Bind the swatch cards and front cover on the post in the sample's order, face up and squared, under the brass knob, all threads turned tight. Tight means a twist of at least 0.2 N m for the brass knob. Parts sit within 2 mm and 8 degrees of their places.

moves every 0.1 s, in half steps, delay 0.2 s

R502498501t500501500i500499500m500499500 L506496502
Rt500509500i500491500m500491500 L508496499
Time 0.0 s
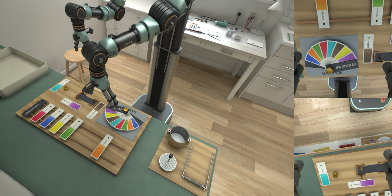C548 R421639456500600500583500445126t500425646i512574647m488574647e461598523 L463639368500600500417500555126t500575645i512426647m488426647e525561415

Rt500512500i500488500m500488500 L518498493
Rt500511500i500489500m500489500 L532498484
Rt500508499i500490499m500490499 L549498475
Rt500506500i500489500m500489500 L566496462
Rt500506500i500489500m500489500 L577496455
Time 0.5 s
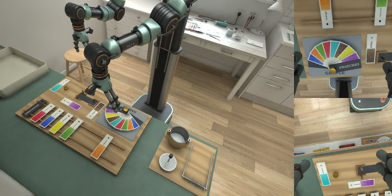C548 R421639456500600500583500445104t500439646i512559647m488559647e461597523 L468639364500600500417500555126t500575645i512426647m488426647e528566416

Rt500506500i500488500m500488500 L585490457496500502500
Rt500507500i500489500m500489500 L592480464494500505500
Rt500508500i500489500m500489500 L595470474491500506500
Rt500508500i500488500m500488500 L599458482487500508500
Rt500509500i500488500m500488500 L601450489486500509500
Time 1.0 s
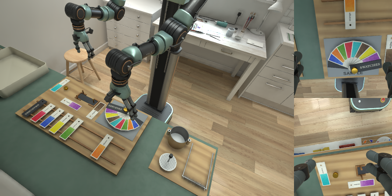C548 R421639456500600500583500445080t500447646i512544647m488544647e461597523 L487636355498600497417500555126t500575645i512426647m488426647e538577417

Rt500509500i500488500m500488500 L608442493483500512500
Rt500509500i500489500m500489500 L611434499480500513500
Rt500511500i500494500m500494500 L616428505478500513500
Rt500512500i500496500m500496500 L620420510476500515500
Rt500512500 L614420518476500515500
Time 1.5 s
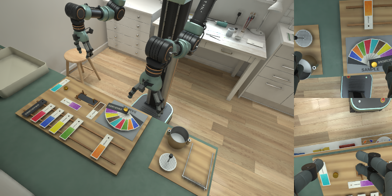C548 R421639456500600500583500445048t500462646i512527647m488527647e461597523 L517620352487597480417500555126t500575645i512426647m488426647e566594426

Rt500504499i500495499m500495499 L604424525476500515500
Rt500502500i500499500m500499500 L582436531480500513500
R502498501t500506499i500496499m500496499 L561446536484500511500
Rt500513497i500492498m500492498 L539462534491500508500
Rt500502500i500501500m500501500 L521480528496500505500
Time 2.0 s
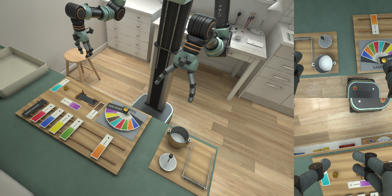C548 R421639456500600500583500445036t500471646i512523647m488523647e461597523 L539604358476590463417501555126t500575645i512426647m488426647e599594425

L510492520
L504496511
hold
L502498501
hold
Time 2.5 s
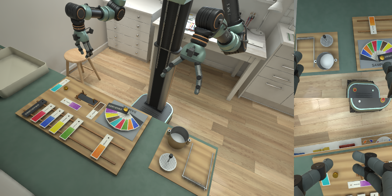C548 R421639456500600500583500445032t500475645i512523646m488523646e461598523 L543600362474588461417500555126t500575645i512426647m488426647e617587424

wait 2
R502498504 L503498502
L503496502
hold
R500498503
hold
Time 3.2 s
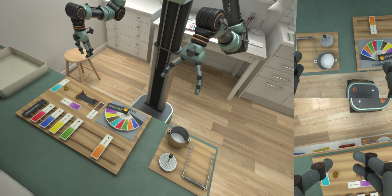C548 R422639456500600500583500445033t500474645i512524646m488524646e461598523 L543600362474588461417500555126t500575645i512426647m488426647e618586424

hold
B501500506
B504501517
B508502533
B512503547
B514504559
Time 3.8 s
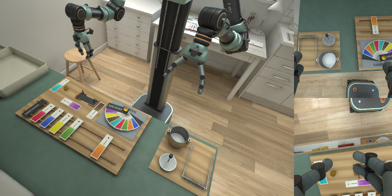C548 R423639452500600500585500447033t500474645i512524646m488524646e460598521 L547600362475588460415500553126t500575645i512426647m488426647e619586425

B516505568
B517506574
B519506579
B518506576
B517505572
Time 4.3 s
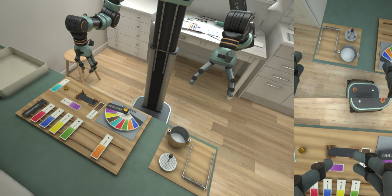C548 R437639413500600500596500471033t500474645i512524646m488524646e456598489 L581600358486588455404500529126t500575645i512426647m488426647e635586439

B516505568
B513504556
B511503545
B507502530
L498498505497500499500 B504501516
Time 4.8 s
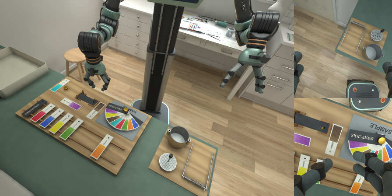C548 R456639386500600500600500491033t500474645i512524646m488524646e458598466 L608600362496588453400500509126t500575645i512426647m488426647e644586451

hold
L498496505
hold
hold
hold
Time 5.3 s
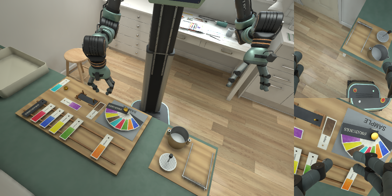C548 R461639382500600500600500496033t500474645i512524646m488524646e460598459 L613600364498588452400500504126t500575645i512426647m488426647e646586455

hold
hold
hold
hold
R499500503 L499500503
R499510503e501512497 L501510502e497512499
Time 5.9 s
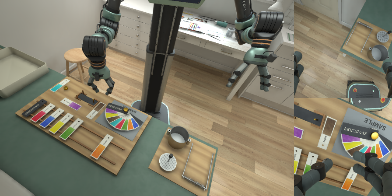C548 R461639381500600500600500496033t500474645i512524646m488524646e460598459 L613600364498588452400500504126t500575645i512426647m488426647e646586455

R500526500e501528497 L501526502e499528498
R501542502e502542499 L501542502e498542501
R501550502e503544501 L499550503e493548505
R499550503e503544501 L499548503e495548504
R499546503e502544499 L499546503e496546502
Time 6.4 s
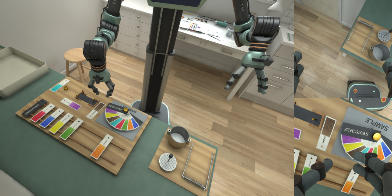C548 R461644381500600500600500496033t500474645i512524646m488524646e460602459 L613605364498588452400500504126t500575645i512426647m488426647e645591456

R499540503e499544498 L499542503e499544498
R501542502e499544498 L499542503e497546499
R501542502e499546498 L499542503e499546498
R500532500e498544496 L501532502e503540492
R498516501e496530495 L501516502e505528491
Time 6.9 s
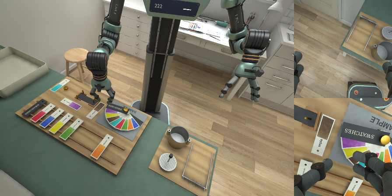C548 R461658381500600500600500496033t500474645i512524646m488524646e460616459 L613619364498588452400500504126t500575645i512426647m488426647e645605456

hold
hold
hold
hold
R487500501500502500500
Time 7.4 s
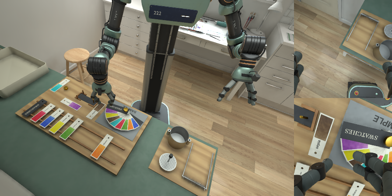C548 R460661381500600500600500496033t500474645i512524646m488524646e460620459 L613622364498588452400500504126t500575645i512426647m488426647e646608455

R471500497500506500500
R439504492500512500500
R414508490500516500500
R387514487500520500500
R376518486500522500500
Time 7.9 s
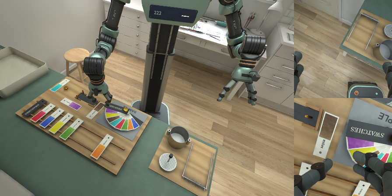C548 R452662380500600500599500490033t500474645i512524646m488524646e449616458 L614622364498588452400500505126t500575645i512426647m488426647e646608455

R367520485498524501500
R368522484498524501500
R368522482498524501500
R373524485500524500500
R382524485498522501500
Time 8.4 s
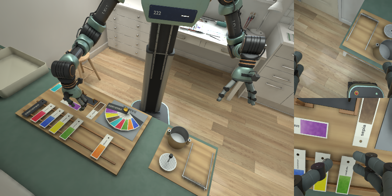C548 R423666376500600500596500472033t500474645i512524646m488524646e434607455 L613622364498588452400500505126t500575645i512426647m488426647e646608455

R400522489498518501500
R429518494499512503500
R458512498501508502500
R483506500
R496500500
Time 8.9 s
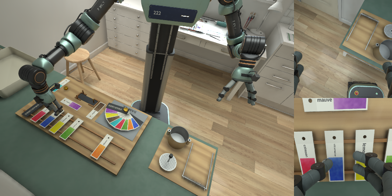C548 R394673372501600500589499455033t500474645i512524646m488524646e429598442 L613622364498588452400500504126t500575645i512426647m488426647e646608455

hold
hold
hold
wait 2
R503498501
hold
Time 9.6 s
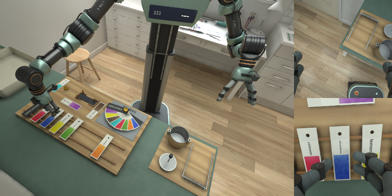C548 R393674372500600500589500454033t500474645i512524646m488524646e429598441 L613622364498588452400500504126t500575645i512426647m488426647e646608455

hold
hold
R494512500
R488528498
R490536497
R497534499
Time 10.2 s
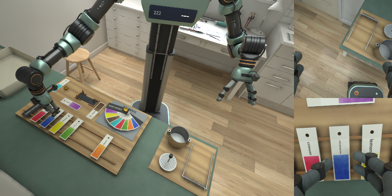C548 R392676372500600500589500454033t500474645i512524646m488524646e430598438 L613622364498588452400500504126t500575645i512426647m488426647e646608455

R501526502
R502516504
hold
hold
hold
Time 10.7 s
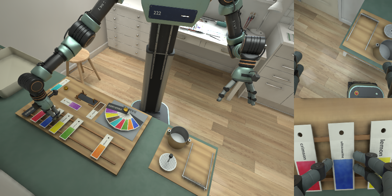C548 R391683371500600500589500454033t500474645i512524646m488524646e432597434 L613622364498588452400500504126t500575645i512426647m488426647e646608455

hold
Rt500505500i500495500m500495500
hold
Rt500505500
Rm500498500
Rt500506498i500496499m500496499
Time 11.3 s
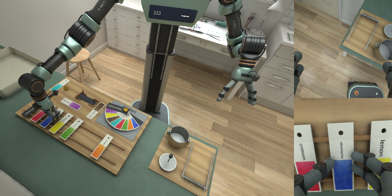C548 R391683371500600500589500454025t500478645i512520646m488520646e432597434 L613622364498588452400500504126t500575645i512426647m488426647e646608455

Rt500509497i500493498m500493498
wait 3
R501496502
hold
hold
R501492502
R501482502
R501468502
R502456504
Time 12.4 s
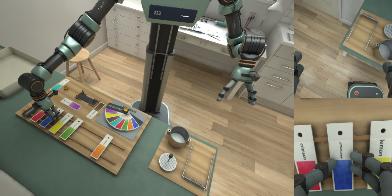C548 R391681371500600500589500454022t500480645i512519646m488519646e432597435 L613622364498588452400500504126t500575645i512426647m488426647e646608455

R509456511500510500500
R520462522500524500500
R535474538500544500500
R552488554500564500500
R563496565500576500500
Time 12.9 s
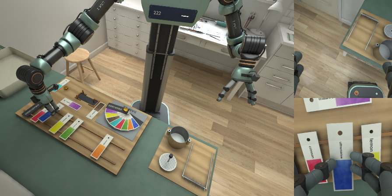C548 R394673374500600500583500445022t500480645i512519646m488519646e428598442 L613622364498588452400500504126t500575645i512426647m488426647e646608455

R567498570499582498500
R569498569499584498500
R570500571499586498500
R569500569500586500500
R570502571500586500500
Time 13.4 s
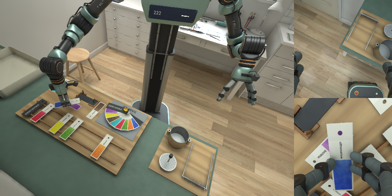C548 R410672390500600500530500405022t500480645i512519646m488519646e423598465 L613622364498588452400500505126t500575645i512426647m488426647e646608455

R566504566499582498500
R556504559499572498500
R541502542501550497500
R523502525502530499500
hold
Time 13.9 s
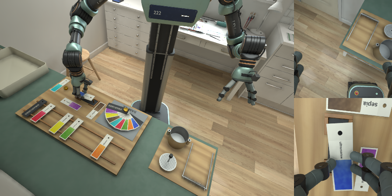C548 R426673407500600500463500407022t500480645i512519646m488519646e419592482 L613622364498588452400500504126t500575645i512426647m488426647e645608455

R503500503500504500500
hold
R501498502
R500498500
R501502497497500499500
R502504495
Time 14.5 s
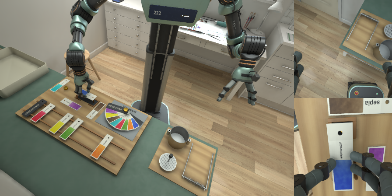C548 R428674408500600500454500411022t500480645i512519646m488519646e419592484 L613622364498588452400500504126t500575645i512426647m488426647e645608455

R501504497
hold
R499500503
hold
hold
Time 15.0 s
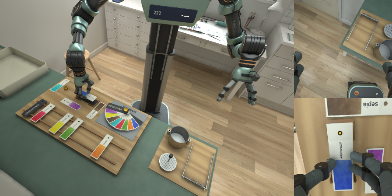C548 R428675407501600499454500411022t500480645i512519646m488519646e420593484 L613622364498588452400500504126t500575645i512426647m488426647e645608455

hold
R501500502
R501502502
R501506502
R501510502
R501516502
R501520502
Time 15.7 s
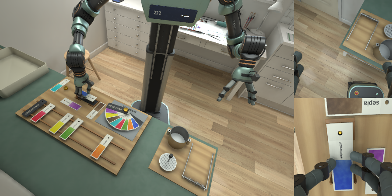C548 R428676407500600499454500411022t500480645i512519646m488519646e421594484 L613622364498588452400500504126t500575645i512426647m488426647e645608455

R501520502
R501520502
R501518502
R501518502
R501514502
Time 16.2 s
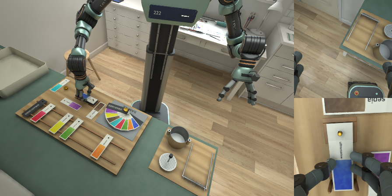C548 R428681408501600499454500411022t500480645i512519646m488519646e425598484 L613622364498588452400500504126t500575645i512426647m488426647e645608455

R501510502
hold
hold
hold
Rt500507497i500494498m500494498
Rt500502499i500499499m500499499
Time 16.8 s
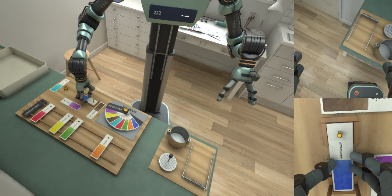C548 R428684408500600499454500411022t500480645i512519646m488519646e428601484 L613622364498588452400500504126t500575645i512426647m488426647e645608455

Rt500496500i500504500m500504500
Rt500494500i500505500m500505500
Ri500505501m500505501
hold
R501492502
R501480502501500502500
R500466500503498501500
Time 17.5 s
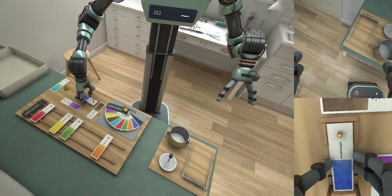C548 R428684408500600499454500411033t500474645i512524647m488524647e428601484 L613622364498588452400500504126t500575645i512426647m488426647e645608455

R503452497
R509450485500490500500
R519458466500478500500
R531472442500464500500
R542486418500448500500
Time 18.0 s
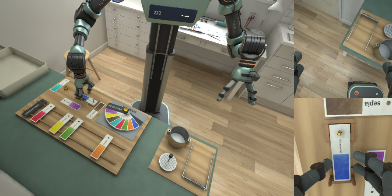C548 R429675405500600500459500409033t500474645i512524647m488524647e424598481 L613622364498588452400500504126t500575645i512426647m488426647e645608455

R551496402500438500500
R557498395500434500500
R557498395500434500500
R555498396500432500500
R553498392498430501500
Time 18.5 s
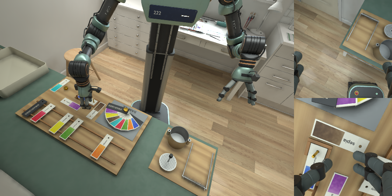C548 R439672385500600500501500400033t500474645i512524647m488524647e441613464 L613622364498588452400500504126t500575645i512426647m488426647e645608455

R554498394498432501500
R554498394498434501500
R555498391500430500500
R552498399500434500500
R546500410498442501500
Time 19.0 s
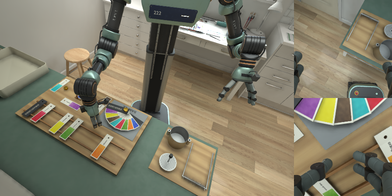C548 R453672357500600500557500418033t500474645i512524647m488524647e462614436 L613622364498588452400500504126t500575645i512426647m488426647e646608455

R536500429498454501500
R523500456498468501500
R513498478498484501500
R504498494499494498500
hold
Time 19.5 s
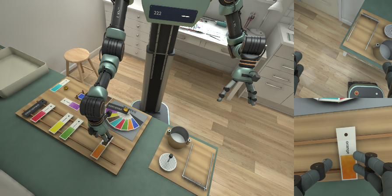C548 R464673336500600501588501452033t500474645i512524647m488524647e472602414 L614622364498588452400500504126t500575645i512426647m488426647e646608455

hold
hold
R499500503
R499502503
R499516498
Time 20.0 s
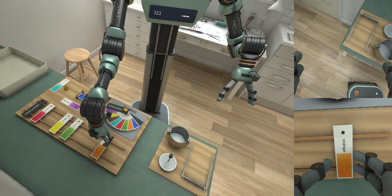C548 R464673335501600500589500455033t500474645i512524647m488524647e472601413 L613622364498588452400500504126t500575645i512426647m488426647e646608455

R500532494
R500540496
R499538498
R499528503498502501500
R499514503
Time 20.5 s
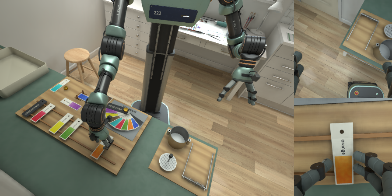C548 R464680333501600501589500455033t500474645i512524647m488524647e472597409 L613622364498588452400500504126t500575645i512426647m488426647e646608455

R500506504
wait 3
Ri500500499m500500499
R500498504
R498498505
hold
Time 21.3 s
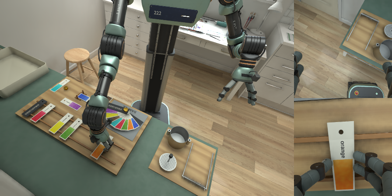C548 R464683333500600500589500454033t500474645i512524647m488524647e472595407 L613622364498588452400500504126t500575645i512426647m488426647e646608455

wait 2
Rt500504499i500498500m500498500
Rt500504501i500496501m500496501
hold
Rt500499500i500501500m500501500
Rt500503499i500498499m500498499
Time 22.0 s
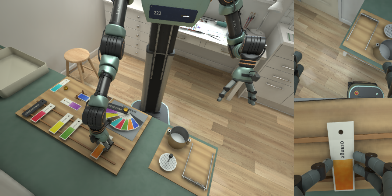C548 R464683333500600500589500454030t500476646i512523647m488523647e472595407 L613622364498588452400500504126t500575645i512426647m488426647e646608455

Rt500508497i500494498m500494498
Rt500508498 L499498503
Ri500494499m500494499
Rt500505499i500496499m500496499
Ri500495499m500495499
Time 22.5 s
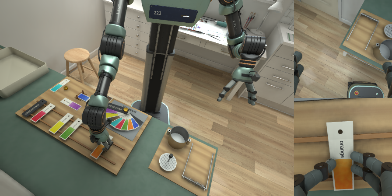C548 R464683333500600500589500454023t500480645i512520646m488520646e472595407 L613622364498588452400500504126t500575645i512426647m488426647e646608455

R498498505t500506498
Ri500494499m500494499
R500492504t500507498
R499482503
R499470503
R499456503
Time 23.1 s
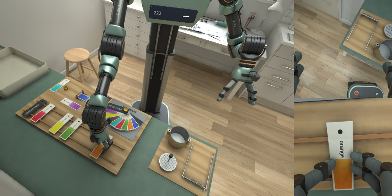C548 R464682334500600500589500454022t500480645i512519646m488519646e472596408 L613622364498588452400500504126t500575645i512426647m488426647e646608455

R495454515500506500500
R486460529500516500500
R474476554500530500500
R461488580500546500500
R452498599500558500500
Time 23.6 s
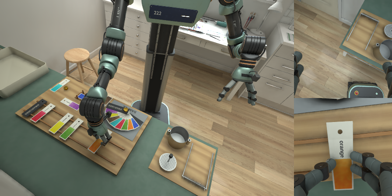C548 R461672339500600500583500444022t500480645i512519646m488519646e470605418 L613622364498588452400500505126t500575645i512426647m488426647e646608455

R444500613502568499500
R442498618502570499500
R443498616500570500500
R443498616500570500500
R442500618500572500500
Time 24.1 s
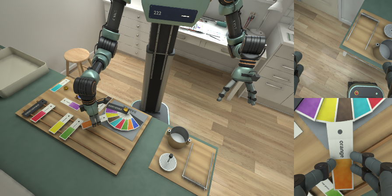C548 R449672363500600500545500411022t500480645i512519646m488519646e459615440 L613622364498588452400500505126t500575645i512426647m488426647e646608455

R441500616502570499500
R442502618502572499500
R446502612499568498500
R454504599499560498500
R462504578500548500500
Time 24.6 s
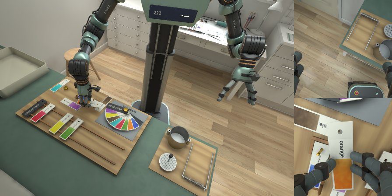C548 R435673393500600500485500401022t500480645i512519646m488519646e436610470 L613622364498588452400500505126t500575645i512426647m488426647e646608455

R474504554502534499500
R488502529502518499500
R496500512500508500500
R499500503500502500500
hold
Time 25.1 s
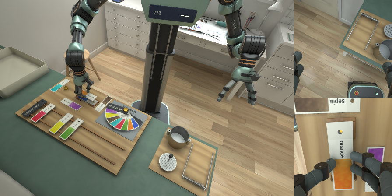C548 R427674408500600500455501411022t500480645i512519646m488519646e420593483 L613622364498588452400500504126t500575645i512426647m488426647e645608455

R501498502
R501500502
R501506502498500501500
R500510500496500502500
R501512502
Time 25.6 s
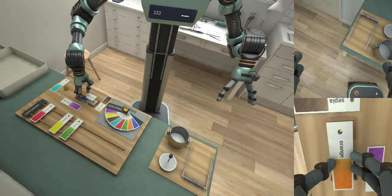C548 R427674408500600500454500411022t500480645i512519646m488519646e420593484 L613622364498588452400500504126t500575645i512426647m488426647e645608455

R501514502
R501516502
R501516502
R501516502
R501518502
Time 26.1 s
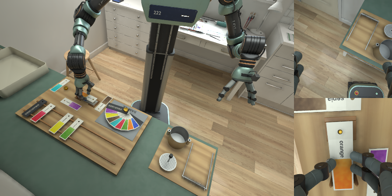C548 R427679408500600499454499411022t500480645i512519646m488519646e423596484 L613622364498588452400500504126t500575645i512426647m488426647e645608455

R500518500
R500516500
R501510502
hold
R501500502
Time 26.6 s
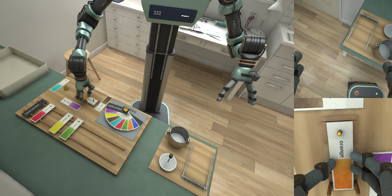C548 R427683408500600499454499411022t500480645i512519647m488519646e427600484 L613622364498588452400500504126t500575645i512426647m488426647e645608455

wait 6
R503498501
hold
hold
hold
Rt500506498i500496498m500496498
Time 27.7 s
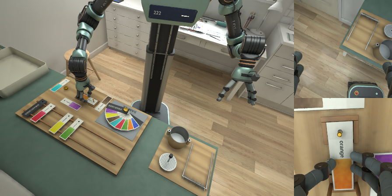C548 R428683408500600499454499411022t500480645i512519647m488519646e427600484 L613622364498588452400500504126t500575645i512426647m488426647e645608455

Rt500501499i500500499m500500499
Rt500496500i500504500m500504500
Rt500494501i500505501m500505501
Rt500494501i500505501m500505501
hold
R498492501t500499500i500501500m500501500
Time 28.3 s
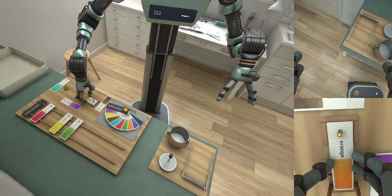C548 R428683408500600499454499411031t500475645i512523647m488523647e427600484 L613622364498588452400500504126t500575645i512426647m488426647e645608455

R501482502502500499500
R500468500502498499500
R501456497502496499500
R498454486500486500500
R497460467500470500500
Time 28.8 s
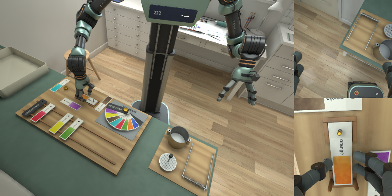C548 R427678407500600500455500411033t500474646i512524647m488524647e423597483 L613622364498588452400500504126t500575645i512426647m488426647e645608455

R492474443500448500500
R490486418500428500500
R490496405500416500500
R489498399500410500500
R489498399500408500500
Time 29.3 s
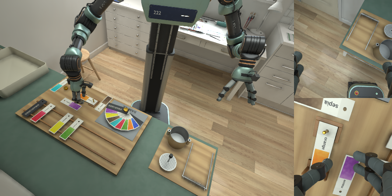C548 R425672391500600500503500400033t500474646i512524647m488524647e429604470 L613622364498588452400500504126t500575645i512426647m488426647e645608455

R488498397498406501500
R489500399498406501500
R489500409499416503500
R490500422499428503500
R493500447498448501500
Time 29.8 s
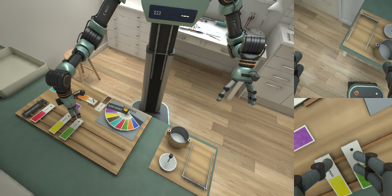C548 R423673367501600501569500428033t500474646i512524647m488524647e439608447 L613622364498588452400500504126t500575645i512426647m488426647e646608455

R496498469498468501500
R498498490498486501500
hold
hold
hold
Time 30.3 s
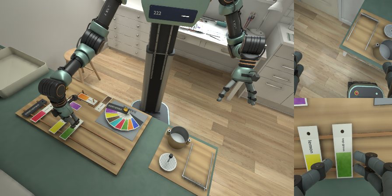C548 R421673356500600500589500454033t500474646i512524647m488524647e444605432 L613622364498588452400500504126t500575645i512426647m488426647e646608455

R501514497
R502532495
R504542498
R503540501
R499528503
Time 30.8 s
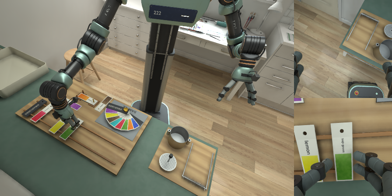C548 R421677356500600500589500454033t500474646i512524647m488524647e445605431 L613622364498588452400500504126t500575645i512426647m488426647e646608455

R499516503
hold
hold
hold
hold
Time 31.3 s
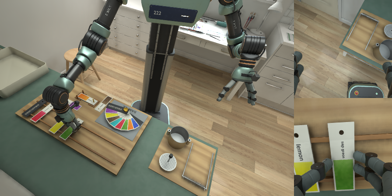C548 R421683356500600500589500454033t500474646i512524647m488524647e447604429 L613622364498588452400500504126t500575645i512426647m488426647e646608455

Rt500505500i500495500m500495500
R501498502
Rt500505500i500495500m500495500
Rt500503499i500497499
Rt500506498i500495498m500495498
Rt500509497i500493498m500493498
hold
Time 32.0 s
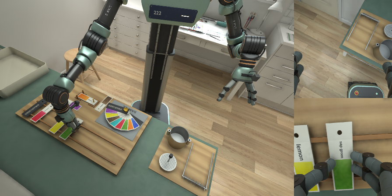C548 R421683356500600500589500454023t500480645i512519646m488519647e447604429 L613622364498588452400500504126t500575645i512426647m488426647e646608455

hold
hold
R501498502
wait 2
R501492502
R501482502
R499468503
R500458504
R501456513500508500500
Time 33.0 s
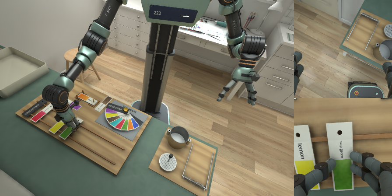C548 R422681356500600500589500454022t500480645i512519646m488519647e447605429 L613622364498588452400500504126t500575645i512426647m488426647e646608455

R503462529500524500500
R507476555500546500500
R509488581500568500500
R511496601502584499500
R512498610502592499500
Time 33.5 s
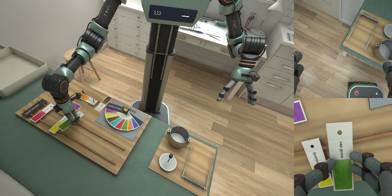C548 R423672365500600500571500430022t500480645i512519647m488519647e441608444 L613622364498588452400500505126t500575645i512426647m488426647e646608455

R514500609500594500500
R514500604499592498500
R513502602499590498500
R513504601501588497500
R512506588502578499500
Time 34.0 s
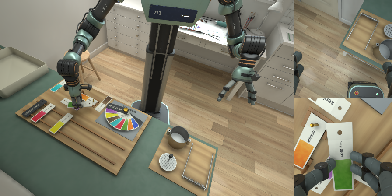C548 R426672390500600500506500400022t500480645i512519647m488519647e431606467 L613622364498588452400500505126t500575645i512426647m488426647e646608455

R507504566500560500500
R504502542500538500500
R502500521500518500500
hold
hold
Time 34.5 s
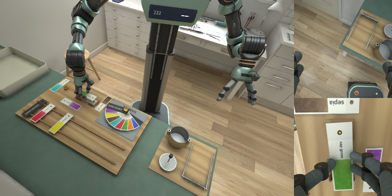C548 R428674408500600500455500411022t500480645i512519647m488519647e421594483 L613622364498588452400500505126t500575645i512426647m488426647e645608455

R501498502
R501500502
R501504502499502498500
R499508503497504499500
R499512503
R499514503
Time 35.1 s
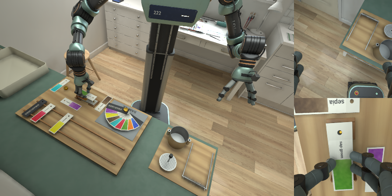C548 R428674408500600500454500411022t500480645i512519647m488519647e420593484 L613622364498588452400500504126t500575645i512426647m488426647e645608455

R500518500
R503520501
R501524502
R501522502
R501516502
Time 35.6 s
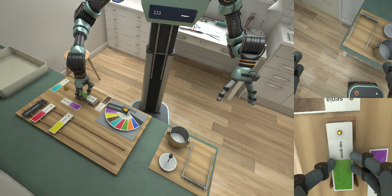C548 R428679408500600499453499412022t500480645i512519647m488519647e423597484 L613622364498588452400500504126t500575645i512426647m488426647e645608455

R501510502
R501504502
hold
hold
hold
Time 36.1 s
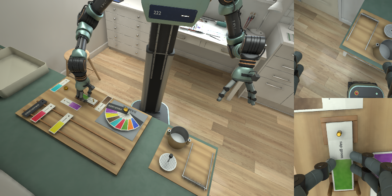C548 R428683408500600499453499412022t500480645i512519647m488519647e427600484 L613622364498588452400500504126t500575645i512426647m488426647e645608455

Rt500505498i500496498m500496498
Rt500499500i500502500m500501500
Rt500495500i500505500m500505500
Rt500494500i500506500m500506500
Rt500494500m500506500
Rt500495501i500502500m500503500
Rt500499500m500501500
R501496502
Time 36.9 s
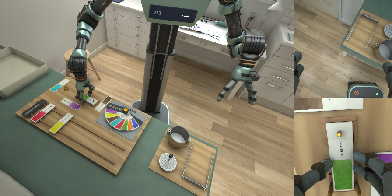C548 R428683408500600499453499412033t500474645i512524646m488525646e427600484 L613622364498588452400500504126t500575645i512426647m488426647e645608455

R501488502t500501500m500499500
R501476502503500501500
R500462500
R500454500
R499460503
R501468502
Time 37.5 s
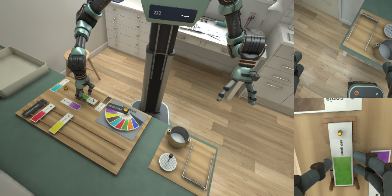C548 R428679408500600500453500412034t500474645i512525646m488524646e424597484 L613622364498588452400500504126t500575645i512426647m488426647e645608455

R501482502
hold
hold
R501498502
B500499500
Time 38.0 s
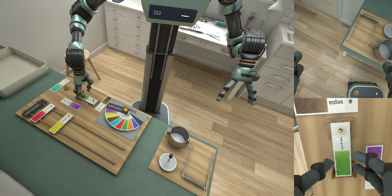C548 R428672408500600500453500412034t500474645i512525646m488524646e419591483 L613622364498588452400500504126t500575645i512426647m488426647e645608455

B496492500
B490479500
B484464499
B479453499
B477448499
B476446499
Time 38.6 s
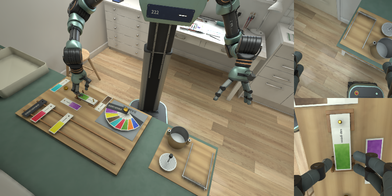C548 R419672412499600500453500412034t500474645i512525646m488524646e406591490 L605623368497588452400499505126t500575645i512426647m488426647e633608461

B478451499
B483462499
B489477499
hold
hold
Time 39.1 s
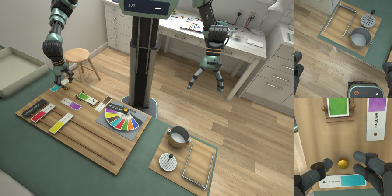C548 R394673425500600500452500412034t500474645i512525646m488524646e387592500 L579622380498587452400501505126t500575645i512426647m488426647e614608471

hold
hold
hold
hold
hold
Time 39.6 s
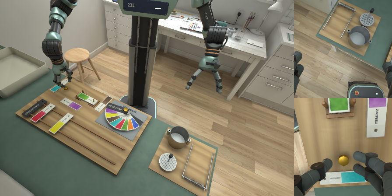C548 R395672425500600500452500412034t500474645i512525646m488524646e385592501 L580623380497588452400500505126t500575645i512426647m488426647e612608472

hold
hold
hold
R498498490500488500500
R490498476500474500500
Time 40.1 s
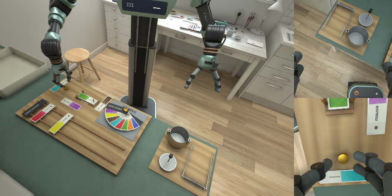C548 R393672426500600500452500412034t500474645i512525646m488524646e385591501 L579622381498588452400500505126t500575645i512426647m488426647e611608472

R480500452500450500500
R474500431500430500500
R469500415500416500500
R468500412500412500500
R467500410500410500500
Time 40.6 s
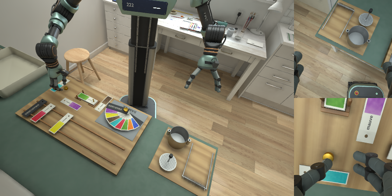C548 R389672414500600500490500401034t500474645i512525646m488524646e392601490 L579622381498588452400500505126t500575645i512426647m488426647e612608472

R467498410498408501500
R467498410498408501500
R468498412498408501500
R472498421499418503500
R478498442499438503500
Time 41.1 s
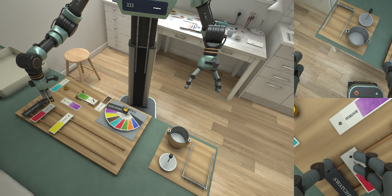C548 R380673390501600501564500423034t500474645i512525646m488524646e401605463 L579622381498588452400500505126t500575645i512426647m488426647e612608472

R488498466499462503500
R495498487498482501500
R499496498498494501500
hold
hold
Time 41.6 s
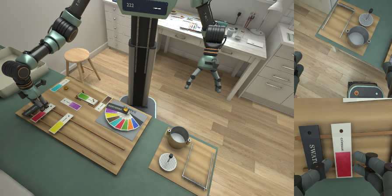C548 R377673379500600500589500454034t500474645i512525646m488524646e404603453 L579622380498588452400500505126t500575645i512426647m488426647e612608472

R499518503
R499534503
R502542504
R501538502500500500500
R501528502
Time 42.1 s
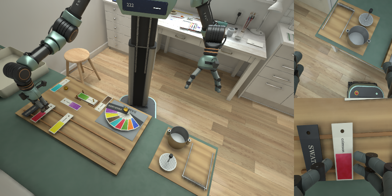C548 R376678379500600500589500454034t500474645i512525646m488524646e406603451 L579622381498588452400500505126t500575645i512426647m488426647e612608472

R501516502
hold
R501500502
hold
hold
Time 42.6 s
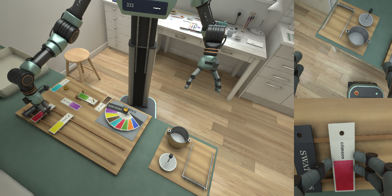C548 R376683379500600500589500454034t500474645i512525646m488524646e407603449 L579622381498588452400500505126t500575645i512426647m488426647e612608472

Rt500504500i500501500m500501500
Rt500505500
Rt500505500
Rt500501500i500498500m500498500
Rt500503498i500495499m500495499
Rt500504498
Rt500505498i500495499m500495499
R499498503
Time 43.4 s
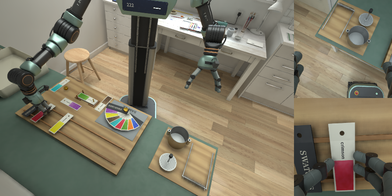C548 R376683379500600500589500454027t500479644i512523646m488522646e407603449 L579622381498588452400500505126t500575645i512426647m488426647e612608472

Rt500504500i500497500m500497500
Rt500504499i500497499m500496499
R501498502t500505498i500496499
R501498502t500505498
R501496502
R501486502
R501474502
R501462502
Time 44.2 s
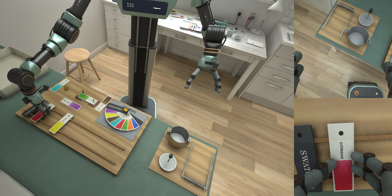C548 R376683379500600500589500454023t500481644i512521646m488520646e407603449 L579622381498588452400500505126t500575645i512426647m488426647e612608472

R504456505500504500500
R518458512500516500500
R538468523500534500500
R565484538500556500500
R588492550500574500500
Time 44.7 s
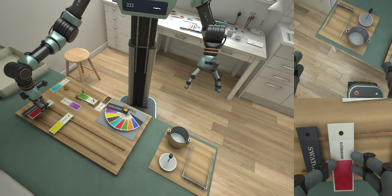C548 R379674380500600500585500448023t500481644i512521646m488520646e405605456 L579622381498588452400500505126t500575645i512426647m488426647e612608472

R602498558499586498500
R602498558499590498500
R604500559500592500500
R609502561502596499500
R609504559501596497500
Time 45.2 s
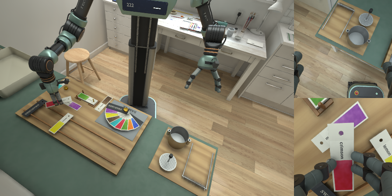C548 R399672392500600500540500408023t500481644i512521646m488520646e409612471 L579622381498588452400500505126t500575645i512426647m488426647e612608472

R601506556499590498500
R579504545500570500500
R552504531500548500500
R528502516500526500500
hold
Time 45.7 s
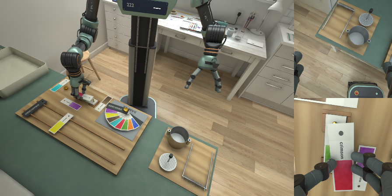C548 R425673406500600500465500406023t500481644i512521646m488520646e425620485 L579622381498588452400500505126t500575645i512426647m488426647e612608472

R501500502502502499500
hold
hold
R499504503497500499500
R497510503
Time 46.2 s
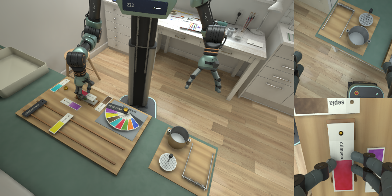C548 R428674407500600501454501411023t500481644i512521646m488520646e429621486 L579622381498588452400500505126t500575645i512426647m488426647e612608472

R498514505
R499514503500498500500
R499516503
R498518501
R499520503
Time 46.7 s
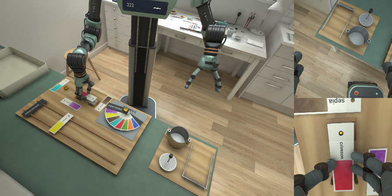C548 R428677408500600500455500411023t500481644i512521646m488520646e429621487 L579622381498588452400500505126t500575645i512426647m488426647e612608472

R501520502
R501514502
R501508502
hold
hold
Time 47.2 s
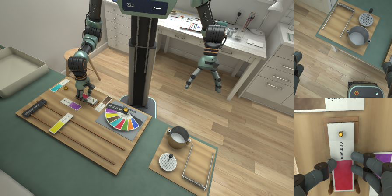C548 R428682408500600500455500411023t500481644i512521646m488520646e430621487 L579622381498588452400500505126t500575645i512426647m488426647e612608472

hold
R499500503t500504499i500497499m500497499
Rt500499500i500499500m500499500
Rt500495501i500503501m500503501
Rt500494501i500504501m500504501
Rt500493501i500505501m500505501
Rt500495501m500504501
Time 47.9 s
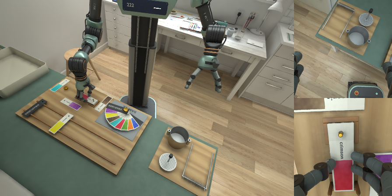C548 R428682408500600500455500411025t500479644i512521646m488521646e430621487 L579622381498588452400500505126t500575645i512426647m488426647e612608472

R500494500i500501500
R500484500t500500501m500501500
R499470503t500501500m500499500
R495460504501496502500
R483458511501486502500
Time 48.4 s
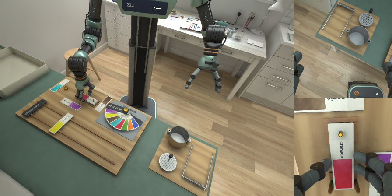C548 R428679408500600500455500411034t500474646i512525647m488525647e429621488 L579622381498588452400500505126t500575645i512426647m488426647e612608472

R465464521500468500500
R439478536502446499500
R417490549502426499500
R399496559500412500500
R391498562499406498500
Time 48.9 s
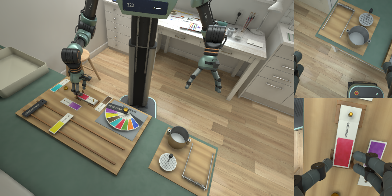C548 R419672413499600501481500402033t500474646i512525646m488524647e419618491 L579622381497588452400500505126t500575645i512426647m488426647e612608472

R393500561499404498500
R391500562500402500500
R401502558500408500500
R409502553500416500500
R428504540500434500500
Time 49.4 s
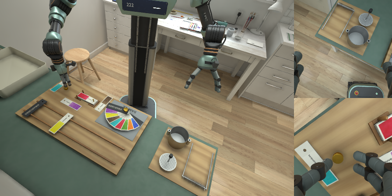C548 R392673428500600500561500421033t500474646i512525646m488524647e385591502 L579622381498588452400500505126t500575645i512426647m488426647e612608472

R449502529500454500500
R475502517500476500500
R490498508501490502500
R499498503
hold
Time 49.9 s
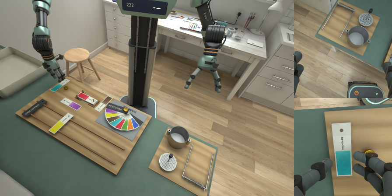C548 R378674436500600500589500454033t500474646i512525646m488524647e372568500 L579622381498588452400500505126t500575645i512426647m488426647e612608472

hold
R501518502
R503538501
R505550502
R503546503
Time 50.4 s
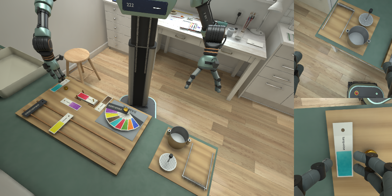C548 R378677436500600501589501454033t500474646i512525646m488524647e373571501 L579622381498588452400500505126t500575645i512426647m488426647e612608472

R501532502
R501518502
R501506502
hold
R501500502m500501500
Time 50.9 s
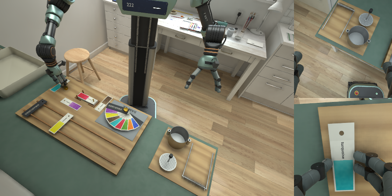C548 R378685436500600500589500454033t500474646i512525646m488524647e383587505 L579622381498588452400500505126t500575645i512426647m488426647e612608472

hold
Rt500504500i500496500
Rt500505500
Rt500505500i500496500
Rt500501499i500499500m500499500
Rt500505498i500496499m500496499
Rt500508498i500494499m500493499
Rt500506498i500495499m500495499
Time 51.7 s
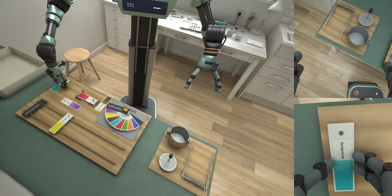C548 R378685436500600500589501454029t500478645i512523647m488523646e383587505 L579622381498588452400500505126t500575645i512426647m488426647e612608472

Rt500504499i500495499m500496499
R499500503t500505498i500496499m500496499
R499498503t500506498i500495499
hold
Rm500495499
R501496502
R501484502
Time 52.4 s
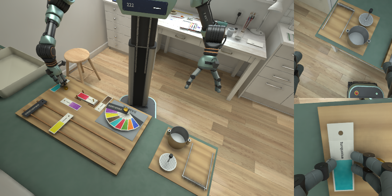C548 R378685436500600500589500454023t500481644i512520646m488520646e383587505 L579622381498588452400500505126t500575645i512426647m488426647e612608472

R501470502
R501456502
R504448500500504500500
R520450492499516498500
R540462481499532498500
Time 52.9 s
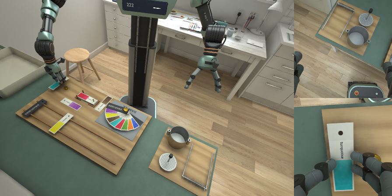C548 R378677436499600500588501453023t500481645i512520646m488520646e376576503 L579622381498588452400500505126t500575645i512426647m488426647e612608472

R566478466500558500500
R587492453500578500500
R604498442500594500500
R611498439500600500500
R615500438500604500500
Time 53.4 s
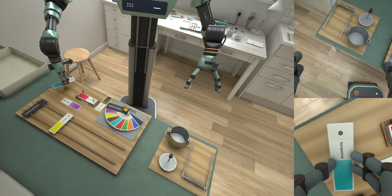C548 R395673426500600500551500414023t500481645i512520646m488520646e386593502 L579622381498588452400500505126t500575645i512426647m488426647e612608472

R615502438500604500500
R606504443501596502500
R591506452501582502500
R564506467498558501500
R540504481498536501500
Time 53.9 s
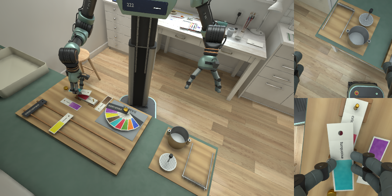C548 R423673411500600501469501405023t500481645i512520646m488520646e421619490 L579622380498588452400500505126t500575645i512426647m488426647e612608472

R518502492
R504500498499506498500
hold
R498498501500500500500
hold
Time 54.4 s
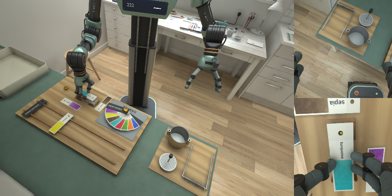C548 R428674408500600500454500411023t500481645i512520646m488520646e428621487 L579622381498588452400500505126t500575645i512426647m488426647e612608472

hold
hold
hold
R497500503
hold
hold
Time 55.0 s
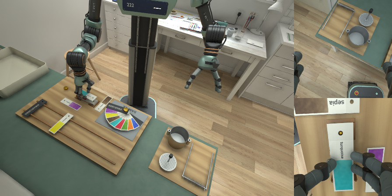C548 R428674408500600500454500411023t500481645i512520646m488520646e429621487 L579622381498588452400500505126t500575645i512426647m488426647e612608472

hold
R499502503498500501500
R499508503
R501512502497500499500
R502512504
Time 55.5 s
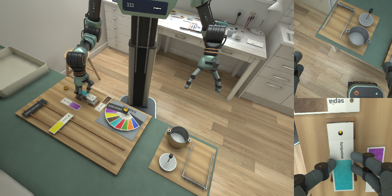C548 R428675408499600500454500411023t500481645i512520646m488520646e428621487 L579622381498588452400500505126t500575645i512426647m488426647e612608472

R499514503
R499516503
R501518502
R501516502
R501512502
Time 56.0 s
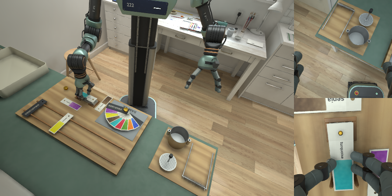C548 R428679408500600499454499411023t500481645i512520646m488520646e429621488 L579622381498588452400500505126t500575645i512426647m488426647e612608472

R501508502
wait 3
Rt500505499i500496499m500496499
Rt500501500i500499500m500499500
Rt500496500i500503500m500503500
Rt500494501i500504501m500504501
Rt500493501i500505501
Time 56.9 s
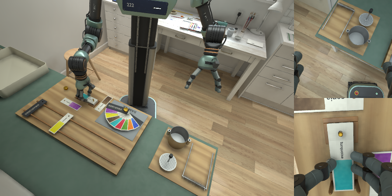C548 R428681408500600499454499411023t500481645i512520646m488520646e430621488 L579622381498588452400500505126t500575645i512426647m488426647e612608472

Ri500503500
hold
hold
R498494501t500501500
R498486501503500501500t500501500
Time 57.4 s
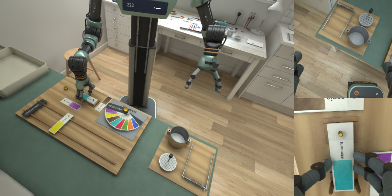C548 R428681408500600499454499411033t500474646i512524647m488524647e430621488 L579622381498588452400500505126t500575645i512426647m488426647e612608472

R500474500503502501500
R502464499502504499500
R504460494500514500500
R510466487500532500500
R518478475500554500500
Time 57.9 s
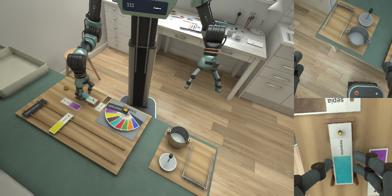C548 R428676408500600500452500412033t500475646i512525647m488524647e429621487 L579622381498588452400500505126t500575645i512426647m488426647e612608472

R525490466500576500500
R530498457500590500500
R531498455500596500500
R532498457498596501500
R532498457498598501500
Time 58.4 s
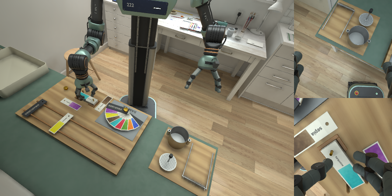C548 R434672399500600501411501455033t500475646i512525647m488524647e435622479 L579622381498588452400500505126t500575645i512426647m488426647e612608472

R531500459500594500500
R527498461500586500500
R520498470500568500500
R513498479498546501500
R507500491498524501500
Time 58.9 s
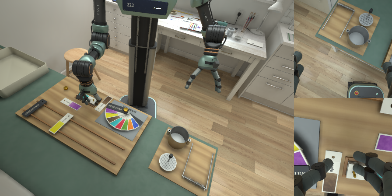C548 R442672387500600501407500538033t500475646i512525647m488524647e446621466 L579622381498588452400500505126t500575645i512426647m488426647e612608472

hold
R499498503500502500500
hold
hold
R499494503 L499494503
R499482503e499484498 L499482503e497484499
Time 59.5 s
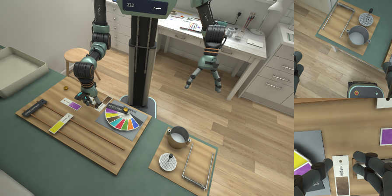C548 R443672386500600500412500548033t500475646i512525647m488524647e447621465 L579622381498588452400500505126t500575645i512426647m488426647e612608472

R499470503e499468498 L499468503e497470499
R499466503e499462498 L499464503e496466500
R499476503e499474498 L499476503e496476500
L499488503
hold
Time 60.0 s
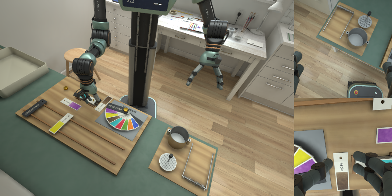C548 R443667386500600500412500548033t500475646i512525647m488524647e447616465 L579617381498588452400500505126t500575645i512426647m488426647e612603472

hold
hold
hold
B498498504
B494493517
B488486533
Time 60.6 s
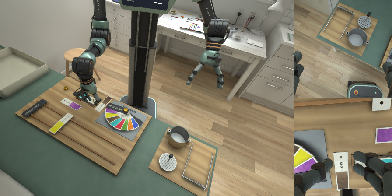C548 R443666386500600500412500547033t500475646i512525647m488524647e447614465 L579616381498588452400500505126t500575645i512426647m488426647e612602472

B485482541
B487484534
B493492517
hold
hold
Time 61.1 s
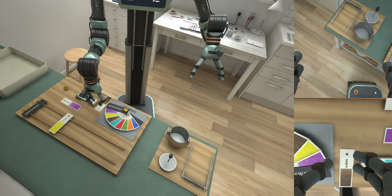C548 R448666387500600500407500538033t500475646i512525647m488524647e444614465 L584615396503587451400500494126t500575645i512426647m488426647e607602489

hold
hold
hold
hold
hold
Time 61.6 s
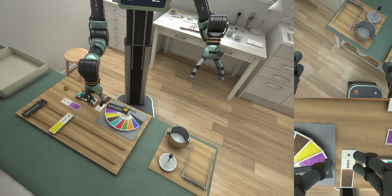C548 R449667385499600501407499538033t500475646i512525647m488524647e444614464 L585617394502588452400500494126t500575645i512426647m488426647e607602489

hold
hold
hold
R499498504500494500500t500492500i500508500m500508500
R500498508500488500500t500483500i500516500m500517500
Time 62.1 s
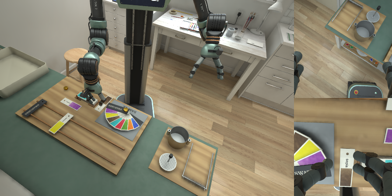C548 R449666386500600500407500538033t500475646i512525647m488524647e444614465 L585616395503588452400500494126t500575645i512426647m488426647e607602489

R502500514500478500500t500476500i500523500m500524500
R503500516500468500500t500474500i500527500m500527500
R503502518500456500500t500476500i500525500m500525499
R506504519500452500500
R507508523500448500500
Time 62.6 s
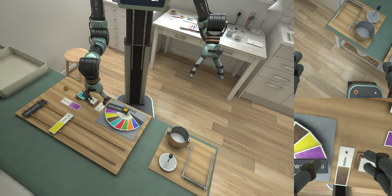C548 R449666388499600500402499520086t500448646i512551647m488551648e445615467 L585616395503588452400500494126t500575645i512426647m488426647e607602489

R506506521499448498500
R505508524499448498500
R504508522500448500500
R506510521500448500500
R506508521500448500500
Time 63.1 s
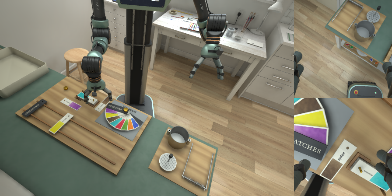C548 R451668392500600500402500479109t500437646i512563647m488562646e446616472 L585616395503588452400500494126t500575645i512426647m488426647e607602489

R504506522500450500500
R504506522500448500500
R506504521500448500500
R506504521500450500500
R504504520500454500500
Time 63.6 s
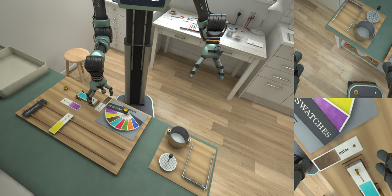C548 R452671397500600500422500438110t500436646i512563647m488563646e448616477 L585616395503588452400500494126t500575645i512426647m488426647e607602489

R503504518500460500500
R502504514500470500500
R502502508500482500500
hold
R499500502
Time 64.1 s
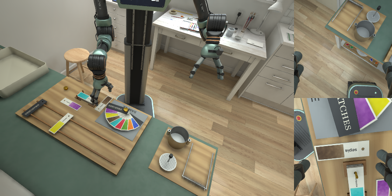C548 R454672402499600500450500413110t500436646i512563647m488563646e450616481 L585616395503588452400500494126t500575645i512426647m488426647e607602489

R499500502500500500500
hold
R499500502
R496514501
R494528502
R494536502
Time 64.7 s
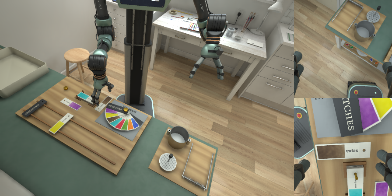C548 R454673402499600500453500412110t500436646i512563647m488563646e450616482 L585616395503588452400500494126t500575645i512426647m488426647e607602489

R496536501
R498536501
R499536502
R499526502
R499516502
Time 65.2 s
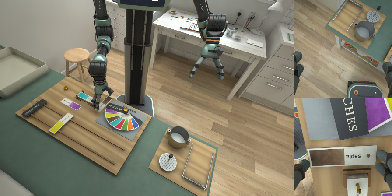C548 R453682402499600500453500412110t500436646i512563647m488563646e449616481 L585616395503588452400500494126t500575645i512426647m488426647e607602489

hold
R498502501
R496502495
R492502488
R488502479
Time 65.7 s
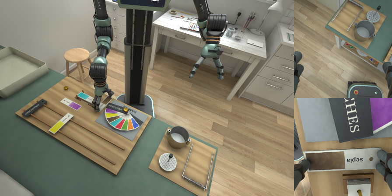C548 R453685402499600500453500412110t500436646i512563647m488563646e448616480 L585616395503588452400500494126t500575645i512426647m488426647e607602489

R485502471t500501499i500501499
R484502467
R482502468
R480500468
R481500470t500501501i500501500
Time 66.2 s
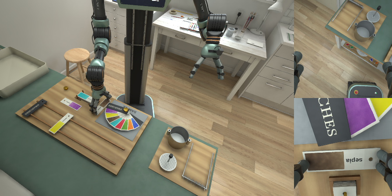C548 R450685394499600500453500412111t500435645i512563646m488563646e445616473 L585616395503588452400500494126t500575645i512426647m488426647e607602489

R483500476
R487500483t500502501
R493498492t500502501m500501501
R497492497
R499482502
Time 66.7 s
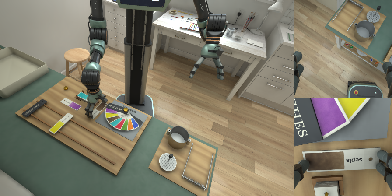C548 R447685389499600500453500412111t500436645i512563646m488563647e443615467 L585616395503588452400500494126t500575645i512426647m488426647e607602489

R499472502
R501478502t500499500m500499500
R501488502m500499499
hold
hold
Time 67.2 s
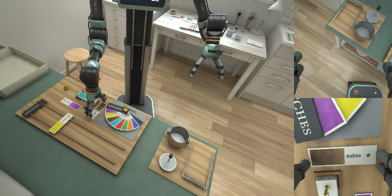C548 R447681389499600500453500412110t500437646i512563646m488563647e443615468 L585616395503588452400500494126t500575645i512426647m488426647e607602489

R498490501t500504500i500495501m500497500
R498478501t500511499i500487500m500488500
R499464502i500487500m500487500
R499458502500504500500t500508500i500488500m500488500
R501462502500516500500t500505500i500488500m500488500
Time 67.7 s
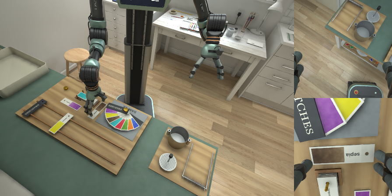C548 R447677389499600500453500412091t500445645i512553646m488553647e443615468 L585616395503588452400500494126t500575645i512426647m488426647e607602489

R501470502500530500500t500504500i500488500m500488500
R501484502500544500500t500506500i500488500m500488500
R498494501500556500500t500508500i500488500m500488500
R498498501500564500500t500509500i500488500m500488500
R499498502500568500500t500509500i500488500m500488500
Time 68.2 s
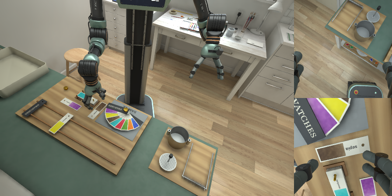C548 R447671389499600500429500429067t500453645i512537647m488537647e443615468 L585616395503588452400500494126t500575645i512426647m488426647e607602489

R501498502499568498500t500511500i500495500m500495500
R501500502499568498500t500512500i500495500m500495500
R499500502500566500500t500512500
R499498502501566502500t500501500i500497500m500497500
R499498502500568500500t500503499i500495499m500494499
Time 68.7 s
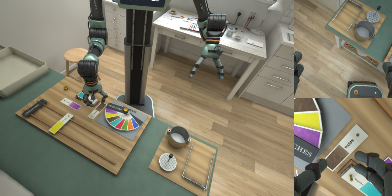C548 R447671389500600500402500482040t500469646i512526647m488526647e442615468 L585616395503588452400500494126t500575645i512426647m488426647e607602489

R501500502498568501500t500501500i500499500m500499500
R499504502498560501500t500506499i500498499m500498499
R501504502500552500500t500502500i500502500m500502500
R499504502500540500500t500501500i500500501m500501500
R500500500500524500500t500501501i500502501m500502501
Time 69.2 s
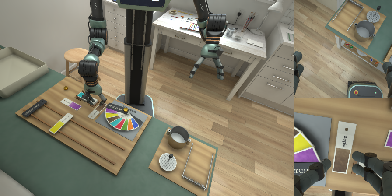C548 R447672389500600500405500532033t500473645i512522646m488522646e443615468 L585616395503588452400500494126t500575645i512426647m488426647e607602489

R499500502500512500500
hold
hold
hold
R498514499
R497530497500498500500
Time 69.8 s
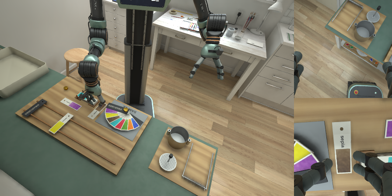C548 R447672389500600500412500547033t500474646i512524647m488525647e443615468 L585616395503588452400500494126t500575645i512426647m488426647e607602489

R498536499
R498536501
R499536502
R499536502
R499526502
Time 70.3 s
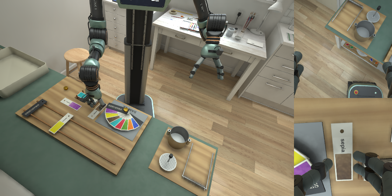C548 R447680388500600501411499546033t500474646i512524647m488525647e443615467 L585616395503588452400500494126t500575645i512426647m488426647e607602489

R499516502
R498508501
hold
R499500502
hold
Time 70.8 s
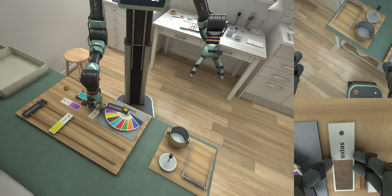C548 R447685388500600500411499546033t500475646i512524647m488524647e443615467 L585616395503588452400500494126t500575645i512426647m488426647e607602489

Rt500505500i500495500m500496500
Rm500495500
Rt500506500i500494500m500495500
Rt500504499i500497499m500497499
Rt500507498i500495499m500495499
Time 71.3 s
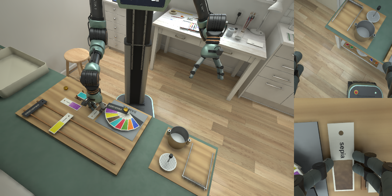C548 R447685388500600500411500546027t500477646i512522647m488521647e443615467 L585616395503588452400500494126t500575645i512426647m488426647e607602489

R499502502t500508497i500493498m500493498
Rt500509497i500493498m500493498
R499500502
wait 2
R499498502
hold
R499496502
R499486502
R499472502
R499456502
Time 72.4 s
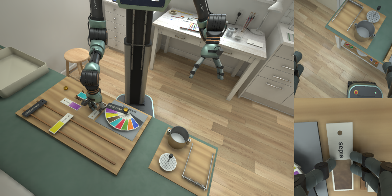C548 R447685388500600500411499546022t500480645i512519646m488519646e443615467 L585616395503588452400500494126t500575645i512426647m488426647e607602489

R499446502500496500500
R492452507500484500500
R486464515500466500500
R474480526500442500500
R467490537500422500500
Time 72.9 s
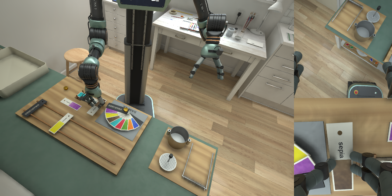C548 R446674389499600500408499540022t500480645i512519646m488519646e441615469 L585616395503588452400500494126t500575645i512426647m488426647e607602489

R460498543502408499500
R457500546502400499500
R453502547500394500500
R455502546499396498500
R460504541502404499500
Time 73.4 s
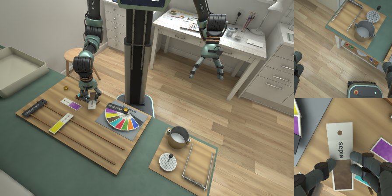C548 R438672397499600500403500476022t500480645i512519646m488519646e433616477 L585616395503588452400500494126t500575645i512426647m488426647e607602489

R464506535502418499500
R476504526500442500500
R484504517500462500500
R495502510500482500500
R497500503
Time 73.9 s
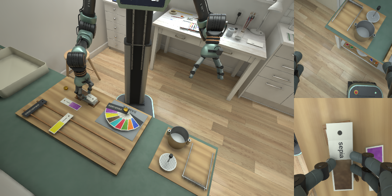C548 R429674407500600500447500415022t500480645i512519646m488519646e422614486 L585616395503588452400500494126t500575645i512426647m488426647e607602489

hold
hold
R499502502498500501500
R499508502
R499512502
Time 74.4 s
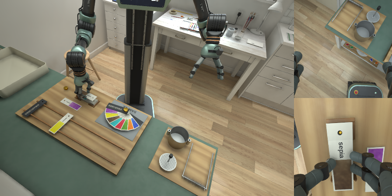C548 R428674408500600500454500411022t500480645i512519646m488519646e421614487 L585616395503588452400500494126t500575645i512426647m488426647e607602489

R499512502
R499512502
R501514502
R500514500
R501512502
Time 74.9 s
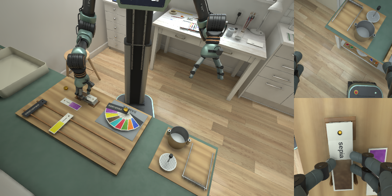C548 R428677408499600500454499411022t500480645i512519646m488519646e421614487 L585616395503588452400500494126t500575645i512426647m488426647e607602489

R499510502
R499506502
hold
R501500502
hold
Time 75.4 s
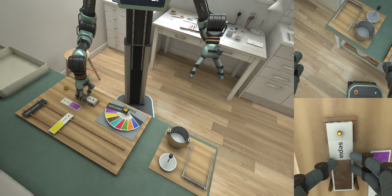C548 R428680408499600500454499411022t500480645i512519646m488519646e422614487 L585616395503588452400500494126t500575645i512426647m488426647e607602489

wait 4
Rt500508497i500494498m500494498
Rt500503498i500499499m500499499
Rt500497500i500504500m500504500
Rt500494500i500505500m500505500
Ri500505501m500505501
Ri500503500
hold
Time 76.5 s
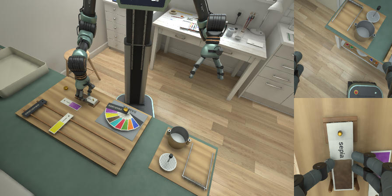C548 R428680408499600500454499411029t500477645i512522646m488522646e422614487 L585616395503588452400500494126t500575645i512426647m488426647e607602489

hold
R498494501
R498486501
R500478500
R499470498502496499500
R492466488502486499500
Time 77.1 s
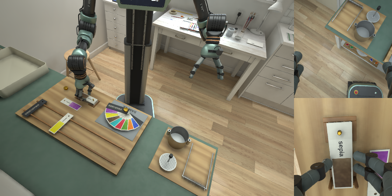C548 R428678408499600500454499411033t500474645i512524646m488524647e422614487 L585616395503588452400500494126t500575645i512426647m488426647e607602489

R483470470500468500500
R473480450500446500500
R462492428500426500500
R456498415500412500500
R453498410500404500500
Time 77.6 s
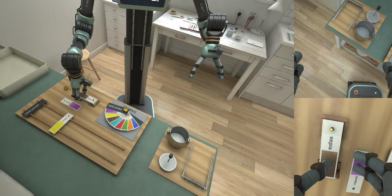C548 R423673398499600500488500401033t500474645i512524646m488524647e418613477 L585616395503588452400500494126t500575645i512426647m488426647e607602489

R452498408500400500500
R452498408500402500500
R456498413500408500500
R458498421498414501500
R468498439498432501500
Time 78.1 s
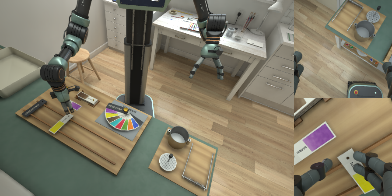C548 R411673374500600501566501425033t500474645i512524646m488524647e418606452 L585616395503588452400500494126t500575645i512426647m488426647e607602489

R478498461498454501500
R490498480500474500500
R496498495500488500500
hold
R499498502
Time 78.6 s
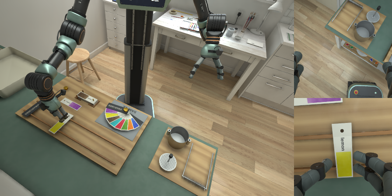C548 R406673364500600501589500455033t500474645i512524646m488524647e418599441 L585616395503588452400500494126t500575645i512426647m488426647e608602489

hold
R501508502
R501524502500502500500
R503538503
R501542504
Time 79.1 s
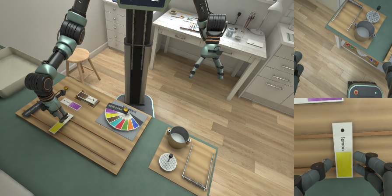C548 R406674364500600500589500455033t500474645i512524646m488524647e418599441 L585616395503588452400500494126t500575645i512426647m488426647e608602489

R501534502
R501522502
R501510502
hold
hold
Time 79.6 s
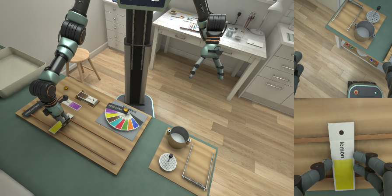C548 R406683364500600501589500454034t500474645i512524646m488524647e421598437 L585616395503588452400500494126t500575645i512426647m488426647e608602489

hold
Rt500504500i500496500m500499499
hold
Rt500504500i500496500m500499500
Rt500505500i500501500m500501500
Rt500503499i500497499m500498500
Rt500506498i500494499m500495499
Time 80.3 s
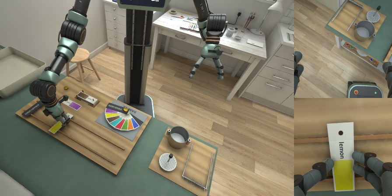C548 R406683364500600500589500454028t500478646i512523647m488524646e421598437 L585616395503588452400500494126t500575645i512426647m488426647e608602489

Rt500508497i500492498m500492498
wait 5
R499498502
hold
R499492502
R501482502
R501470502
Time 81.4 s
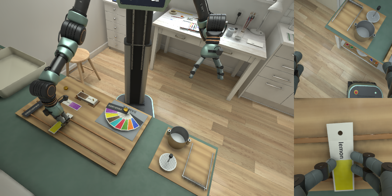C548 R406683364500600501589500454023t500481644i512520646m488520646e420598437 L585616395503588452400500494126t500575645i512426647m488426647e608602489

R501458504500502500500
R505456511500510500500
R512462526500524500500
R522476546500544500500
R533488570500568500500
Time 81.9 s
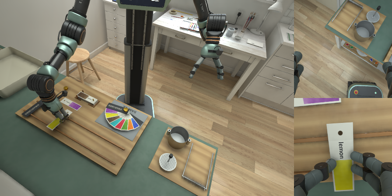C548 R407674366500600500585500447023t500481644i512520646m488520646e418601443 L585616395503588452400500494126t500575645i512426647m488426647e608602489

R542498586500584500500
R547500597500596500500
R549498598500600500500
R550500600500604500500
R547502597500598500500
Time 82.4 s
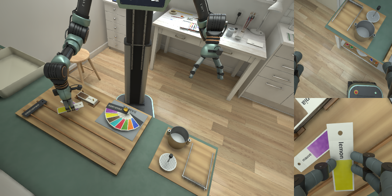C548 R417673387499600500528500404023t500481644i512520646m488520646e417611466 L585616395503588452400500494126t500575645i512426647m488426647e608602489

R545504589499592498500
R535504571499574498500
R523504550500552500500
R512504528500530500500
R505502511
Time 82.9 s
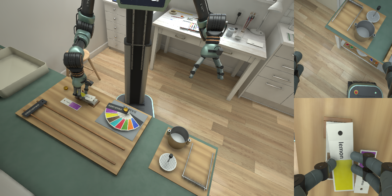C548 R427673406500600500462500408023t500481644i512520646m488520646e419613484 L585616395503588452400500494126t500575645i512426647m488426647e607602489

hold
hold
hold
R499504502
R499508502499502498500
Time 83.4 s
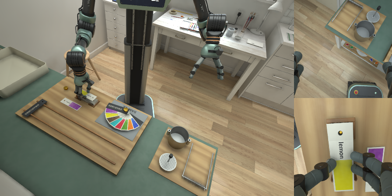C548 R428674408500600500454500411023t500481644i512520646m488520646e421614487 L585616395503588452400500494126t500575645i512426647m488426647e607602489

R501512502
R498514501
R501518502
R501518502
R501514502
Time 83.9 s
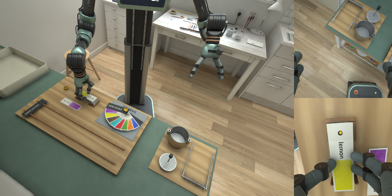C548 R428677408501600500453500412023t500481644i512520646m488520646e421614487 L585616395503588452400500494126t500575645i512426647m488426647e607602489

R499508502
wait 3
Rt500505498m500497499
Rt500501500i500499500m500499500
Rt500496501i500503501m500503501
Rt500494501i500505501m500504501
Rt500494501m500504501
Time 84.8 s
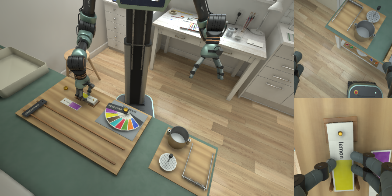C548 R428680408501600500453500412023t500481645i512520646m488520646e422614487 L585616395503588452400500494126t500575645i512426647m488426647e607602489

hold
Ri500501500
hold
R500496500
R500488500501500502500
R500478500501498502500
R498470501500496500500
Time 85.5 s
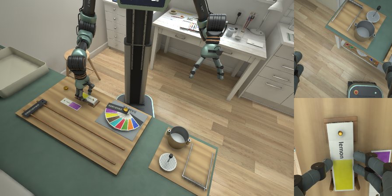C548 R428679408500600500453500412033t500475646i512524647m488524647e422614487 L585616395503588452400500494126t500575645i512426647m488426647e607602489

R496468501500484500500
R491472498500466500500
R486482496500444500500
R479492494500422500500
R475498493500406500500
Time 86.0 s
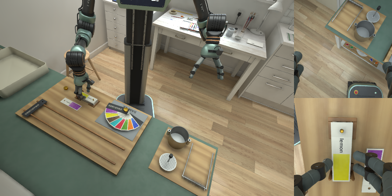C548 R427673407500600500469500405033t500475646i512524647m488524647e419613486 L585616395503588452400500494126t500575645i512426647m488426647e607602489

R474498491500400500500
R474498489500396500500
R476498490500396500500
R474498491500396500500
R474498491500396500500
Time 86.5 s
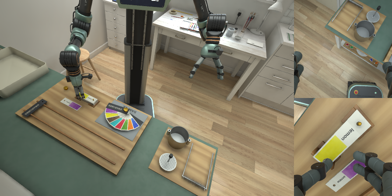C548 R421672405500600500551500414033t500475646i512524647m488524647e413611484 L585616395503588452400500494126t500575645i512426647m488426647e607602489

R474500491500396500500
R474498491500396500500
R474498491500396500500
R474498491500396500500
R476500490500396500500
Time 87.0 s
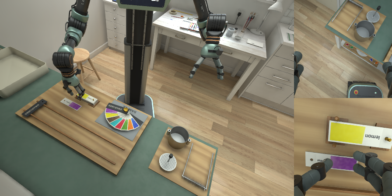C548 R414672402500600500599500489033t500475646i512524647m488524647e408609481 L585616395503588452400500494126t500575645i512426647m488426647e607602489

R474498491500396500500
R477498492500400500500
R479498494500410500500
R484498494500430500500
R489498497498452501500
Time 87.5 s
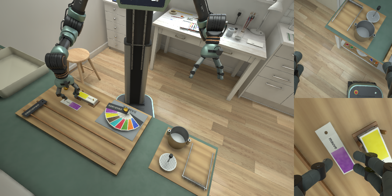C548 R408672399500600501576499565033t500475646i512524647m488524647e405607478 L585616395503588452400500494126t500575645i512426647m488426647e607602489

R494498500498472501500
R498498501
hold
R501498502
hold
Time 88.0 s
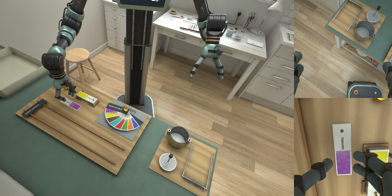C548 R406672398500600500545500589033t500475646i512524647m488524647e404607477 L585616395503588452400500494126t500575645i512426647m488426647e607602489

hold
R501498502
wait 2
R502512501
R504528501
R503538503
R501538502
R501536502
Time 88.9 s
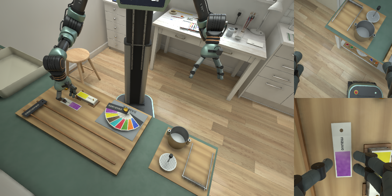C548 R406677398500600500546500589033t500475646i512524647m488524647e406608477 L585616395503588452400500494126t500575645i512426647m488426647e607602489

R501536502
R499526502
R501514502
R499506502
Rm500502500
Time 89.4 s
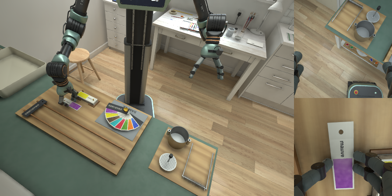C548 R406685398500600500546500589032t500475646i512524647m488523647e409609476 L585616395503588452400500494126t500575645i512426647m488426647e607602489

hold
hold
Rt500505500i500495500m500497500
Rm500496500
R499500504500498500500t500505500i500494500m500496500
Rt500503499i500498499m500498500
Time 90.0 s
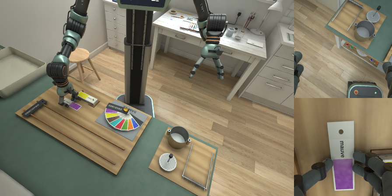C548 R406685398500600500546500589029t500477646i512523647m488522647e410609475 L585616395503588452400500494126t500575645i512426647m488426647e607602489

Rt500506498i500495498m500496499
Rt500509497i500493498m500494498
Rm500493498
Rt500508498
R498498501
Ri500494498
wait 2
R501496502
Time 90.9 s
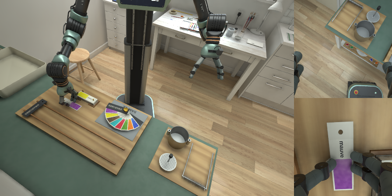C548 R406685398500600500545500589022t500481645i512520646m488520646e409609475 L585616395503588452400500494126t500575645i512426647m488426647e607602489

R501484502
R501472502
R501458502
R501448504500504500500
R503450503500518500500
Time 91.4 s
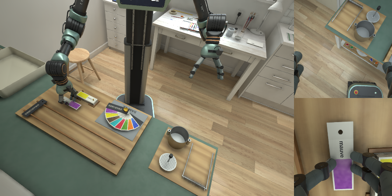C548 R406681398500600500545500589022t500480645i512520646m488519646e408609476 L585616395503588452400500494126t500575645i512426647m488426647e607602489

R508464506500534500500
R513480509500558500500
R520492511500582500500
R524498512500598500500
R525498514500604500500
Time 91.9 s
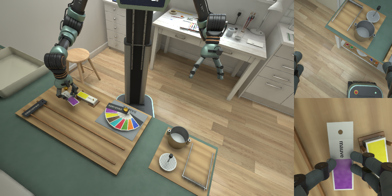C548 R409672399500600500576500565022t500480645i512520646m488519646e405608479 L585616395503588452400500494126t500575645i512426647m488426647e607602489

R525498514500608500500
R525498514500608500500
R525498514500608500500
R525500514500606500500
R525498514500608500500
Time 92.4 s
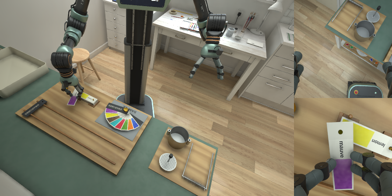C548 R415672402500600500599500487022t500480645i512520646m488519646e409609481 L585616395503588452400500494126t500575645i512426647m488426647e607602489

R527498515500610500500
R525498514500608500500
R525500514498606501500
R525500514498608501500
R525502514500606500500
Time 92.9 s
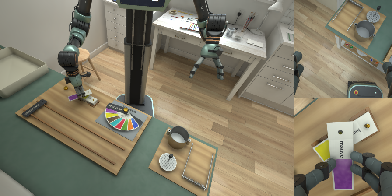C548 R421672405500600501546501411022t500480645i512520646m488519646e413611484 L585616395503588452400500494126t500575645i512426647m488426647e607602489

R522504512500596500500
R520504511500586500500
R513504509500560500500
R508502506500538500500
R503502503500518500500
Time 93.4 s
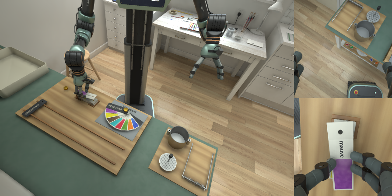C548 R427673408500600500465500406022t500480645i512520646m488519646e419613487 L585616395503588452400500494126t500575645i512426647m488426647e607602489

hold
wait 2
R498502501498500501500
R498506501
R498512501
R501514502
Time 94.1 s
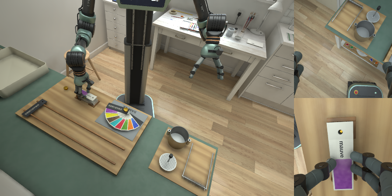C548 R427674408500600500455500411022t500480645i512520646m488519646e420614487 L585616395503588452400500494126t500575645i512426647m488426647e607602489

R501514502
R501512502
R498510501
R499506502
R499502502
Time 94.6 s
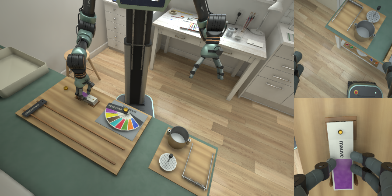C548 R427678408499600500454500411022t500480645i512520646m488519646e422614487 L585616395503588452400500494126t500575645i512426647m488426647e607602489

R501500502
hold
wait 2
Rt500504498i500496499m500497499
Rt500499499i500501500m500501500
Rt500494500i500505500m500505500
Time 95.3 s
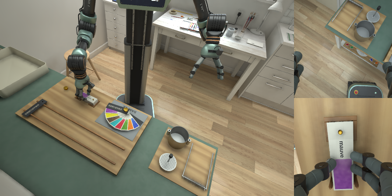C548 R427679408499600500455500411022t500480645i512520646m488519646e422614487 L585616395503588452400500494126t500575645i512426647m488426647e607602489

hold
Rt500495501
hold
R499492502
R499484502
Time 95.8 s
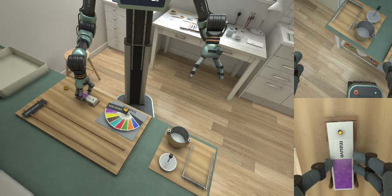C548 R427679408499600500455500411033t500475646i512524646m488524646e422614487 L585616395503588452400500494126t500575645i512426647m488426647e607602489

R496476501
R491474498502494499500
R472474491500482500500
R450480485500466500500
R422488477500448500500
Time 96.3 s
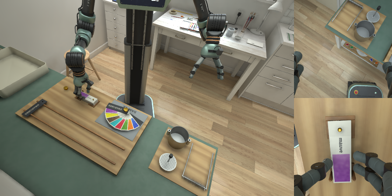C548 R426674408500600500457500410033t500474646i512524646m488524646e420614487 L585616395503588452400500494126t500575645i512426647m488426647e607602489

R402496472500432500500
R389498468500424500500
R384498467500420500500
R384498467500420500500
R386498467500420500500
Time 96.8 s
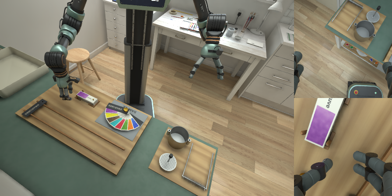C548 R401672400500600500516500401033t500474646i512524646m488524646e400604478 L584616395503588452400500494126t500575645i512426647m488426647e607602489

R388498466500420500500
R386498467500418500500
R400498471500426500500
R414498475498438501500
R437500483499454502500
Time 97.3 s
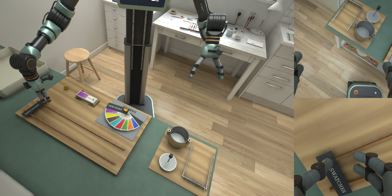C548 R372673391500600501575500434033t500474646i512524646m488524646e392596465 L584616395503588452400500494126t500575645i512426647m488426647e607602489

R462498490501470502500
R484498496
R496496499
hold
R501498502498500501500
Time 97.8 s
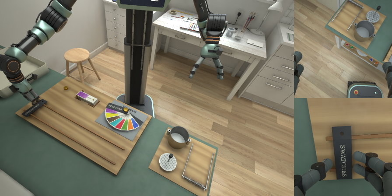C548 R362673388500600501589500454033t500474646i512524646m488524646e391593459 L584616395503588452400500494126t500575645i512426647m488426647e607602489

hold
hold
R499514498
R496532493
R498542494500498500500
R501540498
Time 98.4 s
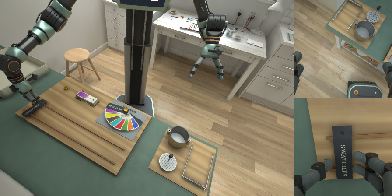C548 R362674387500600500589500454033t500474646i512524646m488524646e392593458 L584616395503588452400500494126t500575645i512426647m488426647e607602489

R501528502
R501516504
hold
R501500502
hold
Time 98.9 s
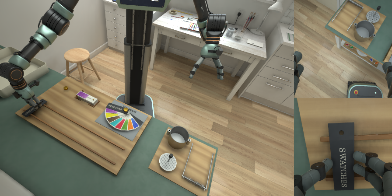C548 R362683386500600500589500455033t500474646i512524646m488524646e396594451 L584616395503588452400500494126t500575645i512426647m488426647e607602489

hold
hold
Rt500503500i500498500m500498500
Rt500505500i500496500m500496500
Rt500506500
Rt500502499i500499500m500500501
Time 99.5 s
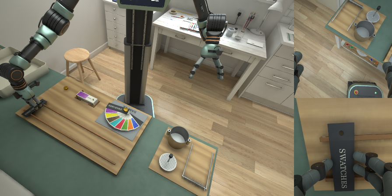C548 R362683386500600500589500455032t500475646i512524646m488524646e396593451 L584616395503588452400500494126t500575645i512426647m488426647e607602489

Rt500505498i500497499m500497499
Rt500508497i500494498m500494498
Rt500508497i500493498m500493498
Rt500507498
hold
R501498502
hold
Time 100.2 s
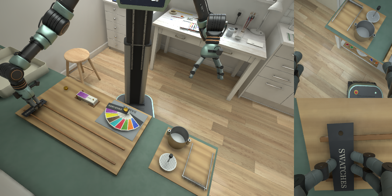C548 R362683386500600500589500455023t500481645i512520646m488520646e396593451 L584616395503588452400500494126t500575645i512426647m488426647e607602489

hold
R501496502
R501488502
R501478502
R501464502500502500500
R503456503
R517458508500512500500
R535466513500524500500
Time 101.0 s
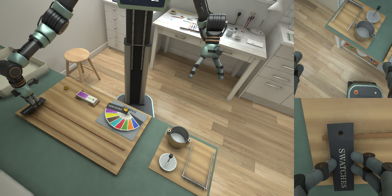C548 R362678386500600500589500454023t500481645i512520646m488520646e395593454 L584616395503588452400500494126t500575645i512426647m488426647e607602489

R565480523500542500500
R591490532500560500500
R611498538499574498500
R620498540499582498500
R622498541500584500500
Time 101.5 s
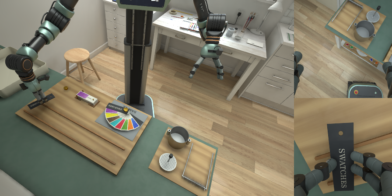C548 R376672391499600500568501427023t500481645i512520646m488520646e392596466 L584616395503588452400500494126t500575645i512426647m488426647e607602489

R622498541500586500500
R624500541499586498500
R620502540499584498500
R611504537500578500500
R599504534500570500500
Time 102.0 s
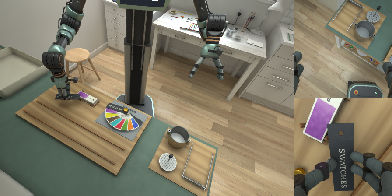C548 R408673401500600500501500400023t500481645i512520646m488520646e402606480 L585616395503588452400500494126t500575645i512426647m488426647e607602489

R574504526500552500500
R545504518500532500500
R521502508499516498500
hold
hold
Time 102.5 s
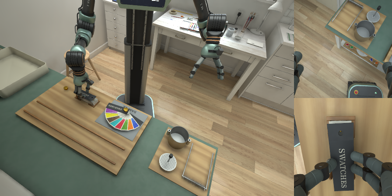C548 R428674408499600500455500410023t500481645i512520646m488520646e420614487 L585616395503588452400500494126t500575645i512426647m488426647e607602489

R498498501500500500500
hold
R501502502
R501508502501500502500
R501512502
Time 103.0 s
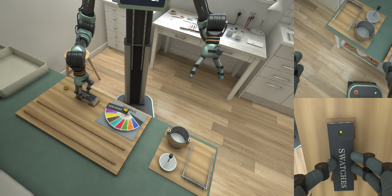C548 R428674408500600500454500411023t500481645i512520646m488520646e420614487 L585616395503588452400500494126t500575645i512426647m488426647e607602489

R500512500
R500512500
R499508502
R499506502
R499506502
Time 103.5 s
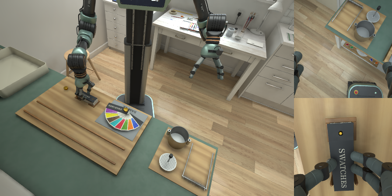C548 R428677408499600500454500411023t500481645i512520646m488520646e422614487 L585616395503588452400500494126t500575645i512426647m488426647e607602489

R501504502
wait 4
Rt500505498i500496499m500496499
Rt500499500i500501500m500500499
Rt500494501i500504501m500504501
Rt500492501i500505501m500505501
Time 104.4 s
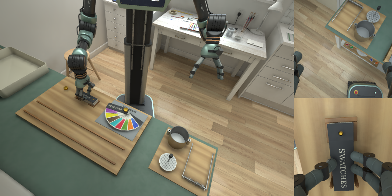C548 R428678408499600500454500411023t500481645i512520646m488520646e422614487 L585616395503588452400500494126t500575645i512426647m488426647e607602489

Ri500505501m500505501
hold
hold
hold
R498496501
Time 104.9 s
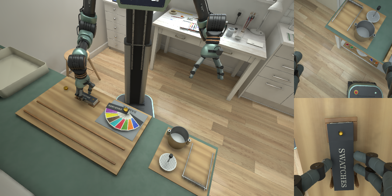C548 R428678408499600500454500411036t500473646i512526647m488526647e422614487 L585616395503588452400500494126t500575645i512426647m488426647e607602489

R498490501499502498500
R499482502499500498500
R497476505500496500500
R486474510500484500500
R472478517500470500500
R452486527500448500500
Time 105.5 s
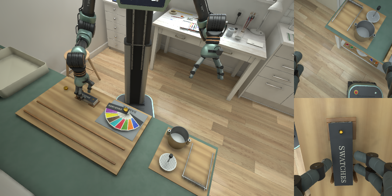C548 R428675408500600500456500410036t500473646i512526647m488526647e421614487 L585616395503588452400500494126t500575645i512426647m488426647e607602489

R435494534500430500500
R422498541500416500500
R417500545500410500500
R419500544502410499500
R417500545502408499500
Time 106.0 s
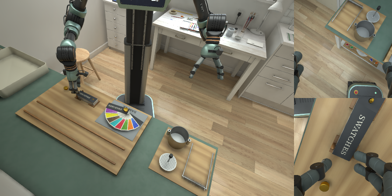C548 R413672416499600500510500401036t500473646i512526647m488526647e403606493 L585616395503588452400500494126t500575645i512426647m488426647e607602489

R422502541500414500500
R430504539500422500500
R448504530500440500500
R464502521500458500500
R482500511500478500500
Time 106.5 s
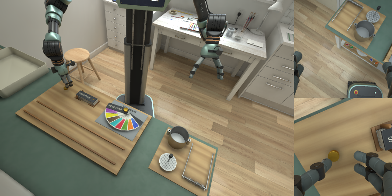C548 R393673426499600500575501434036t500473646i512526647m488526647e381587498 L584616395503588452400500494126t500575645i512426647m488426647e607602489

R493500506
hold
R501498502500500500500
hold
R501498502
R501510502
R499528502
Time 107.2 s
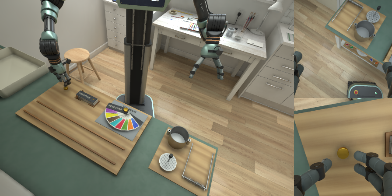C548 R390674428500600500584500445036t500473646i512526647m488526647e377581498 L585616395503588452400500494126t500575645i512426647m488426647e607602489

R499542502
R501546502
R501536502
R501522502
R501510502
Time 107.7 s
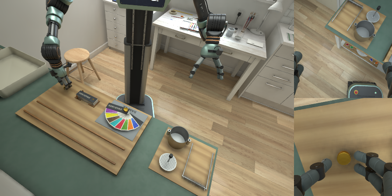C548 R389681428500600500583500445036t500473646i512526647m488526647e383589499 L584616395503588452400500494126t500575645i512426647m488426647e607602489

hold
hold
Rt500501500i500499500m500499500
Rt500505500i500494500m500495500
hold
Rt500505500i500494500m500495500
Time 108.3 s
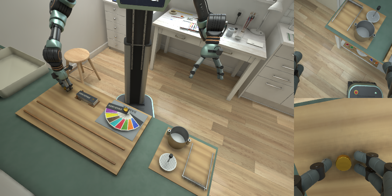C548 R390685428500600500583500445033t500474646i512524647m488524647e386592499 L585616395503588452400500494126t500575645i512426647m488426647e607602489

Rt500505500i500494500m500495500
Rt500505500i500494500m500495500
Rt500505500i500494500m500495500
Rt500501500i500499500m500495500
Rt500502499i500498499m500499499
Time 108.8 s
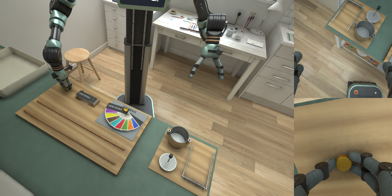C548 R389685428500600500583500445019t500481646i512517647m488517647e386592499 L585616395503588452400500494126t500575645i512426647m488426647e607602489

Rt500507497i500494497m500496498
Rt500512495i500491496m500493497
R501490502t500510496i500492497
R501476502
R502456499500498500500
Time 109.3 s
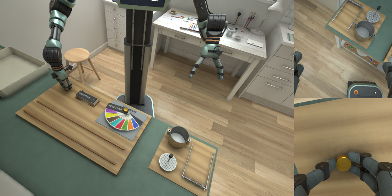C548 R390684428500600500583500445017t500482645i512516646m488516646e386592499 L584616395503588452400500494126t500575645i512426647m488426647e607602489

R504440499500496500500t500510497
R515434496500484500500
R532438487500464500500i500491498m500493498
R552456477500440500500t500511496i500490497m500492497
R569474465500420500500t500513495i500489496m500491497
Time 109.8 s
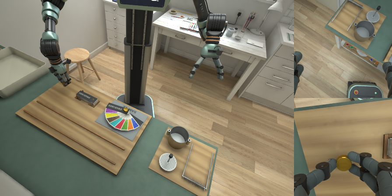C548 R392671426499600500590501456017t500482645i512516647m488516646e377582498 L584616395503588452400500494126t500575645i512426647m488426647e607602489

R581490462502408499500m500490497
R588496458502398499500
R590498457500394500500m500491497
R588498458500394500500
R588498458500394500500
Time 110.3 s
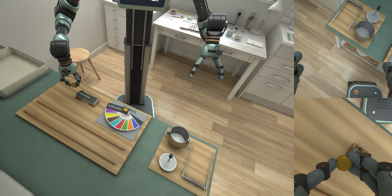C548 R412668416500600500594500534016t500482645i512515647m488516646e398603494 L585616395503588452400500494126t500575645i512426647m488426647e607602489

R586498458500396500500
R582498461500402500500
R575498464500410500500
R557500473500430500500
R535500484500454500500
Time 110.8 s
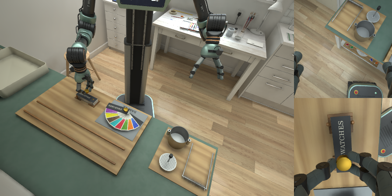C548 R432668406500600500540500591016t500482645i512515647m488516646e421614486 L585616395503588452400500494126t500575645i512426647m488426647e607602489

R517500493500474500500
hold
R501498502
hold
hold
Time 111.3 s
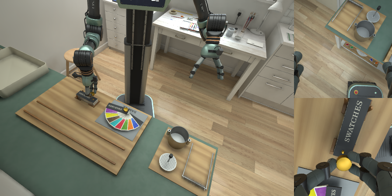C548 R439668403499600501512500599016t500482645i512515647m488516646e433616481 L585616395503588452400500494126t500575645i512426647m488426647e607602489

R498504501
R498514501
R498522501
R498526501
R499526502
R499520502
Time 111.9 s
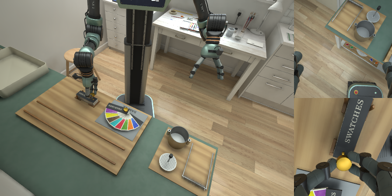C548 R439671402499600500512500599016t500482645i512515647m488516646e434616481 L585616395503588452400500494126t500575645i512426647m488426647e607602489

R499514502
R499508502
R501506502
R501506502
R499504502499506498500
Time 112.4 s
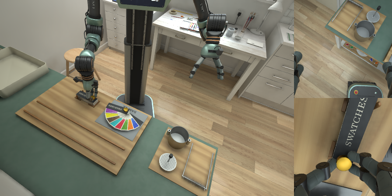C548 R439676402499600500512500599016t500482645i512515647m488516646e434616482 L585616395503588452400500494126t500575645i512426647m488426647e607602489

R499500502499518498500
R499500502500540500500
R499500502500564500500
R499500502500588500500
R499500502500608500500
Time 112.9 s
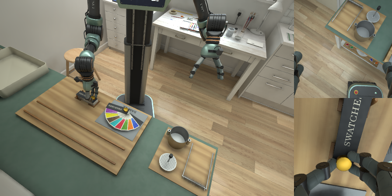C548 R439677402500600500525500597016t500482645i512515647m488516646e434616482 L585616395503588452400500494126t500575645i512426647m488426647e607602489

R501500504500620500500
R501500504500624500500
R501500504500626500500
R501500502500626500500
R501500502500624500500
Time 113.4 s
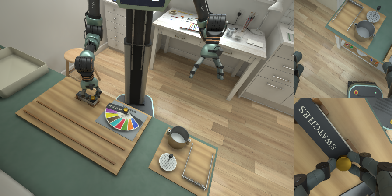C548 R438677403500600500592500538016t500482645i512515647m488516646e433616482 L585616395503588452400500494126t500575645i512426647m488426647e607602489

R501500502500626500500
R501500502498626501500
R501500502498624501500
R502500501500626500500
R502500501500626500500
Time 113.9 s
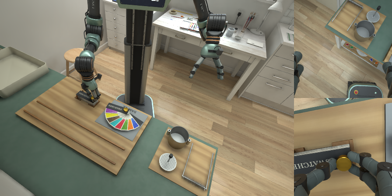C548 R439677403500600500569500427016t500482645i512515647m488516646e434616482 L585616395503588452400500494126t500575645i512426647m488426647e607602489

R500500500500622500500
R500500500500624500500
R500500500500622500500
R500500500498624501500
R500500500498626501500
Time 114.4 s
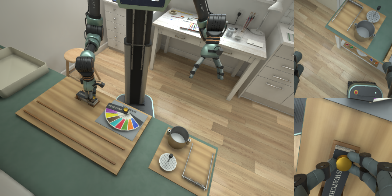C548 R439677403500600500477500403016t500482645i512515647m488516646e434616482 L585616395503588452400500494126t500575645i512426647m488426647e607602489

R500500500500622500500
R498500501500626500500
R498500501500622500500
R498500501498622501500
R498500501498626501500
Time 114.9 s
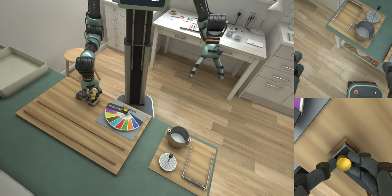C548 R439677402500600500401500486016t500482645i512515647m488516646e434616482 L585616395503588452400500494126t500575645i512426647m488426647e607602489

R496500501500626500500
R496500501500624500500
R497500503500612500500
R499500502500590500500
R499500502500558500500
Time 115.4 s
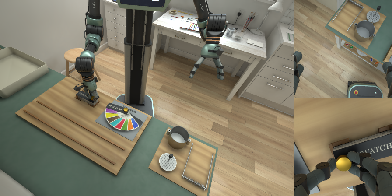C548 R439677402500600500442500581016t500482645i512515647m488516646e434616482 L585616395503588452400500494126t500575645i512426647m488426647e607602489

R499500502500526500500
hold
hold
Rt500509497i500493498m500494498
Rt500503499i500498499m500498499
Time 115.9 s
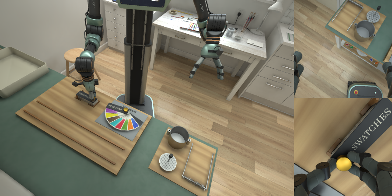C548 R439677402500600500473500596016t500482645i512515647m488516646e434616481 L585616395503588452400500494126t500575645i512426647m488426647e607602489

R499500502500496500500t500499500i500501500m500501500
R499500502500488500500t500498500i500502500m500502500
R499498502500464500500t500497500i500503500m500504500
R501496502500438500500t500496500i500505500m500505500
R501494502500412500500t500495500i500506500m500505500
R501496502500394500500t500497500i500504500
R501498502499384498500t500499500
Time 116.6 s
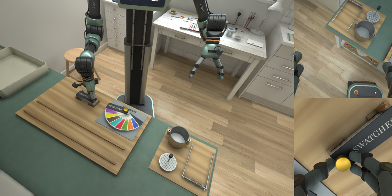C548 R439677402500600501445499583026t500477646i512520647m488520646e434616482 L585616395503588452400500494126t500575645i512426647m488426647e607602489

R501498502499384498500
R499498502500380500500
R499498502500384500500
R501498502500382500500
R501498502500382500500
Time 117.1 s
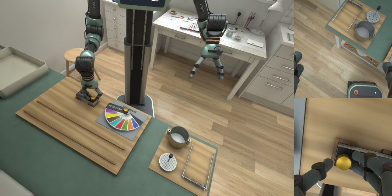C548 R439676403500600500400500507030t500475646i512523647m488523646e434616482 L585616395503588452400500494126t500575645i512426647m488426647e607602489

R501498502500382500500
R499498502500382500500
R499498502500384500500
R499500502500382500500
R499498502502382499500
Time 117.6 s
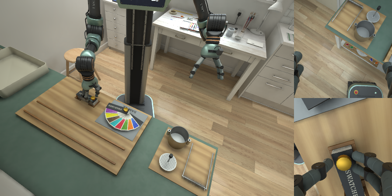C548 R439676403499600500443500418030t500475646i512523647m488523646e434616482 L585616395503588452400500494126t500575645i512426647m488426647e607602489

R499498502502382499500
R498498501500384500500
R499500502500382500500
R497498503500382500500
R498498501500384500500
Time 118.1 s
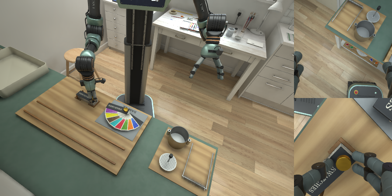C548 R439676403499600500550500413030t500475646i512523647m488523646e434616482 L585616395503588452400500494126t500575645i512426647m488426647e607602489

R498498501500382500500
R498498501502384499500
R498498501502384499500
R498498501500384500500
R499498502500384500500
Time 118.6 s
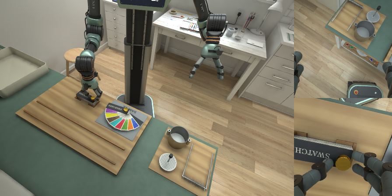C548 R439676403500600500599500488030t500475646i512523647m488523646e434616482 L585616395503588452400500494126t500575645i512426647m488426647e607602489

R499498502500384500500
R500498500500384500500
R500498500500386500500
R500500500500402500500
R501502502500428500500
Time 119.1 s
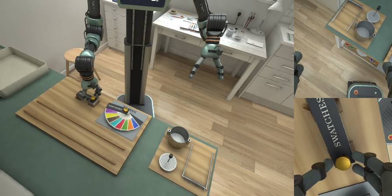C548 R439676402499600500552500585030t500475646i512523647m488523646e434616482 L585616395503588452400500494126t500575645i512426647m488426647e607602489

R501502502500458500500
hold
hold
hold
Rt500505500i500495500m500495500
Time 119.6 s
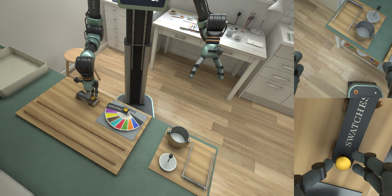C548 R439676402499600500511500599030t500475646i512523647m488523646e434616482 L585616395503588452400500494126t500575645i512426647m488426647e607602489

hold
Rt500505500i500495500
Rt500505500i500495500m500495500
Rt500501500i500495500m500495500
Ri500494500
Rt500504499i500498499m500499500
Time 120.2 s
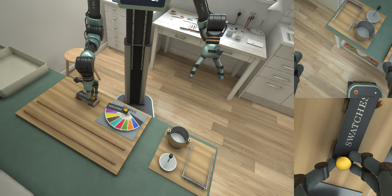C548 R439676402499600500511500599020t500480646i512517647m488518646e434616482 L585616395503588452400500494126t500575645i512426647m488426647e607602489

Rt500510496i500495497m500496498
R498500501t500515494i500492496m500493497
Rt500515494i500490496m500491496
R499498502500526500500
R499498502500572500500t500513495
R499498502500608500500
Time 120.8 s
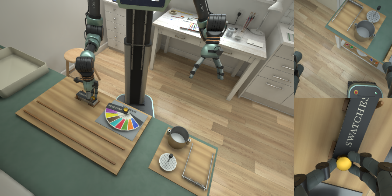C548 R439677402499600500511500599017t500482645i512516646m488516646e434616482 L585616395503588452400500494126t500575645i512426647m488426647e607602489

R499498502500622500500
R499498504498624501500
R499500504498622501500
R499500504500624500500
R499498502499622498500
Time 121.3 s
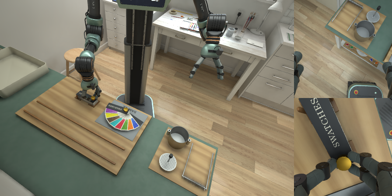C548 R439676402499600500582500557017t500482645i512516646m488516646e434616482 L585616395503588452400500494126t500575645i512426647m488426647e607602489

R501498502500626500500
R501500502500626500500
R501500502500624500500
R501498502498622501500
R501498502498624501500
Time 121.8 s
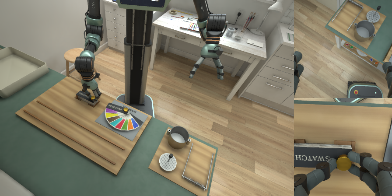C548 R439677403500600501588500452017t500482645i512516646m488516646e434616482 L585616395503588452400500494126t500575645i512426647m488426647e607602489

R501498502500624500500
R501498502500622500500
R500498500500622500500
R500498500500624500500
R500498500500624500500
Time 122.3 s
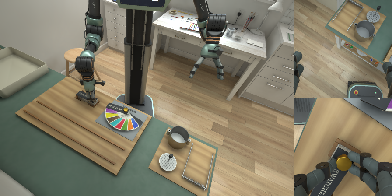C548 R439677403500600500499500400017t500482645i512516646m488516646e434616482 L585616395503588452400500494126t500575645i512426647m488426647e607602489

R500500500498622501500
R500500500498622501500
R501498502500624500500
R498500501500622500500
R498500501500622500500
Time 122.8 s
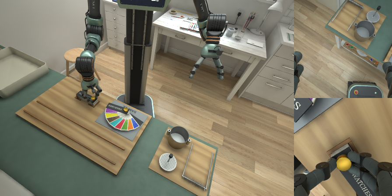C548 R439677402500600500411500455016t500482645i512516646m488516646e434616482 L585616395503588452400500494126t500575645i512426647m488426647e607602489

R498498501500624500500
R499498502500624500500
R497500503500624500500
R497500503500612500500
R497498503500590500500
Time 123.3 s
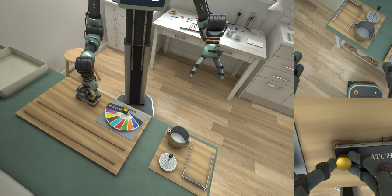C548 R439677402500600500425500566016t500482645i512516646m488516646e434616482 L585616395503588452400500494126t500575645i512426647m488426647e607602489

R499498502500560500500
R499500502500530500500
hold
hold
Rt500510497i500493498m500493498
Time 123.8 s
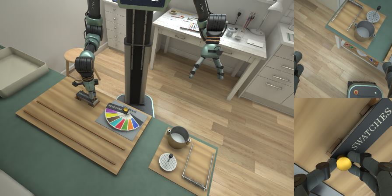C548 R439677402500600500473500596016t500482645i512516646m488516646e434616482 L585616395503588452400500494126t500575645i512426647m488426647e607602489

Rt500503499i500497499m500498499
R500498500500496500500t500499500i500501500m500501500
R500498500500488500500t500498500i500502500m500502500
R501498502500464500500t500497500i500503500m500503500
R501496502500438500500t500496500i500504500m500504500
R501496502500412500500
R499496502500394500500i500503500m500503500
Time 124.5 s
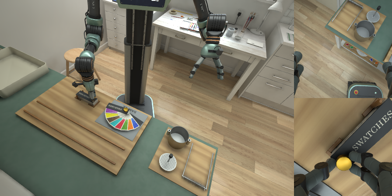C548 R439677402500600501462500593021t500480645i512518647m488518646e434616481 L585616395503588452400500494126t500575645i512426647m488426647e607602489

R499498502500386500500t500499500i500502500m500502500
R499498502500382500500m500502500
R501498502499382498500i500501500
R501498502499382498500
R499498502500384500500
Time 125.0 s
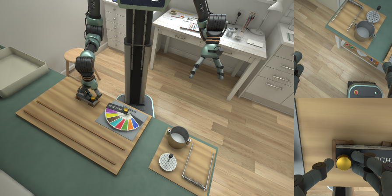C548 R439676402499600500401499517029t500476646i512522647m488522646e434616482 L585616395503588452400500494126t500575645i512426647m488426647e607602489

R499498502500382500500
R501500504500384500500
R499500504500380500500
R499498502500382500500
R498498501500384500500
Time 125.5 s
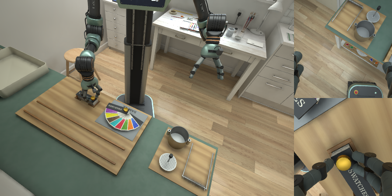C548 R439676403500600500427500432029t500476646i512523647m488523646e434616482 L585616395503588452400500494126t500575645i512426647m488426647e607602489

R498498501500382500500
R499498502500382500500
R499498502500382500500
R499498502502382499500
R499498502502382499500
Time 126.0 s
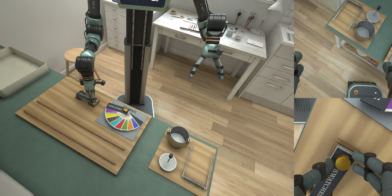C548 R439676403500600500531500405029t500476646i512523647m488523646e434616482 L585616395503588452400500494126t500575645i512426647m488426647e607602489

R498498501500382500500
R498500501500382500500
R498500501500382500500
R498498501500380500500
R499498502500384500500
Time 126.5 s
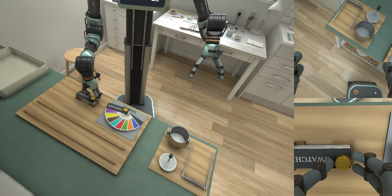C548 R439676403500600500598501478029t500476646i512523647m488523646e434616482 L585616395503588452400500494126t500575645i512426647m488426647e607602489

R499498502500384500500
R498498501500384500500
R500498500500384500500
R500500500500388500500
R501502502500404500500
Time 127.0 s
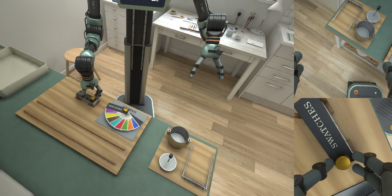C548 R439676403500600500576500565029t500476646i512523647m488523646e434616482 L585616395503588452400500494126t500575645i512426647m488426647e607602489

R499502502500426500500
R499502502500456500500
hold
hold
hold
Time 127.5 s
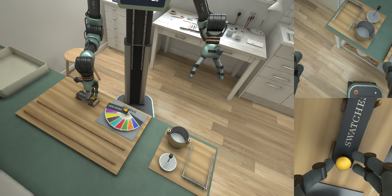C548 R439677403500600500512500599029t500476646i512523647m488523646e434616482 L585616395503588452400500494126t500575645i512426647m488426647e607602489

Rt500505500i500495500m500496500
hold
Rt500505500i500495500m500496500
Ri500495500m500496500
Rt500500499i500495500m500496500
Rt500499500i500499500m500496500
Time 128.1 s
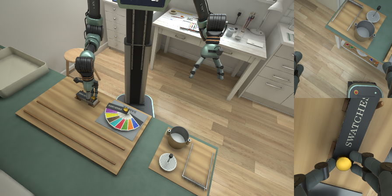C548 R439677402500600500511500599022t500480646i512518647m488519646e434616482 L585616395503588452400500494126t500575645i512426647m488426647e607602489

Rm500498500
Rt500507498i500496498m500498499
R500498500t500512496i500492497m500495498
hold
R499498502500526500500t500509497m500494498
R499498502500572500500
R499498502500608500500
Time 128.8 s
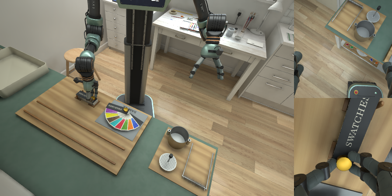C548 R439677402500600500512500599018t500482645i512516647m488517646e434616482 L585616395503588452400500494126t500575645i512426647m488426647e607602489

R499498502500622500500
R499498502500624500500
R501498504500622500500t500509497i500492498m500493498
R501498504498624501500
R501498504498622501500t500510496i500492497
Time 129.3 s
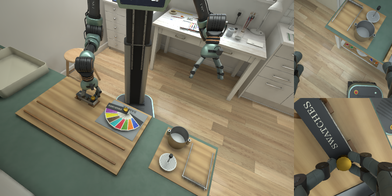C548 R438677403500600501593500537017t500482645i512516647m488516646e434616482 L585616395503588452400500494126t500575645i512426647m488426647e607602489

R501498502500622500500t500511496i500491497m500493497
R501498502500624500500
R501500502500624500500i500492497
R501500502500624500500
R501498502500622500500
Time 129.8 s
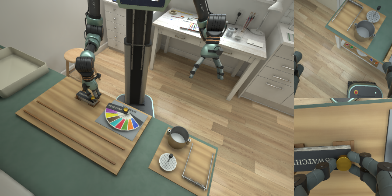C548 R439677403500600500576501435017t500482645i512515647m488516646e434616482 L585616395503588452400500494126t500575645i512426647m488426647e607602489

R501498502498622501500
R501498502498622501500
R501498502500624500500
R500498500500626500500
R498498501500624500500t500512496i500491497m500492498
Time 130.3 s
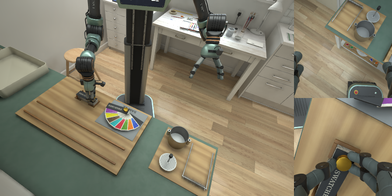C548 R439677403500600500478500403017t500482645i512515647m488516646e434616482 L585616395503588452400500494126t500575645i512426647m488426647e607602489

R498498501498626501500m500492497
R498498501498622501500t500512495m500491497
R501498502500622500500i500490496
R501498502500622500500
R498498501500624500500
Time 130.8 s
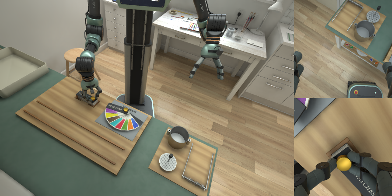C548 R439677402500600500407500464017t500482645i512515647m488516646e434616482 L585616395503588452400500494126t500575645i512426647m488426647e607602489

R498498501500626500500
R498498501500626500500
R499498502500626500500
R499498502498614501500
R499498502498592501500
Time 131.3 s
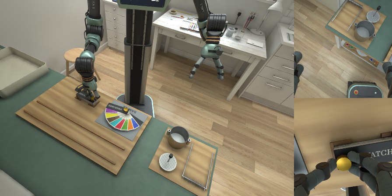C548 R439677402500600500432500574017t500482645i512515646m488516646e434616481 L585616395503588452400500494126t500575645i512426647m488426647e607602489

R499498502500562500500
R499498502500530500500
hold
hold
Rt500509497i500493498m500493498
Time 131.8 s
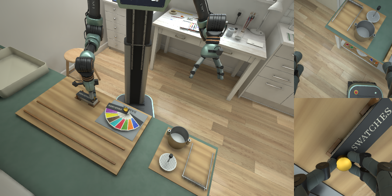C548 R439677402500600500473500596017t500482645i512515646m488516646e434616482 L585616395503588452400500494126t500575645i512426647m488426647e607602489

R499498502500498500500t500503499i500498499m500498499
R498498501500496500500t500499500i500501500m500501500
R498498501500488500500t500498500i500502500m500502500
R501496502500464500500t500497500i500503500m500503500
R501496502500438500500t500496500i500504500m500504500
R501496502500412500500
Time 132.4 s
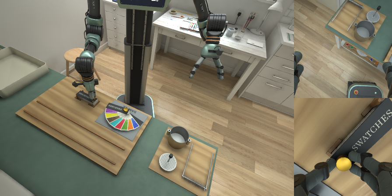C548 R439677402500600500462500593022t500479645i512518647m488518646e434616482 L585616395503588452400500494126t500575645i512426647m488426647e607602489

R501498502500396500500i500504500m500503500
R501498502500386500500
R501498502500384500500
R499498502500382500500m500501500
R499498502502384499500
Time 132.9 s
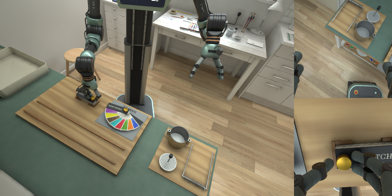C548 R439676402500600500404500527029t500476645i512522647m488522646e434616482 L585616395503588452400500494126t500575645i512426647m488426647e607602489

R499498502502382499500
R501498502500380500500
R501500504500384500500
R499500504500386500500
R499498502500384500500
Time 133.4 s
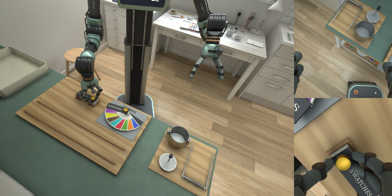C548 R439676402499600500427500431030t500476645i512523647m488523646e434616482 L585616395503588452400500494126t500575645i512426647m488426647e607602489

R499498502500382500500
R499498502502382499500
R499498502502380499500
R498498501499384498500
R499498502499382498500
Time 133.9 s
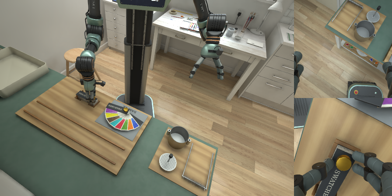C548 R439676403499600500521501402030t500476645i512523647m488523646e434616482 L585616395503588452400500494126t500575645i512426647m488426647e607602489

R497498503500384500500
R496498501500382500500
R498498501500384500500
R498498501500382500500
R500498500500382500500
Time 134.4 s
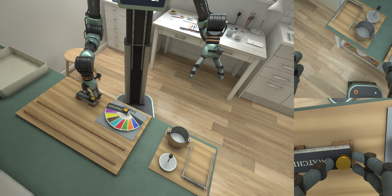C548 R439676403500600500591500459030t500476645i512523647m488523646e434616482 L585616395503588452400500494126t500575645i512426647m488426647e607602489

R498498501500380500500
R499500502500384500500
R499500502500386500500
R500498500500382500500
R500498500500384500500
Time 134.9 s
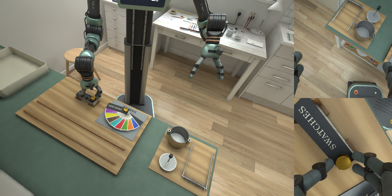C548 R438676403500600500583500556030t500476645i512523647m488523646e433616482 L585616395503588452400500494126t500575645i512426647m488426647e607602489

R500500500500404500500
R499504502500428500500
R499502502500458500500
R499500502500484500500
hold
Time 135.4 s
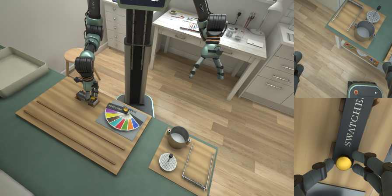C548 R439677402500600500514500599030t500476645i512523647m488523646e434616482 L585616395503588452400500494126t500575645i512426647m488426647e607602489

hold
Rt500504500i500495500m500496500
Rt500505500
Rt500505500i500495500m500495500
Rt500505500i500495500m500495500
Rt500500499i500495500m500495500
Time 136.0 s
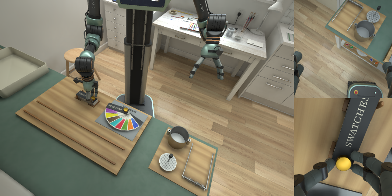C548 R439677402500600500511500599024t500479645i512520647m488520646e434616482 L585616395503588452400500494126t500575645i512426647m488426647e607602489

Rt500499500i500494500m500498500
Rt500506498i500497498m500497499
Rt500512496i500495497m500495498
R500498500500508500500t500514495i500494497m500493497
R501498502500548500500t500510497i500494498m500495498
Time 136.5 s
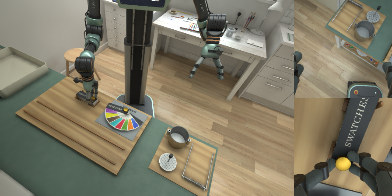C548 R439677402500600500511500599018t500482645i512516647m488516647e434616482 L585616395503588452400500494126t500575645i512426647m488426647e607602489

R499498502498592501500i500493498m500493498
R499498504498618501500
R499498504500624500500
R499498502500622500500t500510496i500492497m500492497
R499500502500622500500t500511496
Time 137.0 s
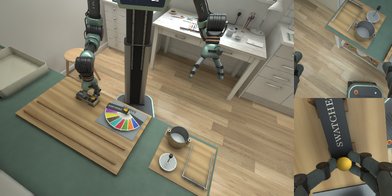C548 R439677403499600500569500572017t500482645i512516647m488517646e434616482 L585616395503588452400500494126t500575645i512426647m488426647e607602489

R501500502500622500500
R501498504500624500500i500492497
R501498502498622501500t500513495i500491497m500491497
R501498502498624501500
R501498502500624500500
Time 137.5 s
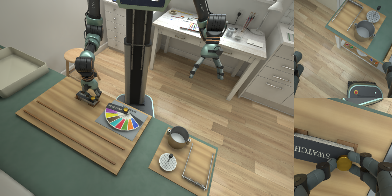C548 R439677403500600501596500473017t500483645i512516646m488516646e434616482 L585616395503588452400500494126t500575645i512426647m488426647e607602489

R501498502500626500500
R501498502500624500500
R501498502498622501500
R501498502498624501500
R500498500500622500500
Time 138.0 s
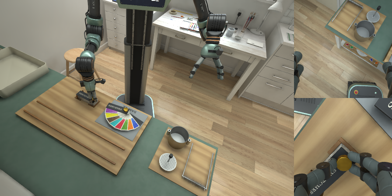C548 R439677403500600501521501402016t500483645i512516646m488516646e434616482 L585616395503588452400500494126t500575645i512426647m488426647e607602489

R500498500500624500500
R500498500500624500500
R499500502498624501500
R499498502498626501500
R499498502500622500500
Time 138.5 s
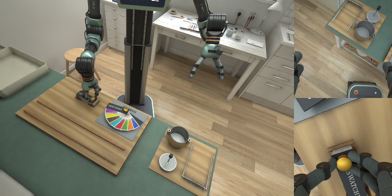C548 R439677402500600500416500445016t500483645i512516646m488516646e434616482 L585616395503588452400500494126t500575645i512426647m488426647e607602489

R498500501500624500500
R498500501500624500500
R498498501498624501500
R498498501498624501500
R499498502500622500500
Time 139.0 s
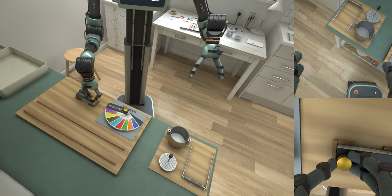C548 R439677402500600500412500548016t500483645i512516646m488516646e434616482 L585616395503588452400500494126t500575645i512426647m488426647e607602489

R499498502500602500500
R499498502500576500500
R499500502500544500500
R499498502500518500500
hold
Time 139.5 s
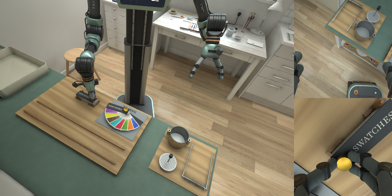C548 R439677402500600500470500595016t500483645i512516646m488516646e434616482 L585616395503588452400500494126t500575645i512426647m488426647e607602489

hold
Rt500509497i500493498m500493498
R501500502500498500500t500503499i500498499m500498499
R501500502500496500500t500499500i500501500m500501500
R501498502500488500500t500498500i500502500m500502500
R501496502500464500500t500497500i500503500m500503500
R501496502500438500500t500496500i500504500m500504500
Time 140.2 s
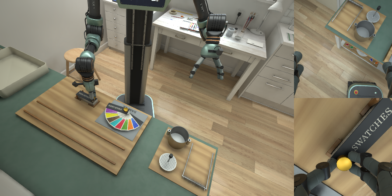C548 R439677402500600500472499596018t500482646i512517647m488517646e434616482 L585616395503588452400500494126t500575645i512426647m488426647e607602489

R501496502499410498500t500496500i500505500m500504500
R499496502499392498500
R498498501500384500500m500502500
R499498502500384500500
R501498502500382500500
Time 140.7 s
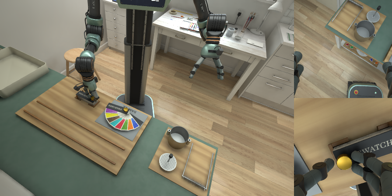C548 R439677402500600500417500555029t500476646i512523647m488522647e434616482 L585616395503588452400500494126t500575645i512426647m488426647e607602489

R501498502500382500500
R501500502500384500500
R499498502500382500500
R499498504500382500500
R499498502500384500500
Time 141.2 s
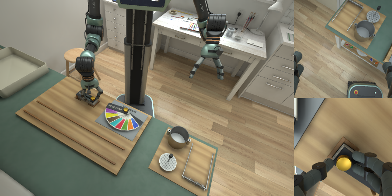C548 R439677402500600500410500457030t500476646i512523647m488523647e434616482 L585616395503588452400500494126t500575645i512426647m488426647e607602489

R499500502502382499500
R499498502502382499500
R499498502500384500500
R499498502499382498500
R499498502500384500500
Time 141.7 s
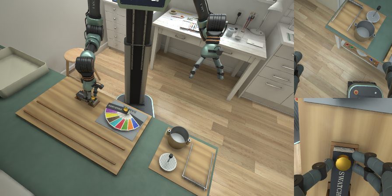C548 R439677403499600501480500402030t500476646i512523647m488523647e434616482 L585616395503588452400500494126t500575645i512426647m488426647e607602489

R499498502500384500500
R498500501500382500500
R498500501500382500500
R498498501500382500500
R498498501500384500500
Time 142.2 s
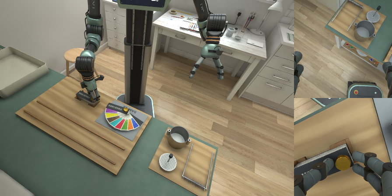C548 R439677403500600500574500433030t500476646i512523647m488523647e434616482 L585616395503588452400500494126t500575645i512426647m488426647e607602489

R498498501500382500500
R498498501500384500500
R498498501500382500500
R498498501500382500500
R501498502500382500500
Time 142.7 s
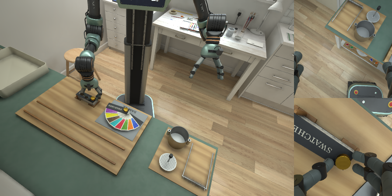C548 R439677403500600500596500528030t500476646i512523647m488523647e434616482 L585616395503588452400500494126t500575645i512426647m488426647e607602489

R501500502500386500500
R501502502500402500500
R498502501500426500500
R498500501500460500500
R499500502500484500500
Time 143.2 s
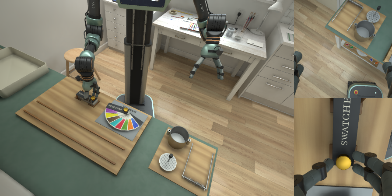C548 R439677402500600500523500597030t500476646i512523647m488523647e434616482 L585616395503588452400500494126t500575645i512426647m488426647e607602489

hold
R501498502
hold
hold
hold
R498498501
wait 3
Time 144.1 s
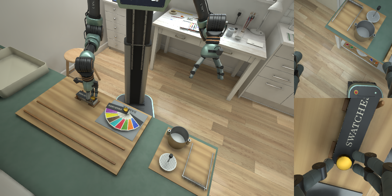C548 R439677402500600500511500599030t500476646i512523647m488523647e434616482 L585616395503588452400500494126t500575645i512426647m488426647e607602489

R501500502t500505500i500495500m500495500
R501500504
Rt500505500i500495500m500495500
R501498502t500505500i500494500m500495500
Rt500501500i500495500m500495500
Ri500499500m500495500
Rt500506498i500496498m500497499
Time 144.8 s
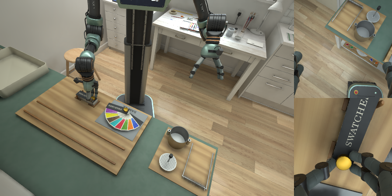C548 R439677402500600500511500599020t500481646i512518647m488518647e434616482 L585616395503588452400500494126t500575645i512426647m488426647e607602489

Rt500516494i500489496m500492497
Rt500520492i500486495m500489495
R499498502500508500500t500518492m500488495
R499498502500546500500i500486495
R499498502500590500500t500517493
R499498502500614500500m500488495
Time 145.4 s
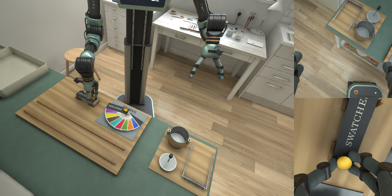C548 R439677402500600500523500597016t500483645i512517647m488515646e434616482 L585616395503588452400500494126t500575645i512426647m488426647e607602489

R498498501500620500500
R498498501500622500500
R499498502500620500500
R499498502498622501500
R499498502498620501500
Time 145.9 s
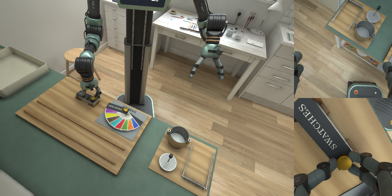C548 R439677402500600500592500540016t500483645i512517647m488515646e434616481 L585616395503588452400500494126t500575645i512426647m488426647e607602489

R499498502500618500500
R499498502500622500500
R499498502500622500500
R499500504500622500500
R499498504500620500500
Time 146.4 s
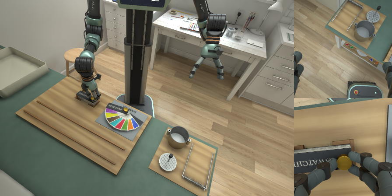C548 R438677402500600500579500439016t500483645i512516647m488515646e433616482 L585616395503588452400500494126t500575645i512426647m488426647e607602489

R501498504500620500500
R501498504500622500500t500519492i500484494m500486495
R501498502500620500500t500518492i500485494m500487495
R499498502500602500500t500520491i500483494m500485494
R499498502500576500500t500522489i500481492m500484493
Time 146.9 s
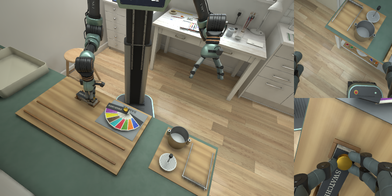C548 R438677403500600500486500401016t500483645i512517647m488515646e433616482 L585616395503588452400500494126t500575645i512426647m488426647e607602489

R499500502500544500500t500523489m500482493
hold
Rm500482492
hold
R499498502500506500500
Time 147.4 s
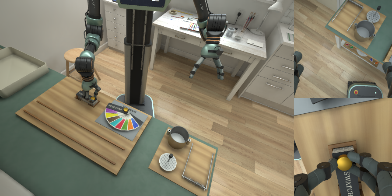C548 R439677403500600500444500417015t500484645i512515646m488516646e433616482 L585616395503588452400500494126t500575645i512426647m488426647e607602489

R499498502500530500500
R499498502500552500500
R499498502500542500500
R499498502500520500500
hold
hold
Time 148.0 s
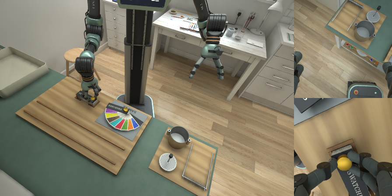C548 R439677403500600500425500434015t500484645i512515646m488516646e434616482 L585616395503588452400500494126t500575645i512426647m488426647e607602489

R497500505500530500500
R497500505501554502500
R497500505501546502500i500485494m500480492
hold
Ri500489496m500478491
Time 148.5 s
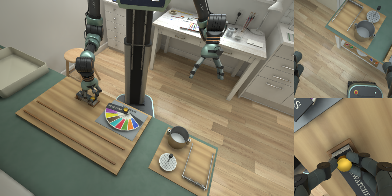C548 R439677402500600500414500449014t500484645i512513646m488517646e434616482 L585616395503588452400500494126t500575645i512426647m488426647e607602489

R495500506500502500500
hold
Rt500518492i500492496m500483493
Rt500506498i500497499m500494498
Rt500499500i500501500m500501500
Rt500498500i500502500m500502500
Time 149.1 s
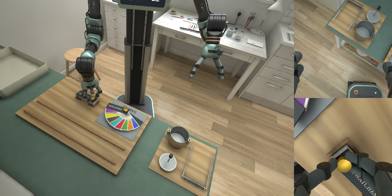C548 R439677402500600500410500457015t500483645i512512646m488518647e434616482 L585616395503588452400500494126t500575645i512426647m488426647e607602489

Rt500497500i500504500m500503500
Rt500497500i500505500m500504500
Rt500495500i500509500
Rt500495499i500510500m500502500
R499498502t500498500
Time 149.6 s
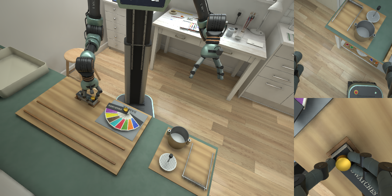C548 R439677403499600500410500457024t500479646i512516646m488522647e434616482 L585616395503588452400500494126t500575645i512426647m488426647e607602489

Ri500503501
R500498500500498500500i500499500
R500496500500486500500i500498500
R499496502500470500500
R499498502499444498500
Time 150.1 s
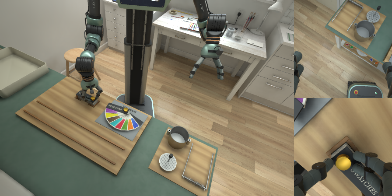C548 R439677403499600501411500454031t500476646i512524646m488523647e434616482 L585616395503588452400500494126t500575645i512426647m488426647e607602489

R499502502499428498500
R498500501500448500500
hold
hold
hold
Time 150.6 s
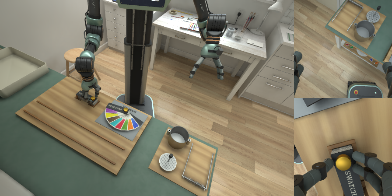C548 R439677403500600500437500422030t500476646i512523646m488523647e434616482 L585616395503588452400500494126t500575645i512426647m488426647e607602489

R499500504t500506500i500496500m500495500
R497500505
Rt500506500i500496500m500495500
R499498502t500506500i500496500m500495500
Rt500501500i500496501m500495500
Ri500501500m500495500
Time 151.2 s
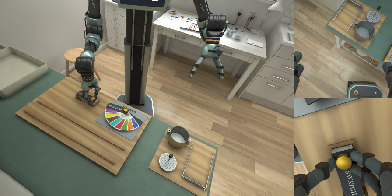C548 R438677403500600500437500422021t500481646i512519646m488518647e433616482 L585616395503588452400500494126t500575645i512426647m488426647e607602489

Rt500507498i500496499m500497499
Rt500516493i500490496m500491496
Rt500523489i500484494m500485493
Rt500518492i500487495m500488495
Ri500486495m500488495
R499498502500502500500
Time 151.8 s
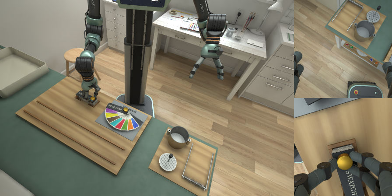C548 R438677403500600500437500423016t500484645i512518647m488515646e434616483 L585616395503588452400500494126t500575645i512426647m488426647e607602489

R499498502500518500500
R499498502500532500500
R499498502500528500500
Rt500519492i500484494m500486495
Rt500521490i500482493m500485494
Rt500523489i500481492m500484493
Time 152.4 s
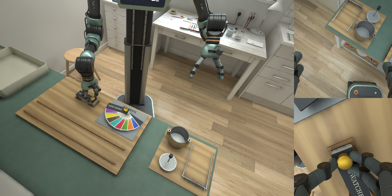C548 R438677403500600500426500433015t500484645i512518647m488515646e434616483 L585616395503588452400500494126t500575645i512426647m488426647e607602489

R499500502500506500500
R499500502500530500500
R501498502500552500500
R501498502500544500500
R500498500i500480492m500487495
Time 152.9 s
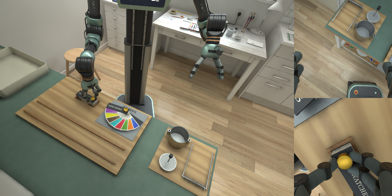C548 R438677403500600501415500448014t500485645i512519646m488512645e434616483 L585616395503588452400500494126t500575645i512426647m488426647e607602489

hold
hold
Rt500512496i500489497m500494498
Rt500501500i500499500m500501500
Rt500499500i500501500m500502500
Rt500498500i500502500m500503500
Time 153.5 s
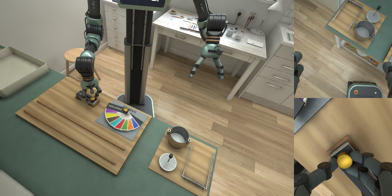C548 R438677403500600501411500455014t500484645i512519647m488512645e434616482 L585616395503588452400500494126t500575645i512426647m488426647e607602489

Rt500497499i500503499m500503499
Rt500494499i500505499m500507500
Rt500493500i500504500m500509501
Rt500495500i500501500
Rt500498500i500498500m500504501
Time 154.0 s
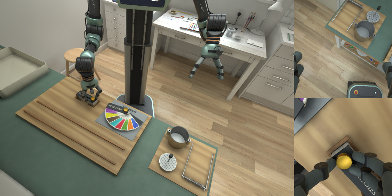C548 R439677403500600501410500455025t500479645i512524646m488518645e434616482 L585616395503588452400500494126t500575645i512426647m488426647e607602489

Ri500498500
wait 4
R499500502
hold
hold
R499498502
hold
Rt500503500i500497500m500496500
R498498501500498500500t500504500i500496500
R500498500500496500500t500504500i500496500m500496500
R500498500498496501500t500504500i500496500m500496500
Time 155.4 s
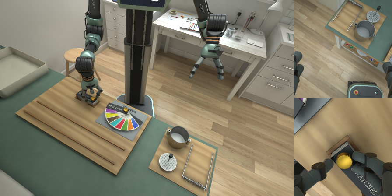C548 R439678403500600501410500455030t500476645i512523646m488523646e434616483 L585616395503588452400500494126t500575645i512426647m488426647e607602489

Rt500504500i500496500m500496500
Rt500504500i500501500m500496500
Rt500499500i500501500m500496500
Rm500496500
R499500502t500501500i500499500m500501500
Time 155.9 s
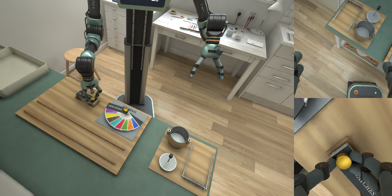C548 R439677403499600500411499454020t500482645i512520647m488516646e434616483 L585616395503588452400500494126t500575645i512426647m488426647e607602489

Rt500508497i500494498m500495498
Rt500512496i500491497m500493497
Rt500512496i500490497m500492497
R500498500500504500500t500513495i500489496m500491497
R500498500500524500500t500515494i500487496m500490496
R500498500499542498500
R500498500499534498500t500516493i500486495m500490496
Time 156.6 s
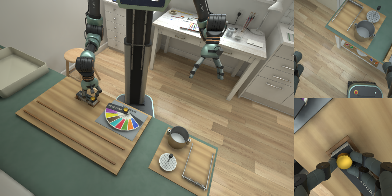C548 R439678403499600500410499456016t500484645i512519646m488513646e434616483 L585616395503588452400500494126t500575645i512426647m488426647e607602489

R499498502500516500500t500518492i500484494m500488495
Rt500520491i500483494m500487495
Rt500521490i500482493m500486495
Rt500516493i500486495m500490496
Rt500505498i500495499m500497499
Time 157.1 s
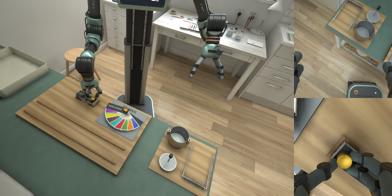C548 R439678403500600500404500473014t500484645i512519646m488512645e434616483 L585616395503588452400500494126t500575645i512426647m488426647e607602489

Rt500499500i500501500m500501500
Rt500498500i500502500m500502500
Rt500497500i500503500m500504500
R500500500t500496500i500504500m500505500
hold
Ri500500499m500505500
Rt500498500i500499500m500505501
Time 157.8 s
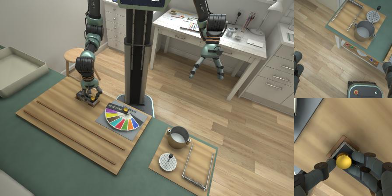C548 R439678403500600500404500474024t500479645i512523647m488517646e434616483 L585616395503588452400500494126t500575645i512426647m488426647e607602489

Rt500498500
hold
R498498501500496500500m500502500
R500498500500490500500
R500498500500472500500m500501500
R499498502500458500500
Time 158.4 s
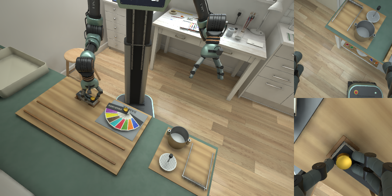C548 R439678403500600500404500473029t500477645i512523647m488522646e434616482 L585616395503588452400500494126t500575645i512426647m488426647e607602489

R499498502500468500500t500499500
hold
hold
R500500500500498500500
R500500500500496500500
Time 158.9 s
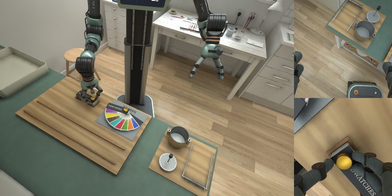C548 R439677403499600500412500452030t500476645i512523647m488523646e434616482 L585616395503588452400500494126t500575645i512426647m488426647e607602489

R500498500499496498500
hold
hold
hold
Rt500504500i500495500m500496500
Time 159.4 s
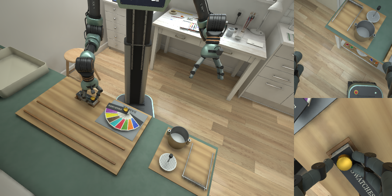C548 R439678403500600500413500450030t500476645i512523647m488523646e434616482 L585616395503588452400500494126t500575645i512426647m488426647e607602489

R499500502500498500500
Rt500504500i500495500m500496500
Rt500504500i500495500m500496500
Rt500504501i500499500m500496501
Rt500504500m500496500
Rt500499500i500501499m500495500
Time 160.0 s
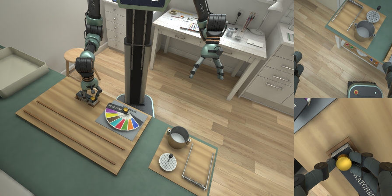C548 R439678403500600500414500450020t500481645i512518647m488517647e434616482 L585616395503588452400500494126t500575645i512426647m488426647e607602489

Rt500505498i500494498m500496498
Rt500514495i500487496m500490496
Rt500518493i500485495m500488495
hold
Rm500488495
Rt500517492i500486495
Rm500487495
Rt500518492i500485495
hold
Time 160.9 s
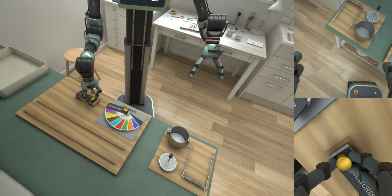C548 R439678403500600500414500450016t500483645i512517646m488515646e434616482 L585616395503588452400500494126t500575645i512426647m488426647e607602489

Rt500518492
Rt500519491i500484494m500486494
Ri500483494
R499498502500510500500t500520491m500485494
R499498502500518500500i500483493
R499498502500514500500t500521490
Rt500522490i500482493m500483493
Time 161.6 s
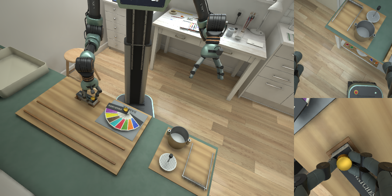C548 R439678403500600500412500453016t500483645i512517647m488515646e434616482 L585616395503588452400500494126t500575645i512426647m488426647e607602489

hold
R501498502
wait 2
R501498502500512500500
R501498502500522500500
R501498502500520500500
hold
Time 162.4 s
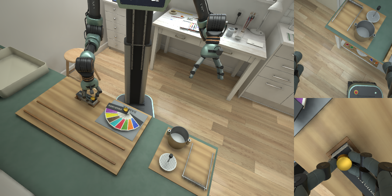C548 R439678403500600500408500461015t500484645i512516646m488515646e434616482 L585616395503588452400500494126t500575645i512426647m488426647e607602489

hold
R499498502500514500500
R499498502500526500500
R499498502500522500500
hold
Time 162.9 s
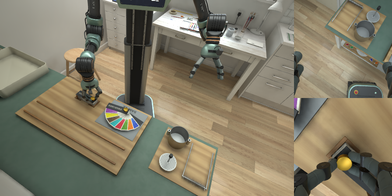C548 R439678403500600500404500471015t500484645i512516646m488515646e434616482 L585616395503588452400500494126t500575645i512426647m488426647e607602489

R499498502500504500500
hold
Rt500517493i500487495m500486495
Rt500506498i500496499m500495499
Rt500499500i500501500m500501500
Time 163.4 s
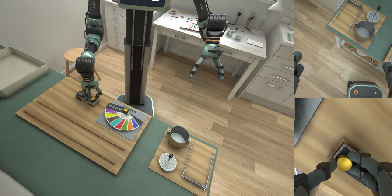C548 R439678403500600500402500478015t500483645i512515646m488516646e434616482 L585616395503588452400500494126t500575645i512426647m488426647e607602489

Rt500498500i500502500m500502500
R499498504500500500500t500497500i500503500m500503500
R499498502t500497500i500504500m500504500
R501496502t500488500i500513500m500512500
R500486500t500481500i500520500m500519500
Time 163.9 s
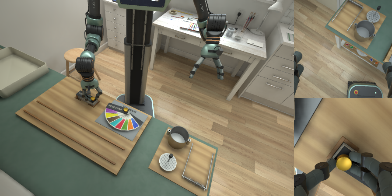C548 R439677403500600500402500478022t500480646i512519647m488519647e434616482 L585616395503588452400500494126t500575645i512426647m488426647e607602489

R500474500t500479500i500521500m500521500
R498456501
R499440502
R499432502
R501434502
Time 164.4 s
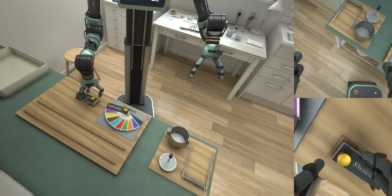C548 R439671403500600500402500478067t500457646i512541647m488541647e433616482 L585616395503588452400500494126t500575645i512426647m488426647e607602489

R500446500
R499462502
R499480502
hold
hold
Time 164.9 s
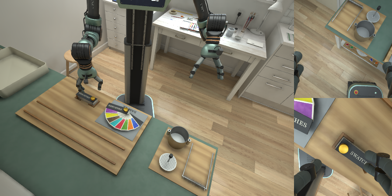C548 R439658403500600500402500478070t500456646i512543647m488542647e432616480 L585616395503588452400500494126t500575645i512426647m488426647e607602489

hold
hold
hold
hold
hold
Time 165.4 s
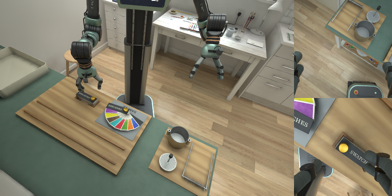C548 R439658403500600500402500478070t500456646i512543647m488542647e432616480 L585616395503588452400500494126t500575645i512426647m488426647e607602489

hold
hold
hold
hold
hold
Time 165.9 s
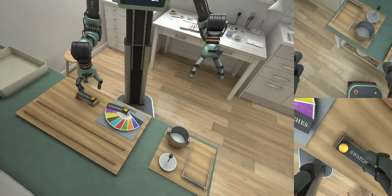C548 R439658403500600500402500478070t500456646i512543647m488542647e432616480 L585616395503588452400500494126t500575645i512426647m488426647e607602489

done
